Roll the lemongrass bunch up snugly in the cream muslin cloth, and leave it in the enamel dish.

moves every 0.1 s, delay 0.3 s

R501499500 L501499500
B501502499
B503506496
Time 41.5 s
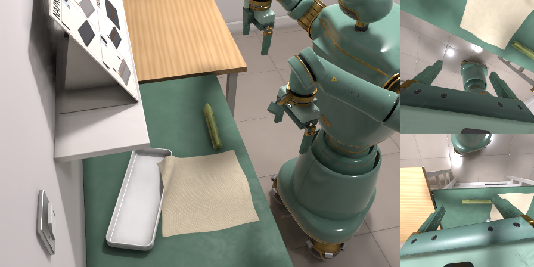C547 R545690524499600500540500408110e542654594 L561698432501600499459501591110e627661407

R500500500 L500500500 B506511492
B509516488
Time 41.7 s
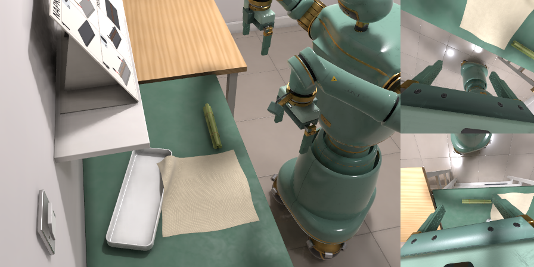C547 R546689524500600500540500408110e542654594 L561698432501600499459501591110e627661407

B512521484
B515526481
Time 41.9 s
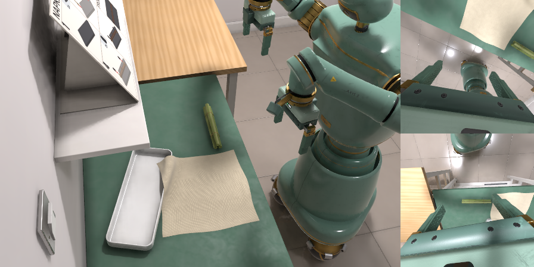C547 R545689523499600499539500408110e542654593 L560698431501600499460501592110e626661406

B518531478
B519533476
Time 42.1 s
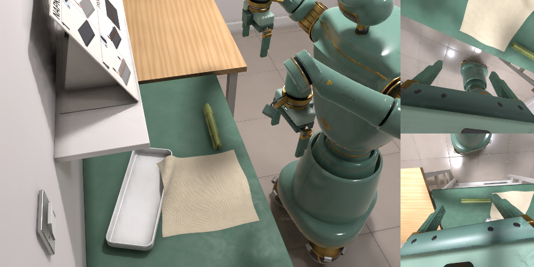C547 R544690521499600499537500407110e543654592 L557698429501600499462501592110e624661403

B520535475
B522537474
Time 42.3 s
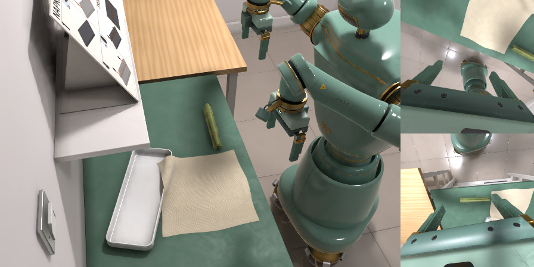C547 R543690517499600499535500406110e544654588 L553698425501600499465501594110e619661397

B523538472
B522538472
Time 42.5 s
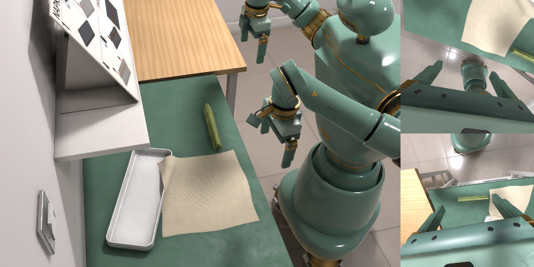C547 R542690513499600500531500405110e545654584 L548699420501600499468501595110e613661390

B521538473
B520536475
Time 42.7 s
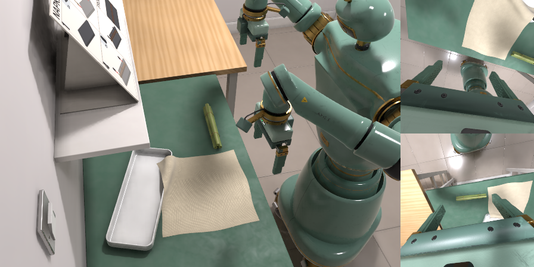C547 R540689508499600500527500404110e546654579 L542698415500600499472501596110e606661383

B519533476
B517529479
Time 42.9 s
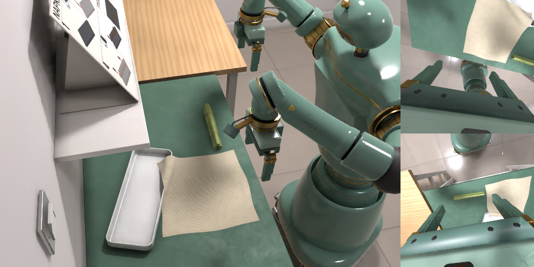C547 R537690503500600500523500403110e547654574 L536699410501600499476501597110e599661376

B515526482
B512521485
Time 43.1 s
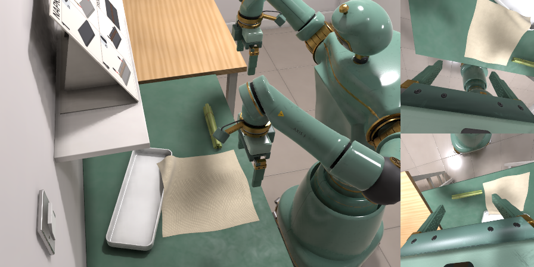C547 R536689499499600500519500402110e548654569 L531698406500600499480501598110e591661369

B509516488
B506510492
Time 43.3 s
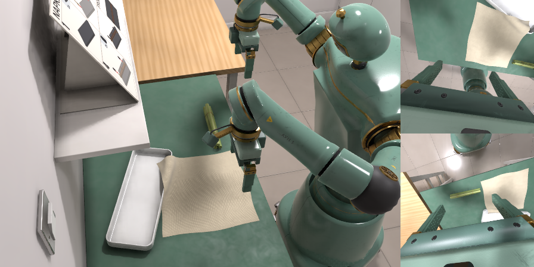C547 R533690496499600500516500401110e548654566 L526699403500600499483501599110e585661364

B503505497
hold
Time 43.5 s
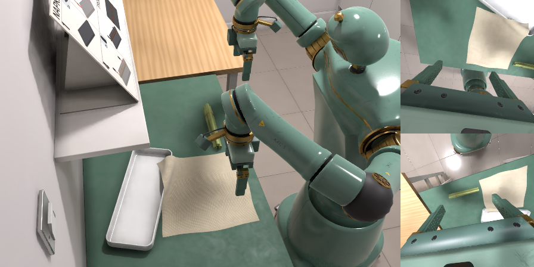C547 R532690493499600500514500401110e548654563 L523699401500600499485501599110e580661360

hold
hold
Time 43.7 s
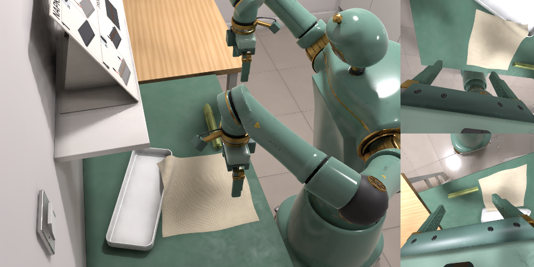C547 R532690493499600500513500401110e548654561 L521699400500600499486501599110e578661358

hold
R499504502499503499460 L502503501500503501460
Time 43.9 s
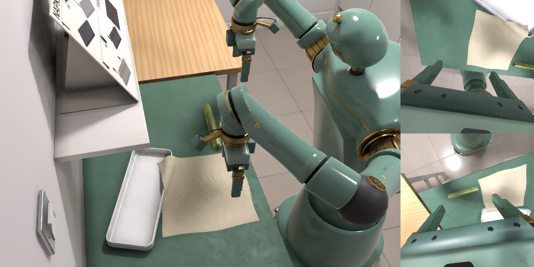C547 R532690492499600500513500401110e548654561 L521698400500600499486501599110e577661358

R498509503498508498460 L503507502501507501460
R496514505496512496471 L504511504501511502460
R494518506495515495500 L505514505502514502460
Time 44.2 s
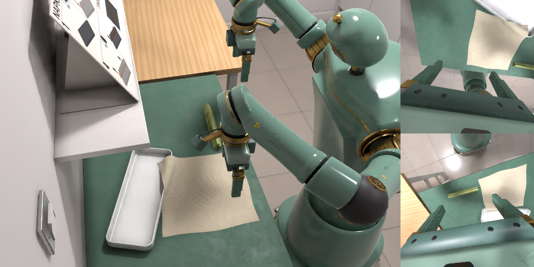C547 R532690493499600500513500401110e548654561 L521698400500600499486501599110e578661358

R493520507495516495500 L506515506502516503473
R493521507495517495500 L507517505502516503500
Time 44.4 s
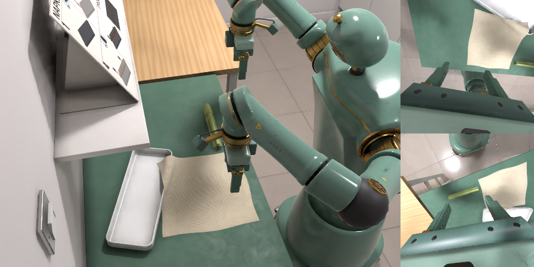C547 R531692493501600498507498400070e547656562 L522700401499600500491500600070e578662357

R494520507495517495500 L507517505502516502500
R493520507495517495500 L506517505502516502500
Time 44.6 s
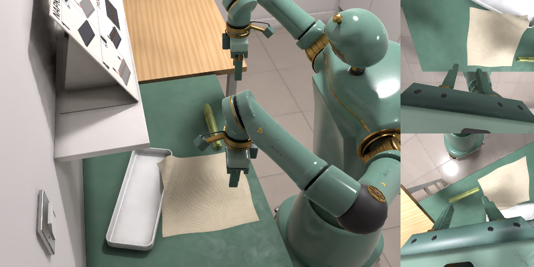C547 R530696494504600494496494400066e546660565 L523703402498600501502499600030e578666355

R493520506495516495500 L506517506502516503500
R493520506495516495500 L507516506502517503500
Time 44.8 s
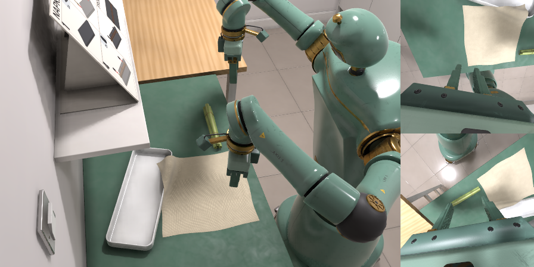C547 R528700496507599490483491402066e545665569 L524707403496600503514498599028e578669352

R493520507495517495500 L507516506502517503500
R493520507495517495500 L507517506502516502500
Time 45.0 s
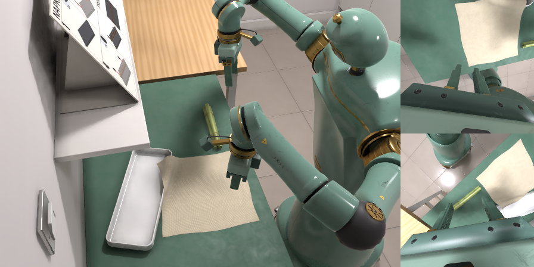C547 R526705498510598485470488405066e545669572 L525711404495600505527496596028e578673351

R492520506495517496500 L507517505501516502500
R492520506495517496500 L507517505502516503500
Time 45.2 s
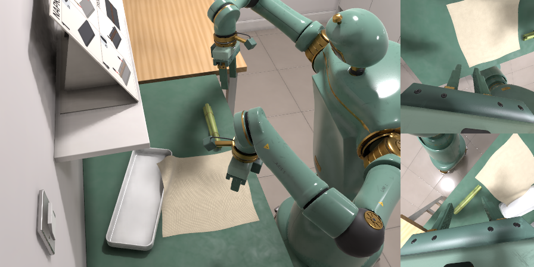C547 R525709499512597480458486410066e545674575 L526715406493600507539496592028e578677349

R492520507495517495500 L507516506502516503500
R492520507495516495500 L507516506502516502500
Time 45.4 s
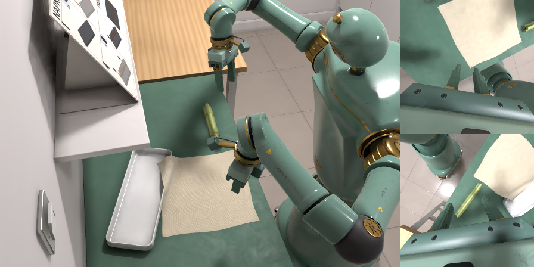C547 R523714500513596474446485417066e546678578 L528718407493599510550495586028e579680348

R492520507495516495500 L507517506502516502500
R492520506495517495500 L507517506502517503500
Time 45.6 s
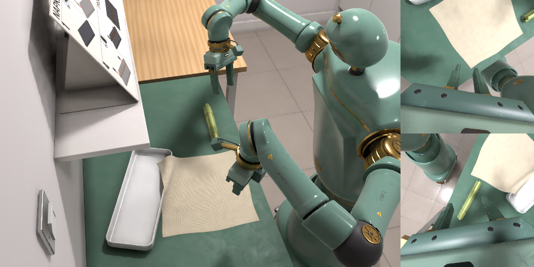C547 R521719502512594469435484425066e547683581 L529722408492599512561495579028e579684346

R492519506495517495500 L507517506502517503500
R492519507495517495500 L507516505502516502500
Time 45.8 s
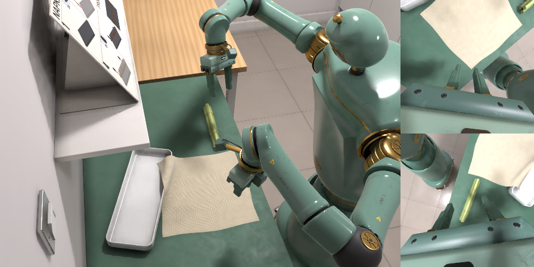C547 R519723503512593464426484435066e549687584 L531726410492599514570495571028e580687346

R491520507495517496500 L507516505502516502500
R491521507495516496500 L507516506502516503500
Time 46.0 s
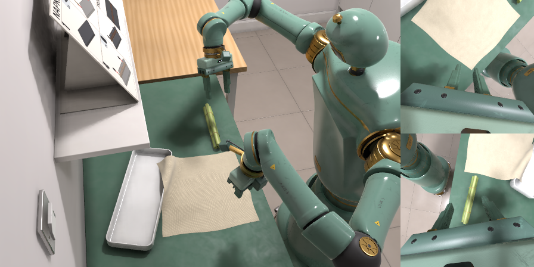C547 R517728504511591459417485446066e551690587 L532730411492598517579496561028e580691345

R493523506496515496500 L507516506502516503500
R494525505496513496500 L507515505501515502500
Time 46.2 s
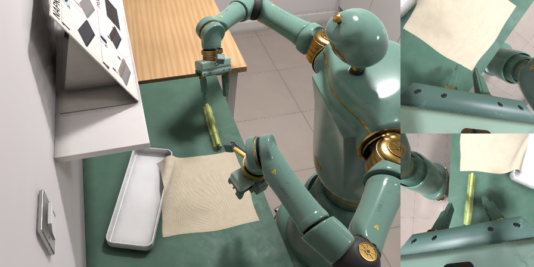C547 R515732506509589454411487457066e553694589 L534734412492598520586496551028e581694344

R497526503 L506513504501512502500
R499524501499502500500 L504509503501508502500
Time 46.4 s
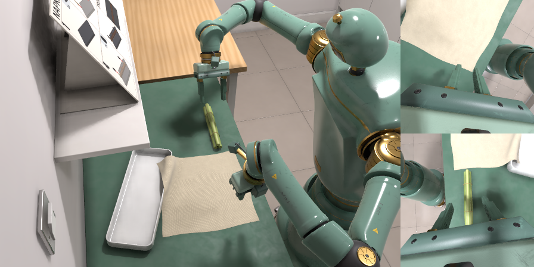C547 R513737507506586450406489469066e555697591 L535737414493597522592498540028e582698344

R500514500 L502504501501504501500
hold
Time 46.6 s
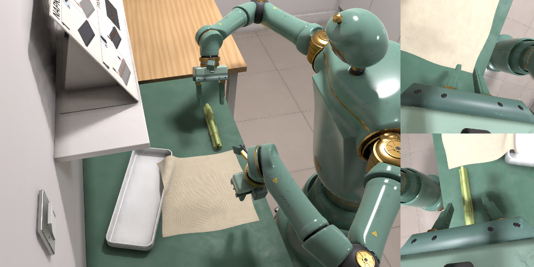C547 R511743508504585447403491479066e557699592 L536741415494597524596499529028e582700343

hold
hold
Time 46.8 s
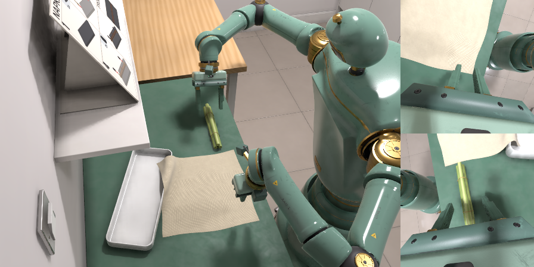C547 R511748509503584446402491481066e557702593 L537743415494597525598500522028e583702343

hold
hold
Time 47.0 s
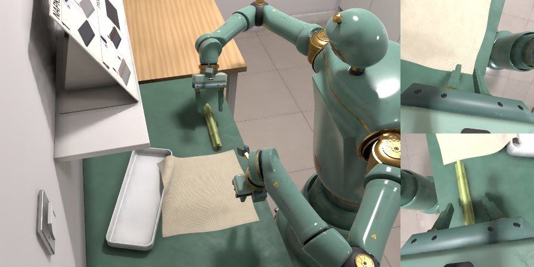C547 R511749509503584446402491481066e557702593 L537743415494597525598500521028e583702343

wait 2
R502507500500502500500
R504516501500503500500
R503521501500502500500
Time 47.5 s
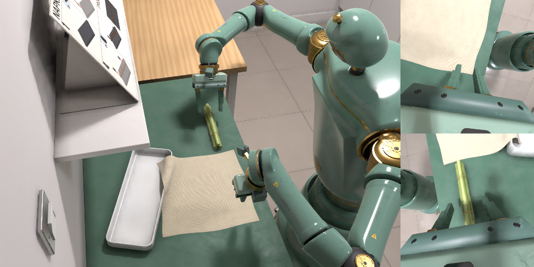C547 R511749509503584446402491481066e557702593 L537743415494597525598500521028e583702343

R501520500
R501516500
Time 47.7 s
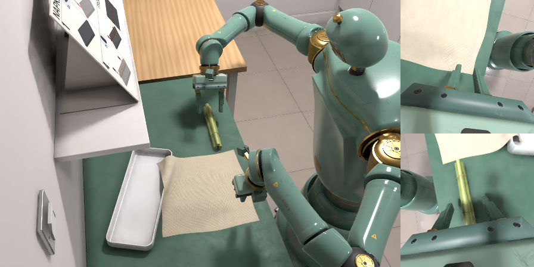C547 R511752509502584446402491483066e558702593 L537743415494597525598500521028e583702343

R501511500
hold
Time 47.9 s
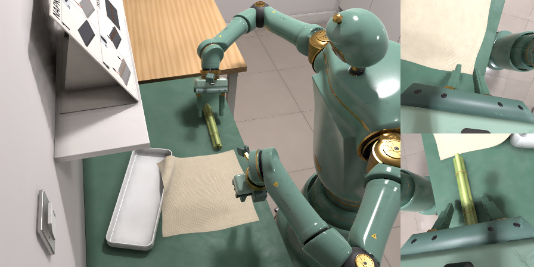C547 R512756509501584446402491484066e558704593 L537743416494597525598500521028e583702343

hold
R501500500500500500460
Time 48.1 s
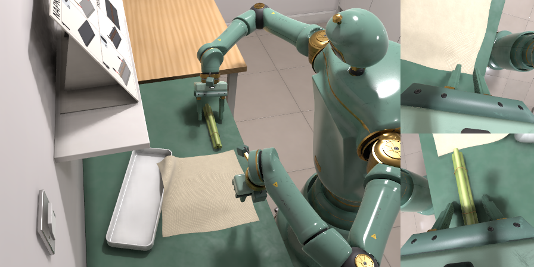C547 R512760509501584446402491484066e558705593 L537743415494597525598500521028e583702343

R501500500500500500460
R500499500500500500460
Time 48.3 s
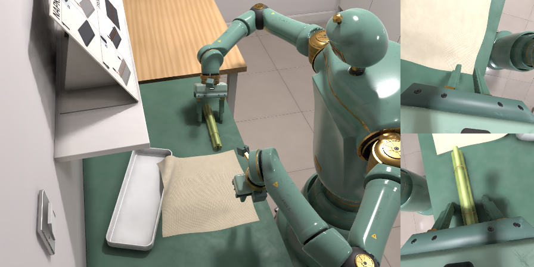C547 R512760509501584446402491484066e558706593 L537743415494597525598500521028e583702343

R500499500500500500486
hold
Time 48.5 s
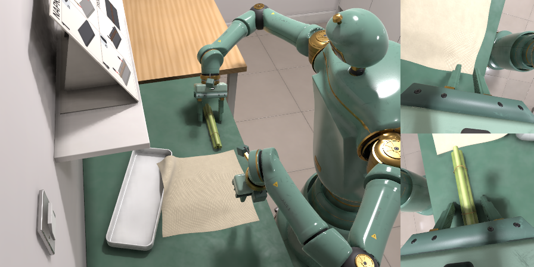C547 R512760509501584446402491484046e558706593 L537743415494597525598500521028e583702343

hold
R501489500e500492501
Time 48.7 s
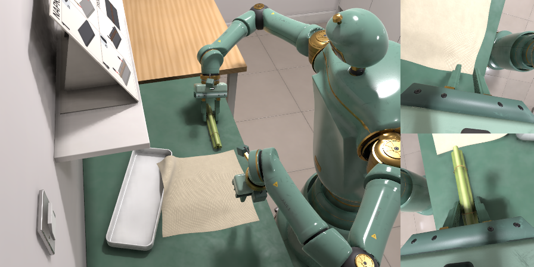C547 R512760509501584446402491484034e558706593 L537743415494597525598500521028e583702343

R501478498
R500471489
R499469477500499499500
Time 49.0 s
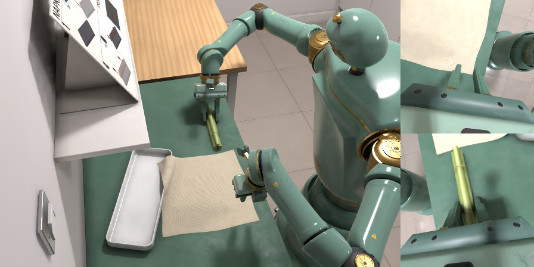C547 R512760509501584446402491484034e558706593 L537743415494597525598500521028e583702343

R498480464
R498493455500499499500
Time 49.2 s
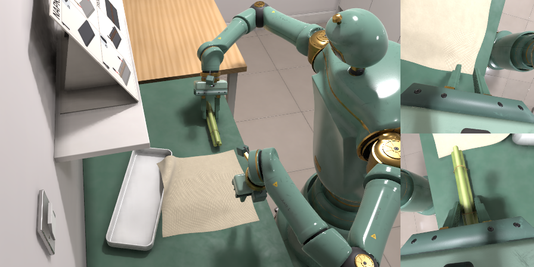C547 R512756509501584446402491484034e558703593 L537743415494597525598500521028e583702343

R498499451500499499500
R497499450500499499500
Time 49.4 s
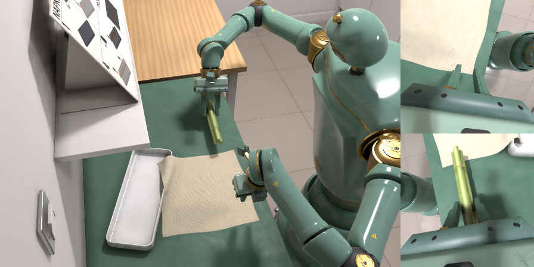C547 R512749504502585447402492483034e555701591 L537743416494597525598500521028e583702343

R497499449
R497500449500499499500
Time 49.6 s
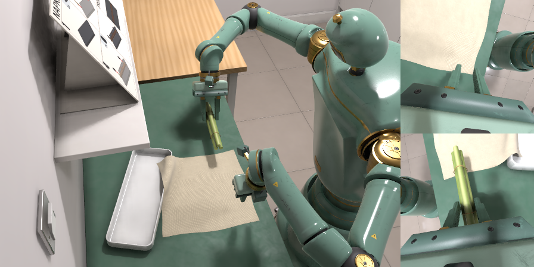C547 R511748494503585447402493482034e548701585 L537743415494597525598500521028e583702343

R497500450
R497500449
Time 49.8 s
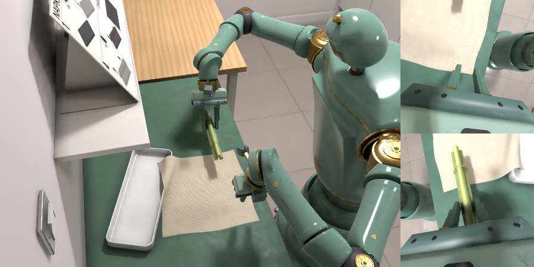C547 R511748483505585447402494482034e542702577 L537743415494597525598500521028e583702343

R497499449499499500500
R498500452500499499500
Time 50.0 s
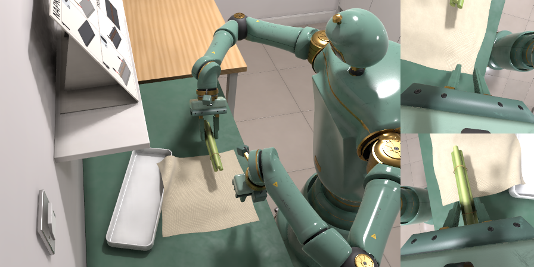C547 R510748472506585448402495481034e536702567 L537743415494597525598500521028e583702343

R498507462
R499514474499500500500
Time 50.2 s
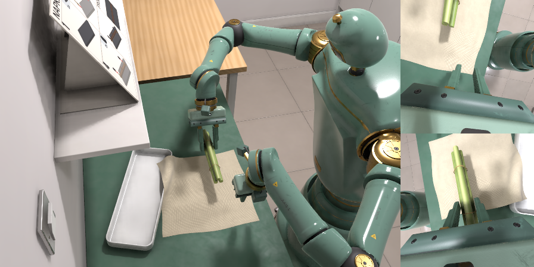C547 R510748461507585448402496480034e531703557 L537743415494597525598500521028e583702343

R499520487
R499523496
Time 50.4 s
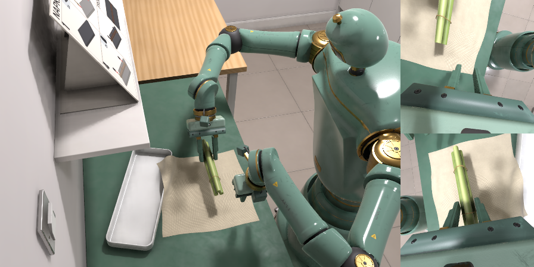C547 R509748450509585448402497479034e528703547 L537743415494597525598500521028e583702343

R500519500
R501513500500500500500
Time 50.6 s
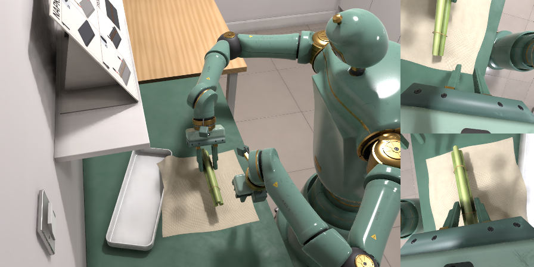C547 R509751444509585448402498479034e528704541 L537743415494597525598500521028e583702343

R501506501
R500502501500500500524
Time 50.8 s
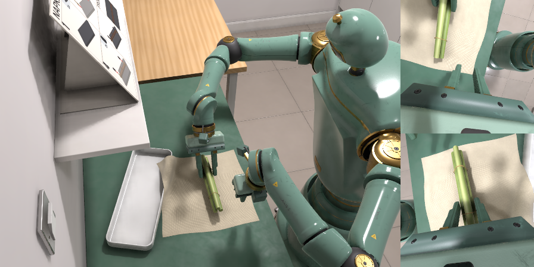C547 R509756443509585448402497479034e528708540 L537743415494597525598500521028e583702343

hold
hold
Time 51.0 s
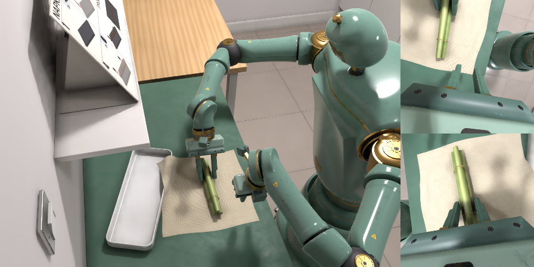C547 R509759443509585448402497479034e528709540 L537743415494597525598500521028e583702343

hold
hold
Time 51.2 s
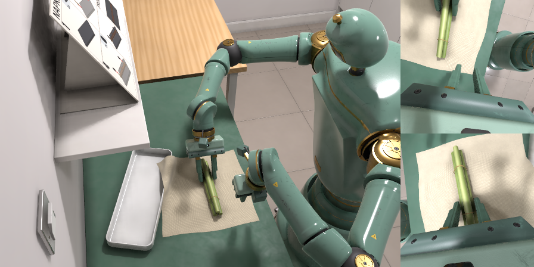C547 R509760443509585448402497479045e528710540 L537743415494597525598500521028e583702343

R501499500
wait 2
R500489503 L501506504
R501477508501500499500 L501512508
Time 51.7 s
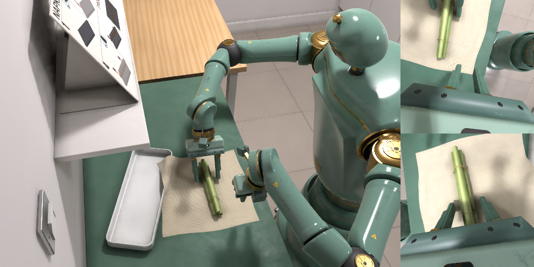C547 R509760443509585448402497479058e528710540 L537743415494597525598500521028e583702343

R508472516504500499500 L501517509
R518475524508500500471e501471514 L501520508
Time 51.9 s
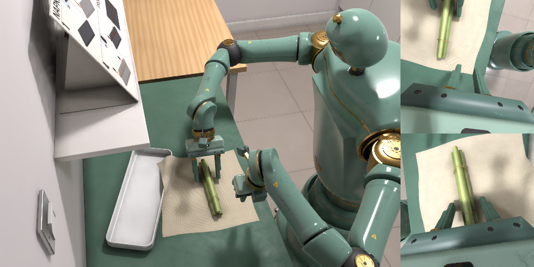C547 R509760443509585448402498479058e528710540 L537744416494597525598500521028e583702343

R531487530514500501500 L501524507
R540502532517500502500 L500525506500500500500
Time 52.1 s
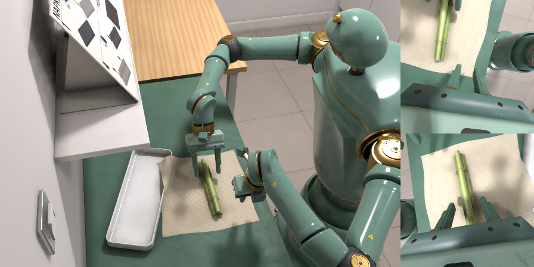C547 R509754445509585449402499479058e528707541 L537747418494597525598500521028e582704344

R537516528516500502500 L500520504
R528525522512500502500 L500513502
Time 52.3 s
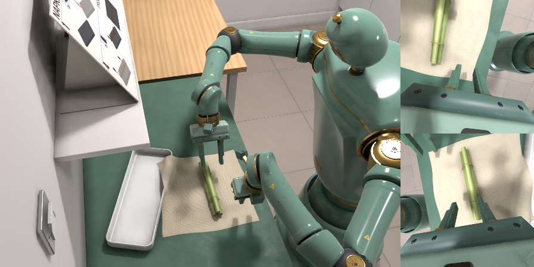C547 R514749451509589455402499479031e528701545 L537752419494597525598500521028e581706345

R516525513507499501500 L501509500
R506520505 L501508500
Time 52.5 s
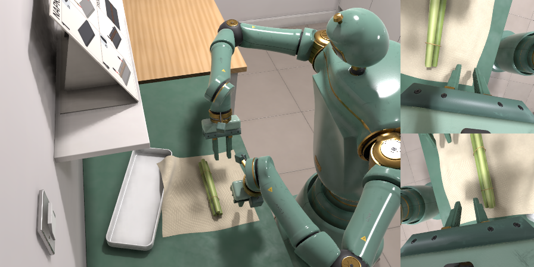C547 R523751458507594466402500479029e529696548 L537758420495597525598500521028e580710345

R502515501501500500500 L500507500
R501510500 L500505500
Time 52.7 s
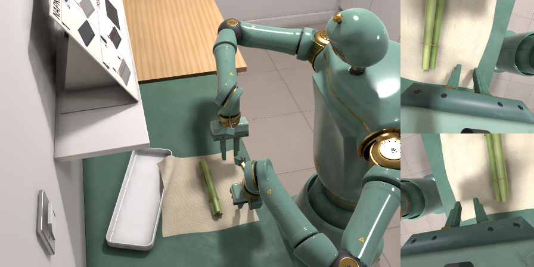C547 R528757462505596473402500479029e529695548 L537760421495597525598500521028e580711346

R501505500 L501503500
hold
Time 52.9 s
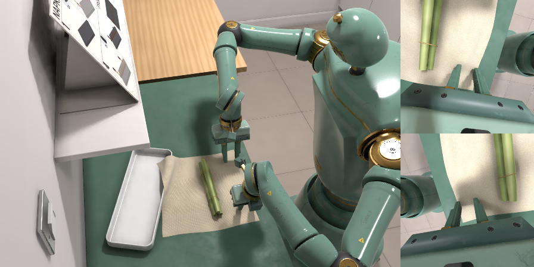C547 R528761462506597475402500479029e529697548 L538762421495597525598500521028e581712346

hold
R501504499500500499490 L500502499500500500490
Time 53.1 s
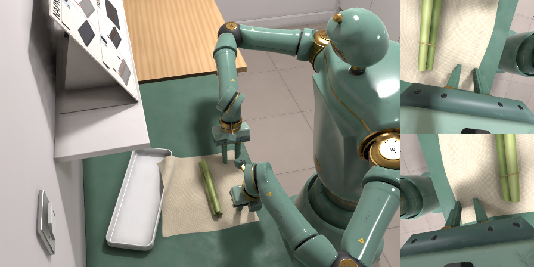C547 R528762462505597475402499479029e529698548 L537762421494597525598500521028e581713346

R501503499500500499490 L501502499500500500490
R500503500500500500490 L500503499500500500491
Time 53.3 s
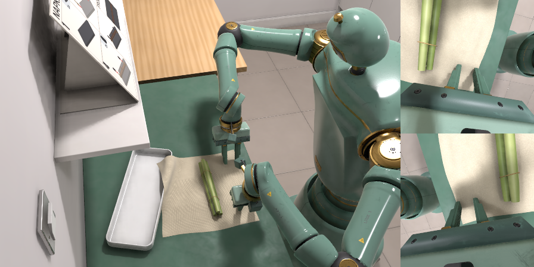C547 R528762462505597475402499479029e529698548 L537762421494597526598500521028e581713346

R500503500500500500490 L499503500499500500491
R500503500500500500490 L500502499499500500494
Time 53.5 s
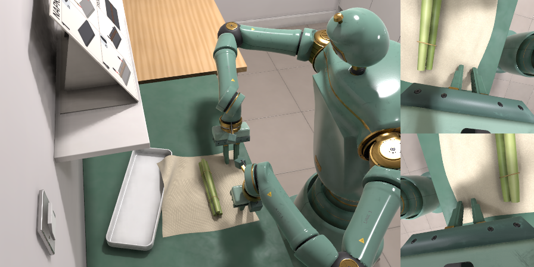C547 R528762462505597475402500479019e529698548 L538762421495596526598500521019e581713346

R500503499500500500495 L500502499500500500495
R500503499500500500495
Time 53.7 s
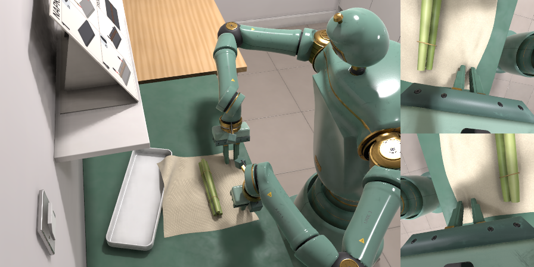C547 R528762462505597474402500479009e529698548 L538762421495596526598500521009e581713346

hold
hold
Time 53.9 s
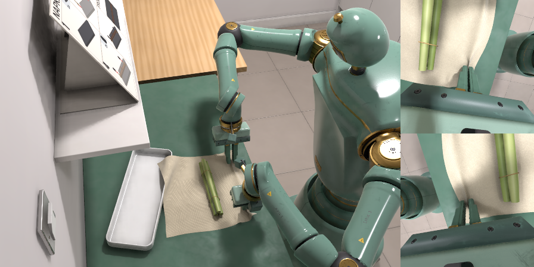C547 R528762462505597474402500479002e529698548 L538762421494597525598500521002e581713346

hold
hold
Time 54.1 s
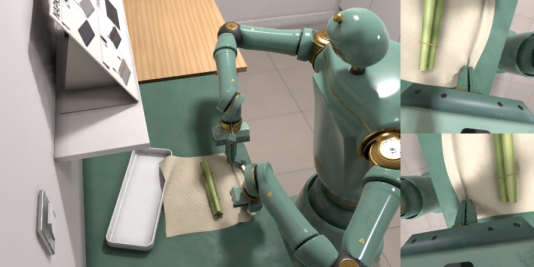C547 R528762462505597475402500479002e529698548 L538762421494596526598500521002e581713346

R509498501500500498500 L508498501500500499500
R518494504501500497500 L518494503500500497500
R526493506501500495500 L527493506501500494500
R532495507501500493500 L533496507501500492500
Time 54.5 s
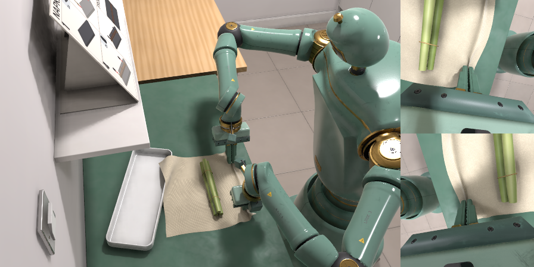C547 R529762462505597475402500479002e529698548 L538762421495596526598500521002e581713346

R535498507502500491500 L535499507501500491500
R532497506502499491500 L532497507502501492500
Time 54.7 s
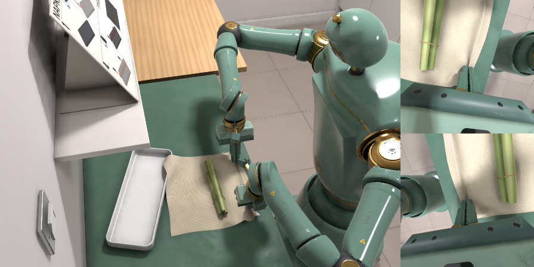C547 R533760463508597475402503479002e529697548 L542761422497596526598497521002e582712345

R518489503501499494500 L517488504502501495500
R500480500 L499479500
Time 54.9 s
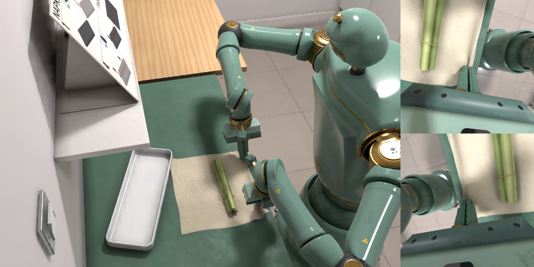C547 R541759465513596476402509480002e529698550 L550761423503596527597491521002e583711344

R485475497500500501500 L484474497500500501500
R476475495500500503500 L475475495499500503500
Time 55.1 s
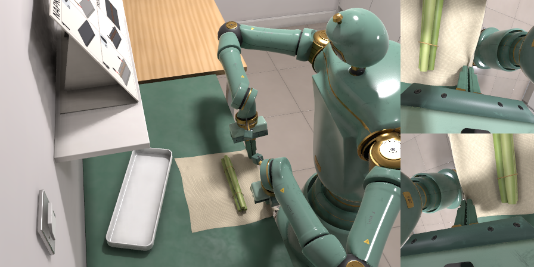C547 R547759466519596478403515479002e529699550 L556759425508595529597485520002e584711344

R471479494499500504500 L470479494499500504500
R468484494499500505500 L467484494499500505500
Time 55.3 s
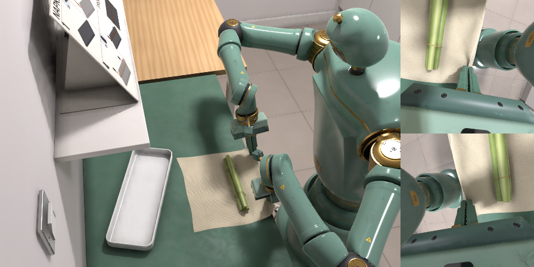C547 R545754466520595478403515479002e529697550 L554754424509595529597485520002e583709343

R467496493499500506500 L467497493499500506500
R467509493499500506500 L468509493499500506500e493512506
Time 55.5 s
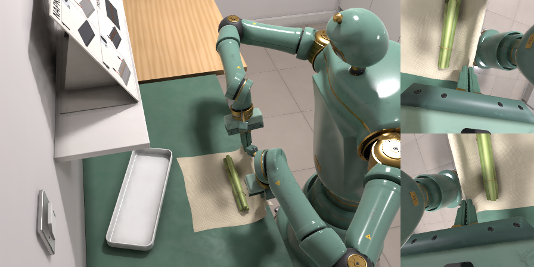C547 R539748464517596477403513479002e529693550 L548749423506596528597488521002e581705344

R472518494499500505500 L472518494499500505500
R478520496499500504500 L477520495499500504500
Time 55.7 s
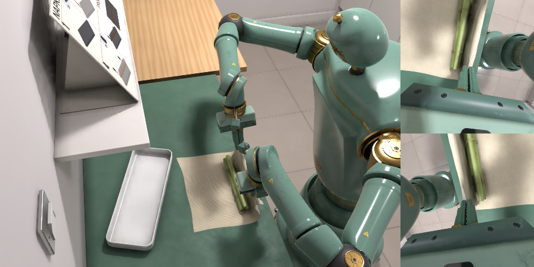C547 R532745463514596476403509479002e529690549 L541746421502596527597492521002e579704345

R483519497499500504500 L483519496499499503500
R487517498 L488517497499499503500
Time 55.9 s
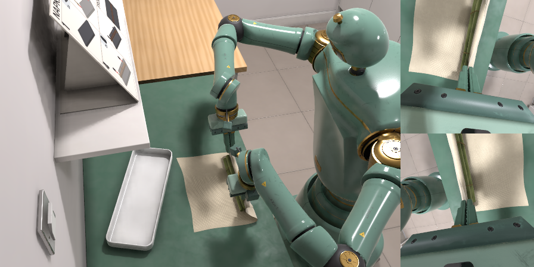C547 R525748461510597476402505479002e529691547 L534749420499596527598495521002e578706347

R494510499 L493510499
L498503500
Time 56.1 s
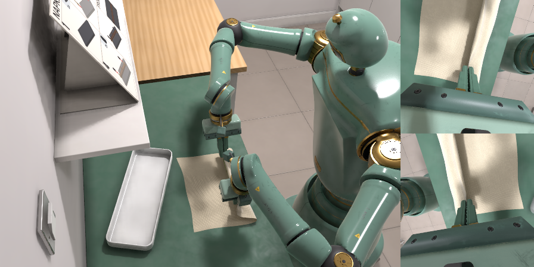C547 R521753460508597475402502479002e528693546 L529754419497597526598498520002e577709348

hold
R500500500500500501500
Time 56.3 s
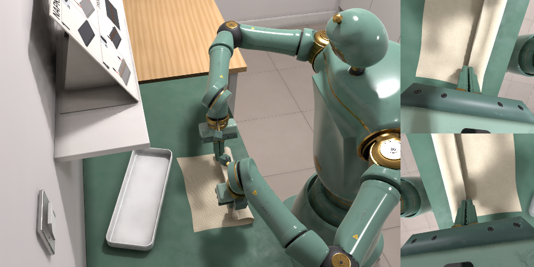C547 R518756460506597475402501479002e528695545 L527757418495597525598499521002e576711348

R500500500
hold
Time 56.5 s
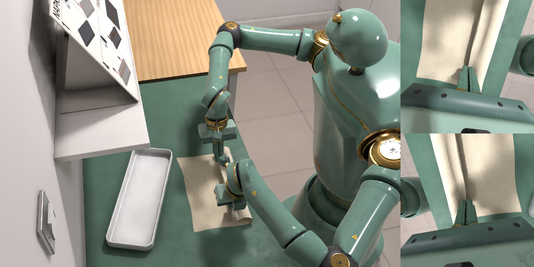C547 R518757460506597475402501479002e528695545 L526757418495597525598500521002e576712349

R501499500500500500510 L501500500500500500510
hold
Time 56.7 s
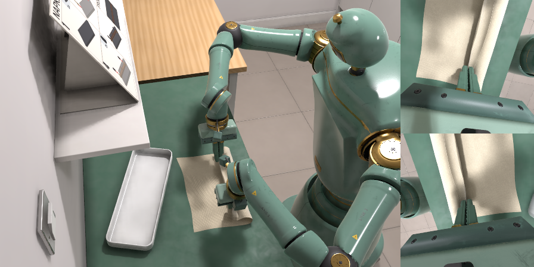C547 R518757460506597475402500479002e528695545 L527757418495597525598500521002e576712349

hold
hold
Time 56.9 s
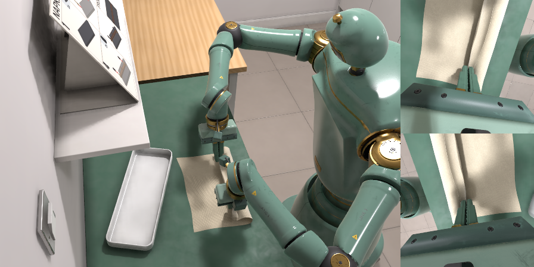C547 R518757460505597475402500479003e528695545 L527757418495597525598500521002e576712349

R500498500 L500498500
R497492500 L497491500
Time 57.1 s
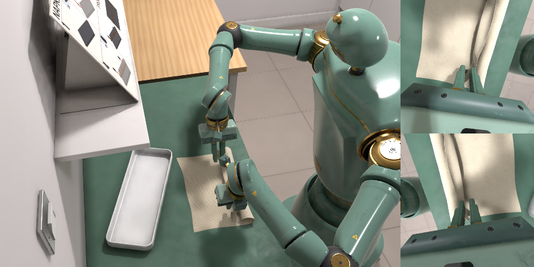C547 R518757460506597475402500479012e528695545 L527758418495597525598500521012e576712348

R492485498500500500516 L492485499500500500516
R480485496 L480485496
R467489493 L468489493
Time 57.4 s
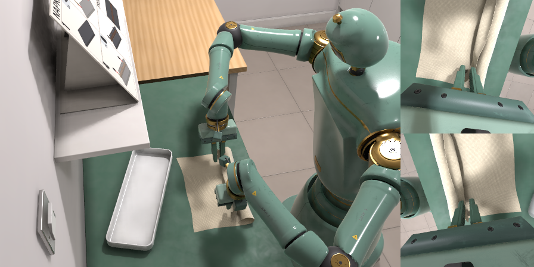C547 R518756460506597475402500479012e528695545 L527757418495597525598500521012e576712349

R459498492 L461498492
R459506492 L459506492
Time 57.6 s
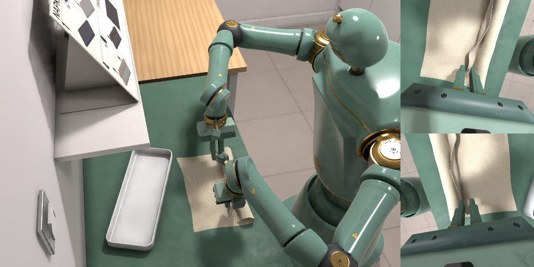C547 R516753459506597475402500479014e528694544 L525754418495597525598500521014e575710349

R468516494 L469515493500500501500
R479522496499501501500 L481522496
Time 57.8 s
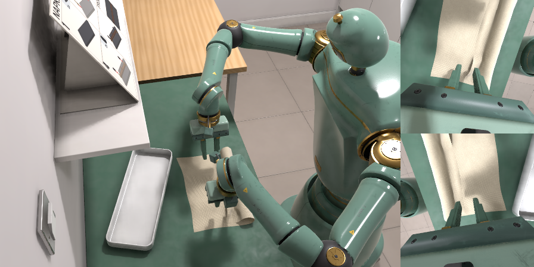C547 R509751458506597475402501479028e527692541 L518752417495597525598499521028e572709351

R491520498 L492520498
R498514500 L498514500
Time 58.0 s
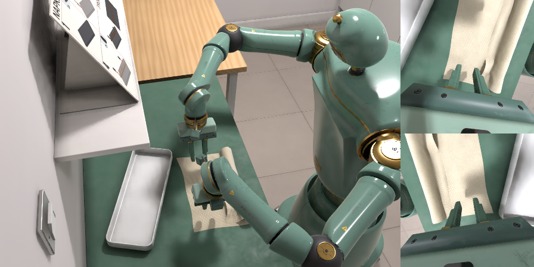C547 R500752456507597475402501478028e527693535 L509753415496597525598499521028e568710355

R500510500 L500510500
R501508500 L501508500
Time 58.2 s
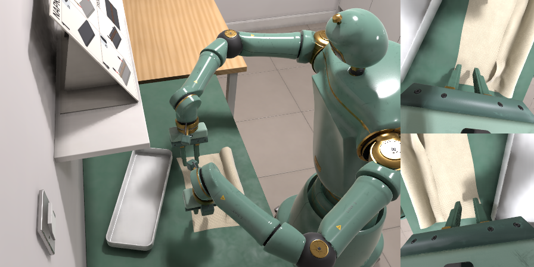C547 R495757455506597475402501479028e527696532 L504758414495597525598499521028e566713357

R501505500
R501503500500500500490 L501502500500500500490
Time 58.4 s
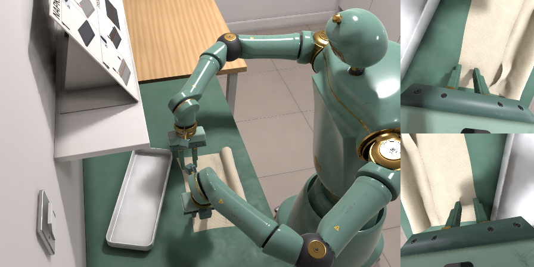C547 R494760455506597475402501479028e527698532 L504761414495597525598500521028e566714358

L501502499
R501503499500500500490 L501502499500500500491
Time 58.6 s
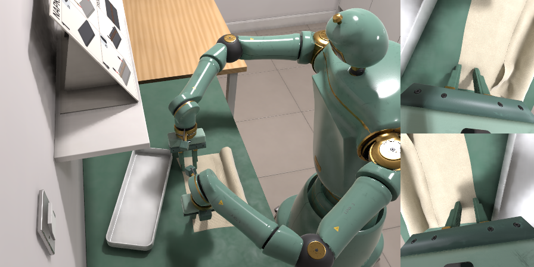C547 R494762455506597474402500479028e527699532 L504763414495597525598500521028e567715358

R501503500
L500502500500500499495
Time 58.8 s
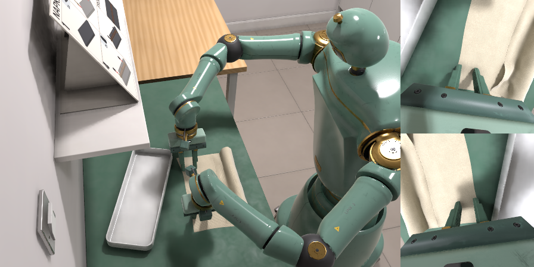C547 R494762455505597474402500479028e527699532 L504763414494597525598500521018e567715358

hold
R501503499501500499491 L501502499
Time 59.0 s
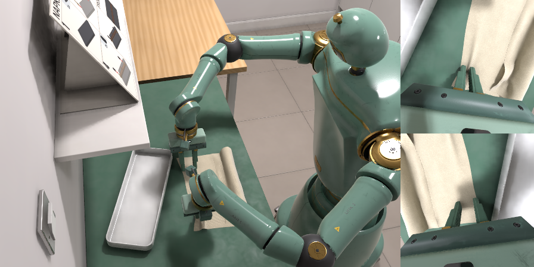C547 R494762455505597474402499479028e527699532 L504763413494597525598501521009e567715358

R501503499501500499491
R501503500500500499495
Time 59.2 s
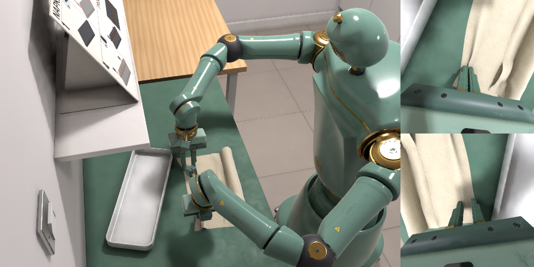C547 R494762455505596474402499479018e527699532 L504763413494596526598500521002e567715358

R501503500500500499495
hold
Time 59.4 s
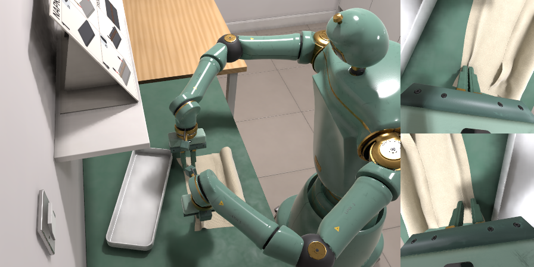C547 R494762455505597475402499479009e527699531 L504763413495597526598500521002e567715358

R501503500500500500500
hold
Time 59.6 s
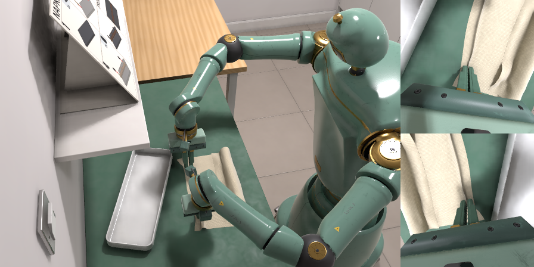C547 R494762455505597475402500479002e527699531 L504763413495596526598500521002e567715358

hold
R506493501 L505493500
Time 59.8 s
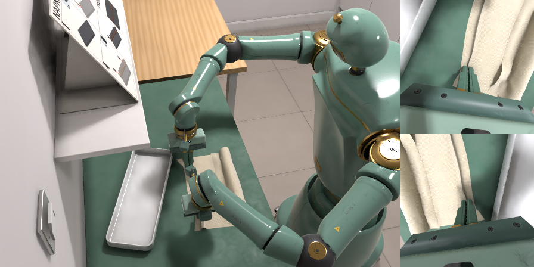C547 R494762455505597475402500479002e527699531 L504763413495596526598500521002e567715358

R511482502 L510482501
R515471503 L515472503
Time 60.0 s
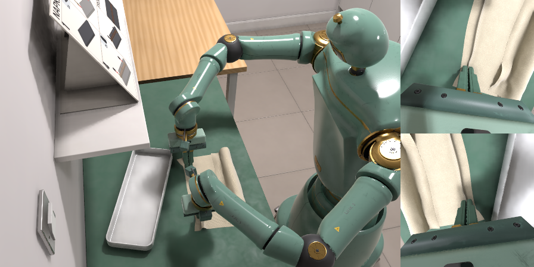C547 R494762455505597475402500479002e527699531 L504763413494596526598500521002e567715358

R518467505 L519468505
R523469506500500499500 L523469506500500499500
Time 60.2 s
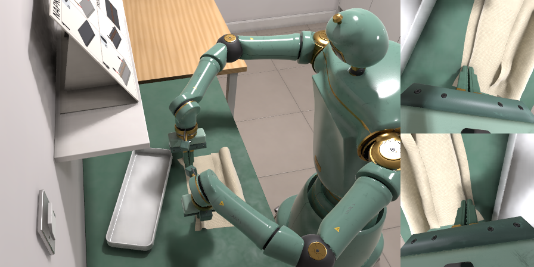C547 R495761455505597475402500479002e527698532 L504762413495597526598500521002e567715357

R528471506501500497500 L528472506500500498500
R534475507501500496500 L533476507501500496500
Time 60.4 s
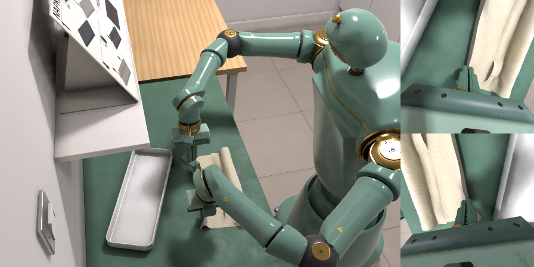C547 R498755455505597475402500479002e527695535 L507756414494597526598500521002e568712355

R538479508501499496500 L537481508501501496500
R540487508501499496500 L539488508501501495500
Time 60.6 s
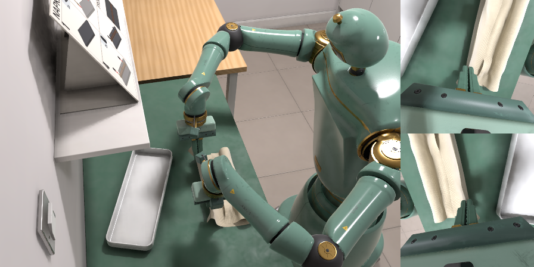C547 R503748457505597474402500479002e527691538 L512749415495597525598500521002e569708353

R542495508501500495500 L541495508501500494500
R539506508501500494500 L538506508501500494500
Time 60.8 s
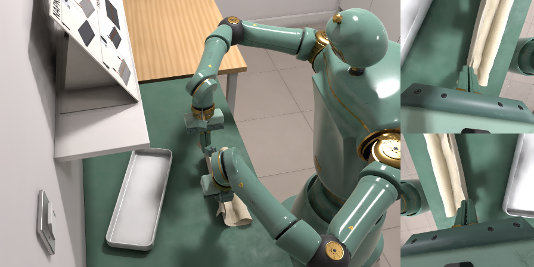C547 R510742458508597475402502480002e528688541 L519744417496597526598498521002e571704351

R535515507501500494500 L535515508501500494500
R532522506502500494500 L531521506501500494500
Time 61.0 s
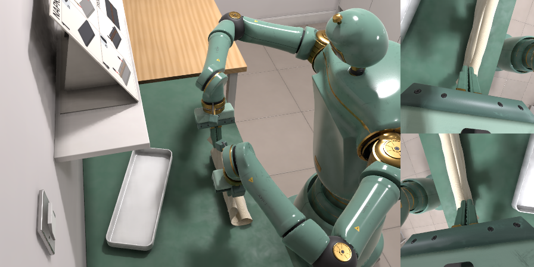C547 R518739460510596476402505479002e529686544 L527741418499596527598495521002e574702349

R529524506502500495500 L528523505501500495500
R522523505501500496500 L522523504501500496500
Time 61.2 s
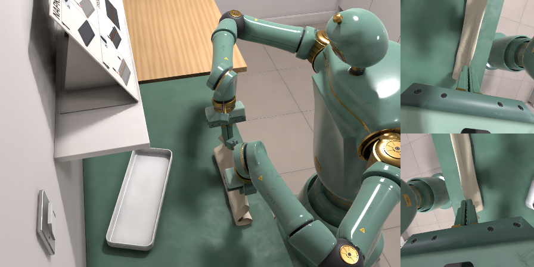C547 R527740462514596476403509479002e529687547 L535742420503596527597491521002e576702347

R516522503 L515522503
R510521502500499498500 L509521502500500498500
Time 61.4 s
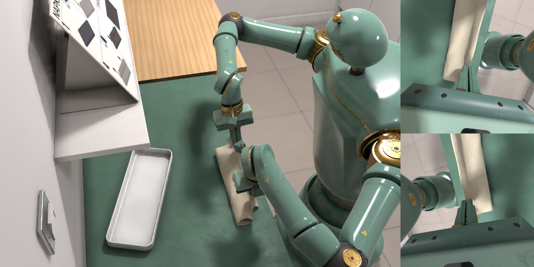C547 R534745463517596477403513480002e529690548 L542746422507596528597487521002e578704346

R507518502 L507518501
R504511501 L504511501
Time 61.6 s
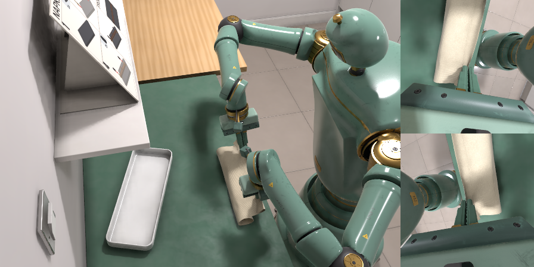C547 R539750464520595478403516480002e529693549 L547751423509595529596484521002e580707345

hold
R501500500
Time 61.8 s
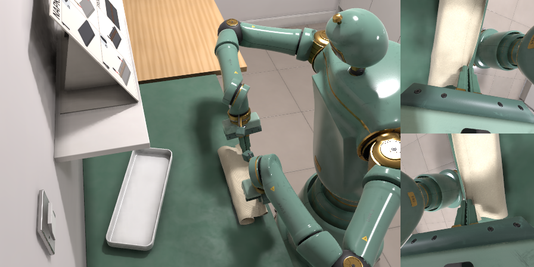C547 R541755465521595478404517479002e529696549 L549756423511595529596483521002e581709345

hold
hold
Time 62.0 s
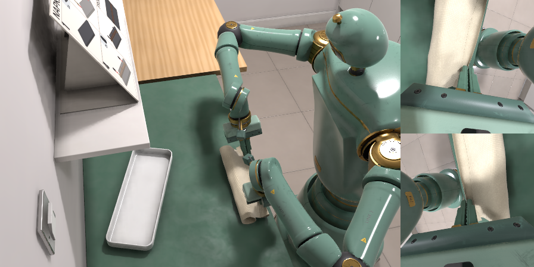C547 R542758465522595478404517479002e529698549 L550759423511595529596482521002e582711345

hold
R501499500500500500522 L500499500500500500522
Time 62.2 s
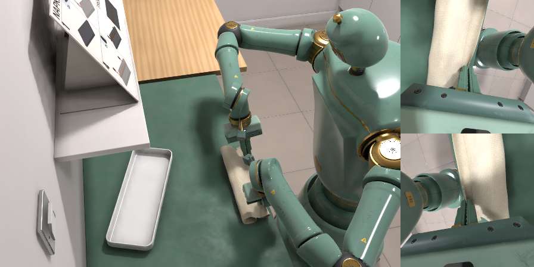C547 R542758465522595478404517479002e529698549 L550759423511595529596483521002e582711345

hold
hold
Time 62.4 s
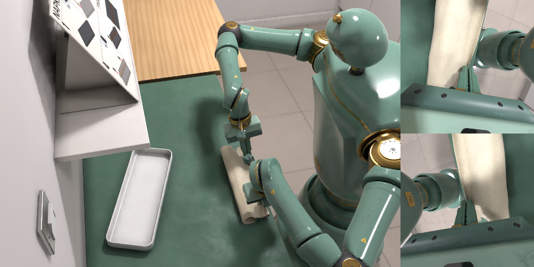C547 R542758465522595478404517479002e529698549 L550759423511595529596483521002e582711345

L501500500
R500494500 L500494500
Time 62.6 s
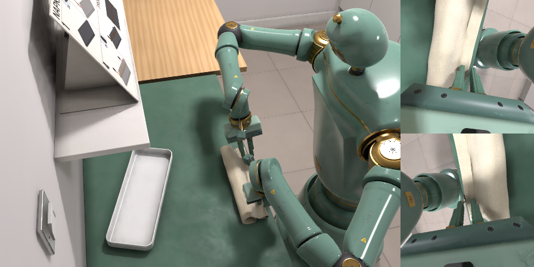C547 R542758465522595478404517479024e529698549 L550759423511595529596482521024e581711345

R498485500500500501500 L499484500500500502500
R490479496499501504540 L489478500499501504540
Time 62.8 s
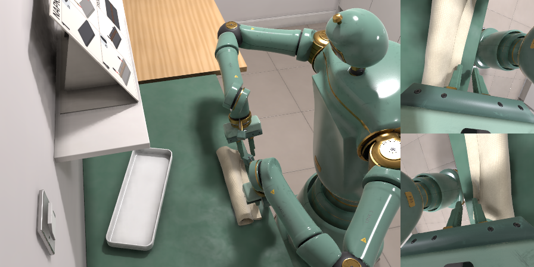C547 R542758465522595478404517479024e529698549 L550759423511595529596482521024e581711345

R476478489498501508540 L474478501498502507540
R468487485498501509526 L465487502499502509526
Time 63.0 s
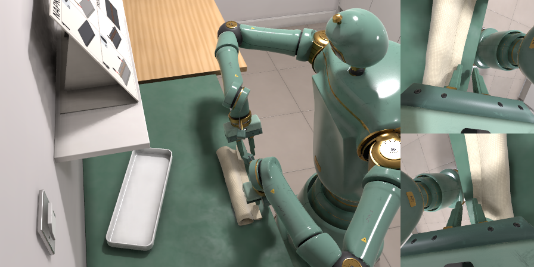C547 R542756465522595478404517479024e529698549 L550757423511595529596483521024e581710345

R470503486499502509500 L467503502499501509500
R481515490499501507490 L477515501499500507490
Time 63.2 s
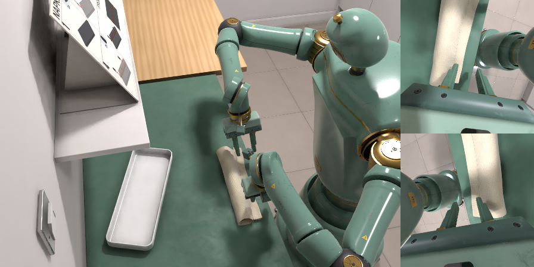C547 R539751463518596477403513480057e529695549 L546752423507596528597487520057e580708345

R492522496499501505500 L490522500499500505500
R498522499 L499522500
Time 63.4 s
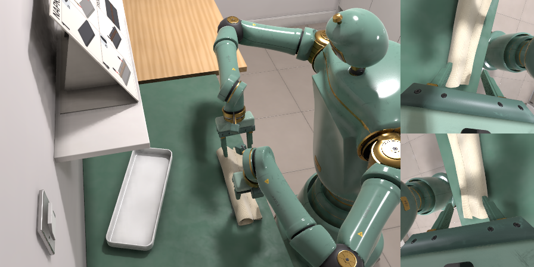C547 R531749460511596476402506480068e528692546 L538750424501596527598494519068e577706347

R501519500 L501519500
R501512500 L501513500
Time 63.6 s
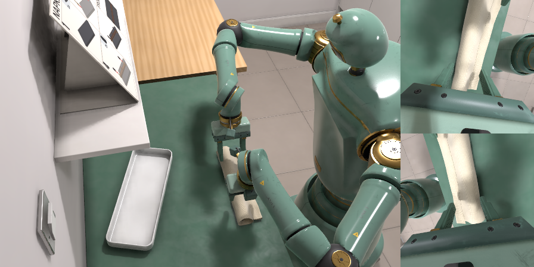C547 R528753458507597475402502481058e528693544 L534754424497597526598498519058e575709348

R501506501
hold
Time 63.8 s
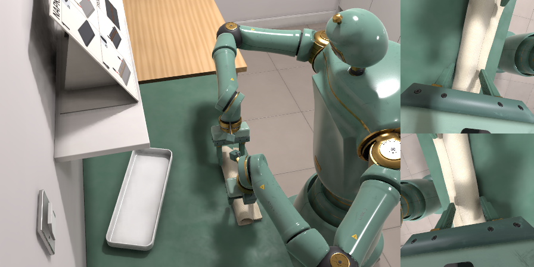C547 R528758458505597475402501482058e528696544 L534759424496597526598499519058e576712348

hold
L500500500
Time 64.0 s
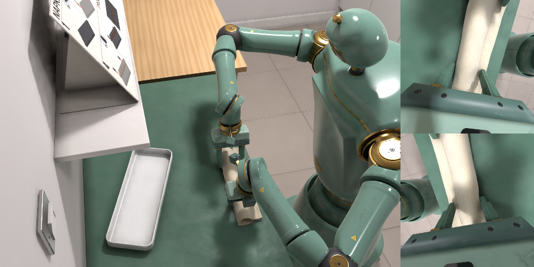C547 R528760458505597475402501482058e528697544 L534762424496597526598499519058e577714349

R500499500500500501497 L500500500500500501497
hold
R501499500500500500497 L501499500500500500497
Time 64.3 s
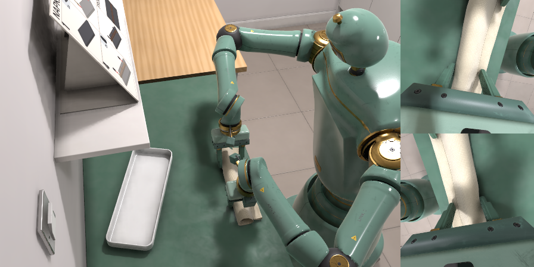C547 R528761458505597475402500482058e528698544 L534761424496597526598499519058e577714349

hold
R500500500500500500497 L500500501500500500497
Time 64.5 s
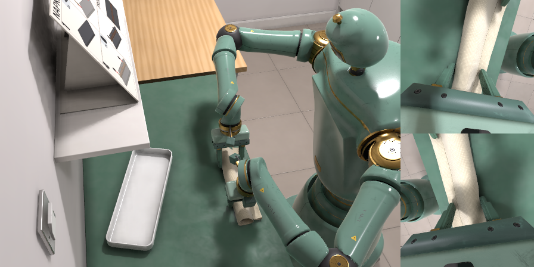C547 R528761458505597475402500482055e528698544 L534762424495597526598500519054e577714348

hold
R501499500500500500497 L501499500500500500497
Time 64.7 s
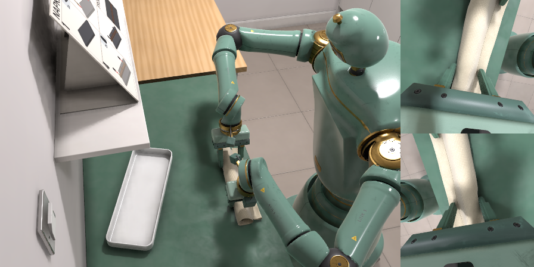C547 R528760458505597475402500482052e528697544 L534762424495596526598500519051e577714348

R501499500
R501499500500499500497 L501499500500500500497
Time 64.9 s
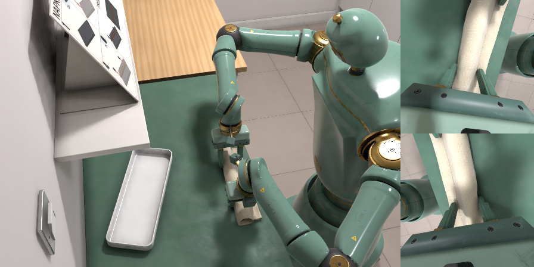C547 R528761458505597475402500482049e528698544 L534762424495596526598500519048e577714349

hold
R500500500500500500497 L500500500500500500497
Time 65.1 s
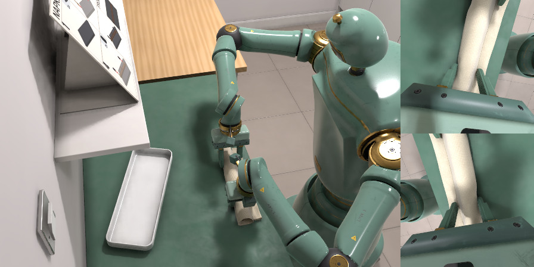C547 R528761458505597475402500482046e528698544 L534762424495596526598500519045e577714349

hold
R501499500500500500497 L501499500500500500497
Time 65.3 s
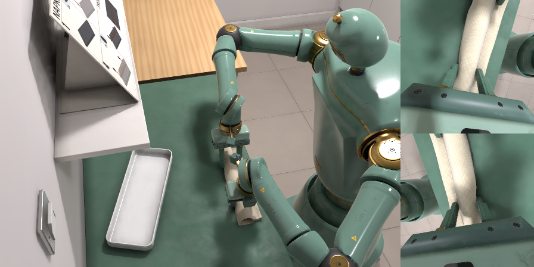C547 R528760458505597475402500481043e528698544 L534762424495596526598500519042e577714348

L501499500
R501500500500500500497 L500500500499500500497
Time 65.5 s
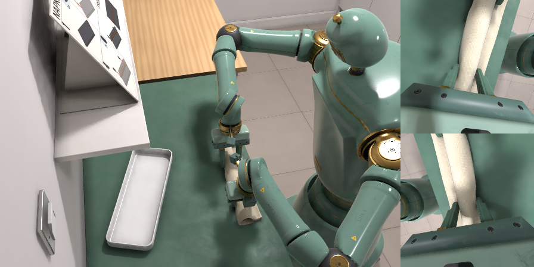C547 R528760458505597475402500481040e528698544 L534762424495596526598500519039e577714349

hold
R500494501500500501500 L500493500500500501500
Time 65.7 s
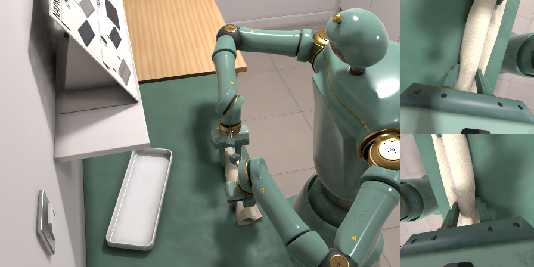C547 R528760458505597475402500481038e528697544 L534762424495596526598500519038e577714348

R500483500499500502500 L499483500500500503500
R498471500499500504500 L497472500499500504500
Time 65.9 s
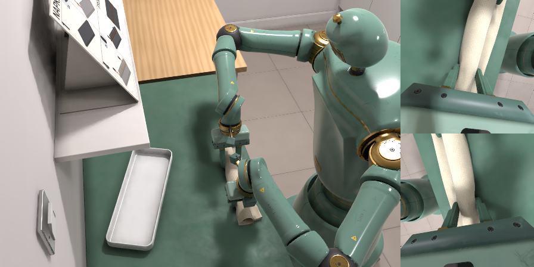C547 R528760458505597475402500481038e528698544 L534762424495597525598500519037e577714349

R495462499499499505500 L495462499499499505500
R485463497499501507500 L484463497499501508500
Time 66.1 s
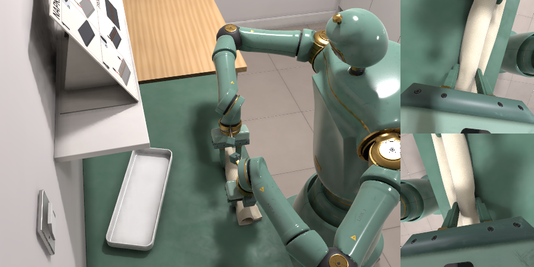C547 R527760458504597475402499482038e528697544 L534761424495597525598500518037e576713349

R472473495500503511500 L468473494499503511500
R463484494500505513497 L455486492500505512500
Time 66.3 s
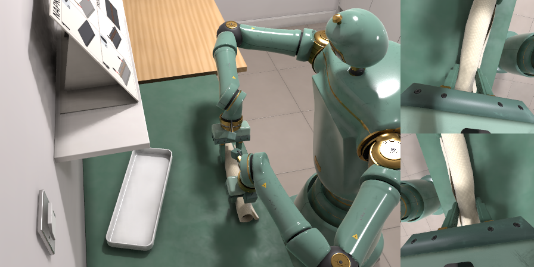C547 R527754458501596474402496482038e528693545 L533755424492597525598503518037e576710348

R457492493500506513500 L450493492500506513500
R455497492500505513500 L448497491500505514500
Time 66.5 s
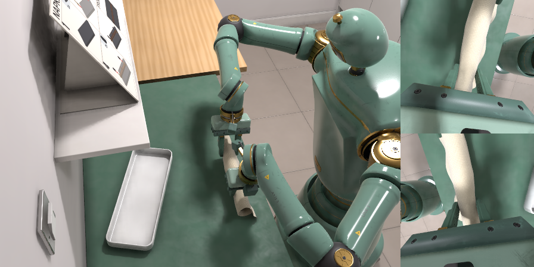C547 R524745457496596473402491482038e528688545 L530746423487596524598509518037e575706348

R455499492500505513500 L448499491500505514500
R455499492499506514500 L447499491499505514500
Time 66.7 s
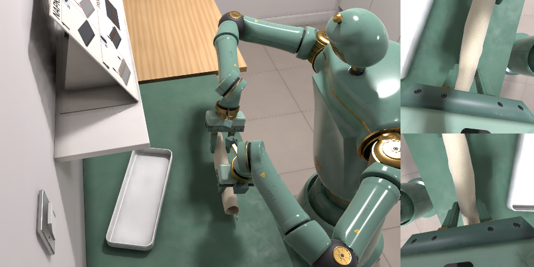C547 R516742456486595473403482486037e529685543 L521743421479595525597517514037e573706349

R455499492499506514500 L447498491499505514500
R455499492500506513500 L447498491500506514500
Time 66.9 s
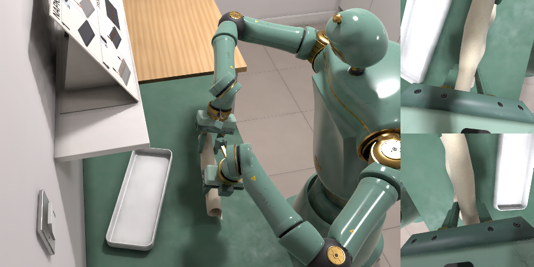C547 R506741454476594474404473490038e528684540 L509743419471592525596527510037e572708351

R455500492500505513500 L448499491500505514500
R455500492499505514500 L448498491500505514500
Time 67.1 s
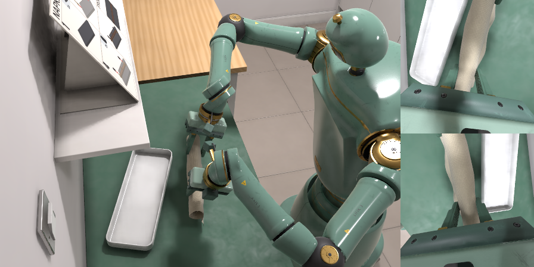C547 R496741452466591475407464494037e528684537 L498743417464590526593536505037e569711354

R455500492499506514500 L448498491500505514500
R455500493500506513500 L448498491500505514500
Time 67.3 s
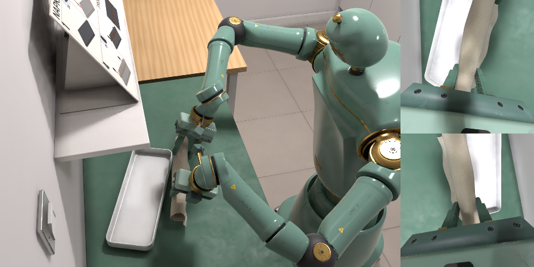C547 R486740450457587476411455499038e528685533 L486742415457586528589545501037e566714357

R454500493500505513500 L447498492500504513500
R453501496500503510500 L448499495500503511500
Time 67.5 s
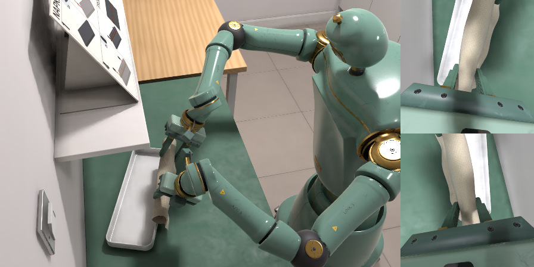C547 R476741448448582478415447502038e527686529 L475742413450581530585553497037e563716362

R454503501500502507500 L451500499500501508500
R466510504 L466508503500499505500
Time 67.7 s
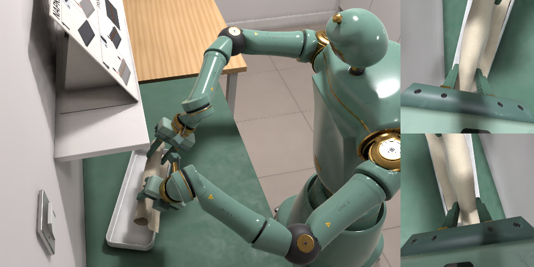C547 R466741446439577480421439506038e527688524 L463742412444576532579561494037e560717367

R488521506500500502500 L488520505
R507525505500500499500 L506525504499499499500
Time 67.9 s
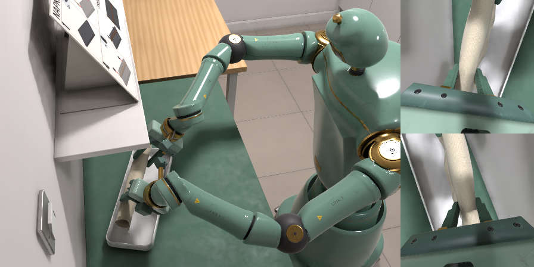C547 R456741445433572482426434508038e528692518 L452742410440572534574566491037e554716374

R518524504499500494500 L517524502499499494500
R522519502499500490500 L521518501499499490500
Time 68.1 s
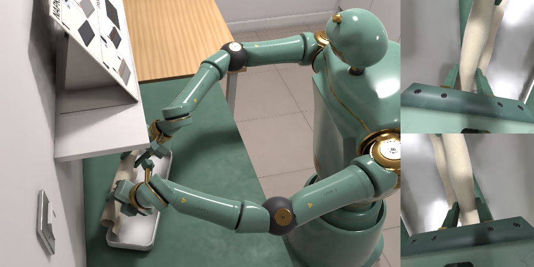C547 R448743445431571482427432509038e529695513 L444744411438570534572568491037e550713383

R522515500499500488500 L521514499498500489500
R518511499499500489500 L518510498498500490500
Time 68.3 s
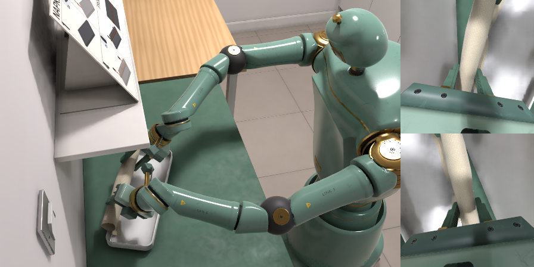C547 R449749446432571482427432509038e528698515 L445750412438571534573568491037e551717383

R513507499499500492500 L514507498499500493500
R509503500 L509503499500500496500
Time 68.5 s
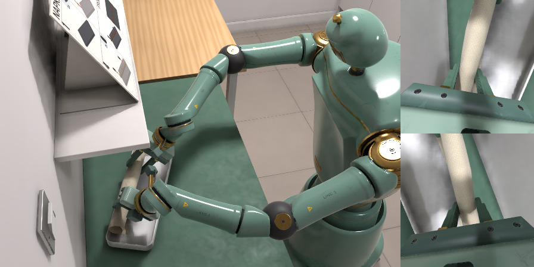C547 R453753447437575481423437509038e528699517 L449754412443575533578562491037e552719382

hold
R501499501500500499500
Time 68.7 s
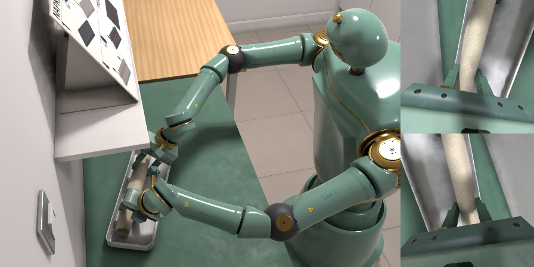C547 R457756447443580481418444510038e528700517 L453757412449580532582556490037e552719381

hold
R501500500
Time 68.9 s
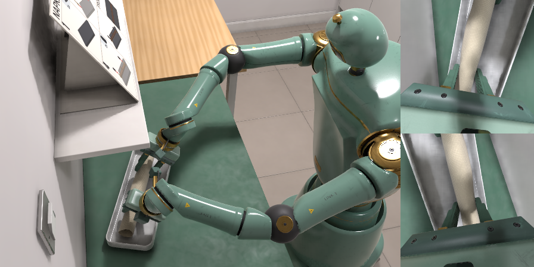C547 R459757446446582480416447510038e528700518 L455758412452582532584554490037e553719380

hold
R501498501500500500523 L501498500500500500523
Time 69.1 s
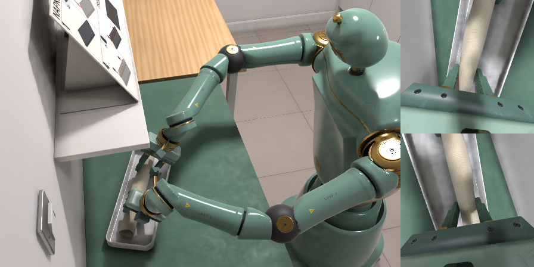C547 R459757446446582480416447510037e528700518 L455758412452582532584553490037e553719380

R501497501 L500497500
R502498500 L501497500
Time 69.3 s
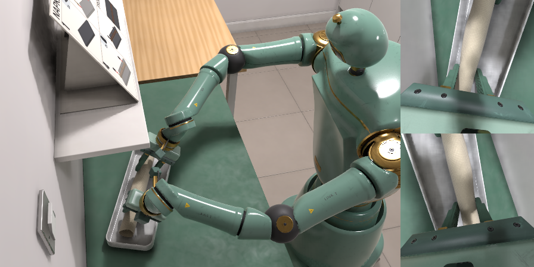C547 R459757446446582480416447510038e528700518 L455758412452582532584553490037e553719380

R501498500 L500497501
R503492499501500501500 L503492500
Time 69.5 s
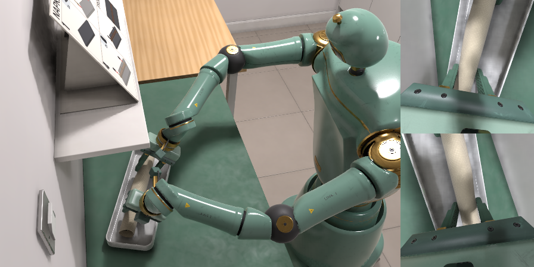C547 R459756447446582480416447510054e528700518 L455757412452582532584553490055e553719380

R507484499501500502500 L508484500500500501500
R512478500500499502500 L513478498500499502500
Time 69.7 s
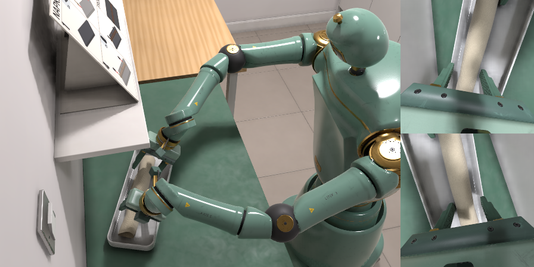C547 R459756447446582480416447510060e528699518 L455757412452582532584553490060e552719380

R516475503 L518476498
R520476508500497496500 L527477497500497497500
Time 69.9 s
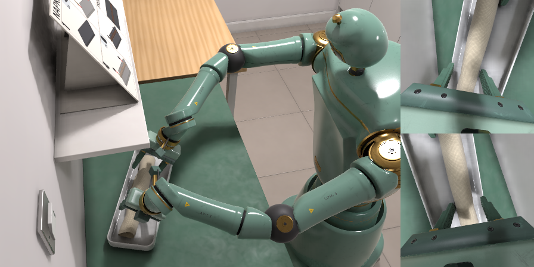C547 R460755447446582481416447510061e528698518 L455756412452582532584553490060e553718379

R526480515501494490500 L539479496501494490500e513487474
R531483520501491486500 L547482496501492486500
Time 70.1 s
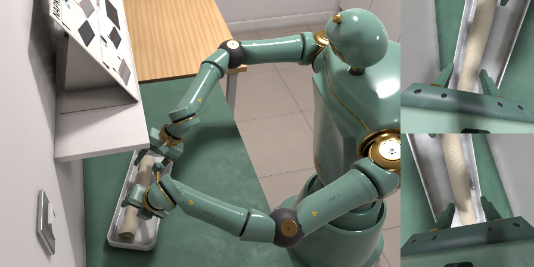C547 R462750446445581480417446510061e527695520 L458751411451581532583554490060e554718376

R533483523500490485500 L550484495501492484500
R533483524500491484500 L550484495501492484500
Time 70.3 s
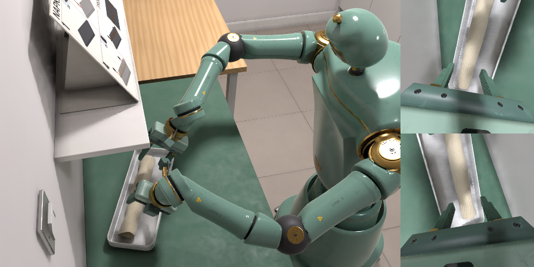C547 R466745448447582479415447508061e527691524 L463746411451582531584553492060e557717370

R534483523501491484500 L551484495500491484500
R534483523501491484500 L551484496500491483500
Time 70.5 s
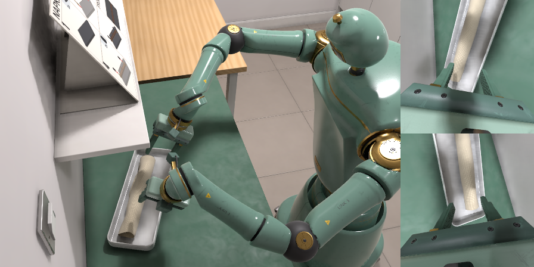C547 R473741452456587477410455502061e527688531 L473742410457586528589545498060e560714364

R534483524500491484500 L551484496501491483500
R529485521500491485500 L544486496501493485500
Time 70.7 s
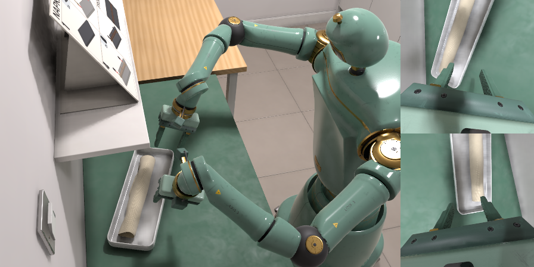C547 R479738458468591474406466496061e528685537 L484739409465590527594535505060e564710359

R522488516501493489500 L534489497501495489500
R514492509501496493500 L522493498500497492500
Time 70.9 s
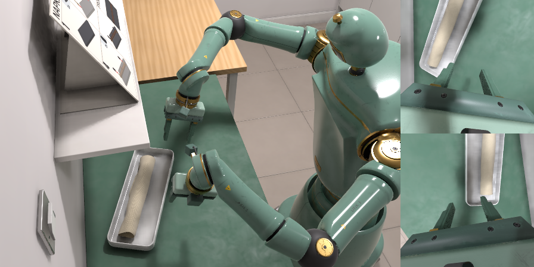C547 R487734463480594474403476489061e529683543 L495735408474593524596524512060e567706355

R507496504
hold
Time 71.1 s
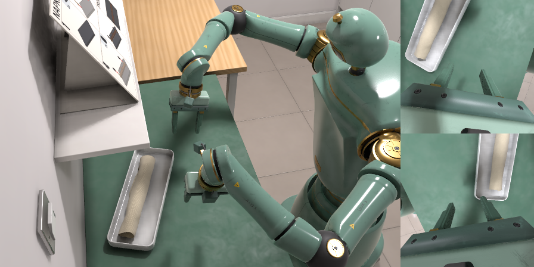C547 R493731468492596473402487483061e530681547 L504732407482595524597514518060e570702352

L501499500
hold
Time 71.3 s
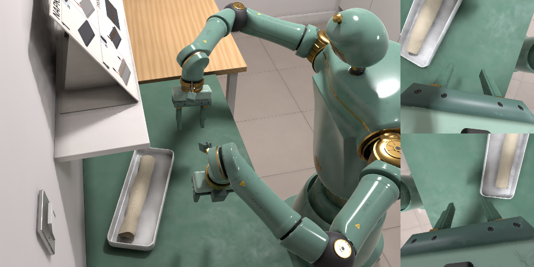C547 R496729470497596473402492479061e531680549 L509731407487596524598508520060e572699350

hold
hold
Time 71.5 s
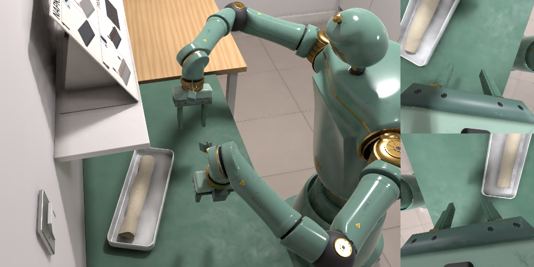C547 R496729470498596473402493479061e531680549 L510731407488596524598507521060e572699351

hold
hold
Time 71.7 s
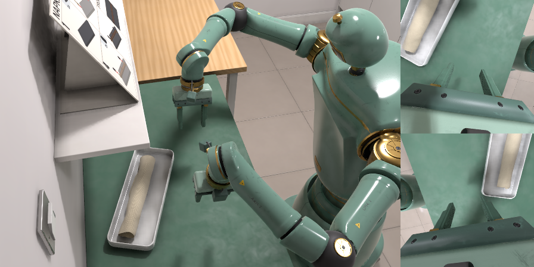C547 R496729470498596474402493479061e531680549 L510730407488596524598507520060e572699350

hold
hold
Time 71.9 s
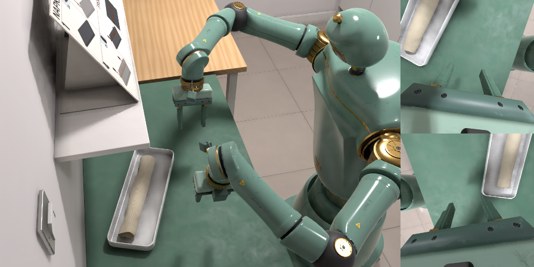C547 R496729470498596474402493479061e531680549 L510730407488596524598507520060e572699350

hold
hold
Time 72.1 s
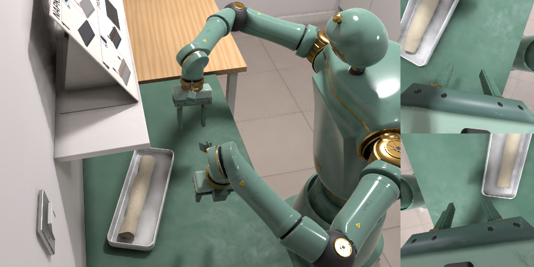C547 R496729470499596474402493479061e531680549 L510730407488596524598507520060e572699351

hold
hold
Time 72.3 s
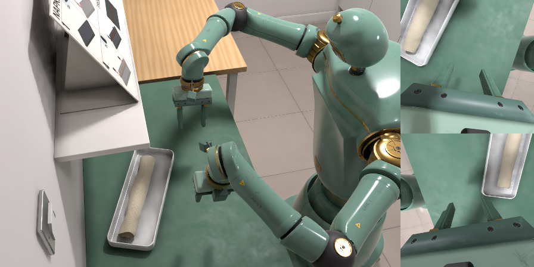C547 R496729470499596474402493479061e531680549 L510730407488596524598507520060e572699351

done
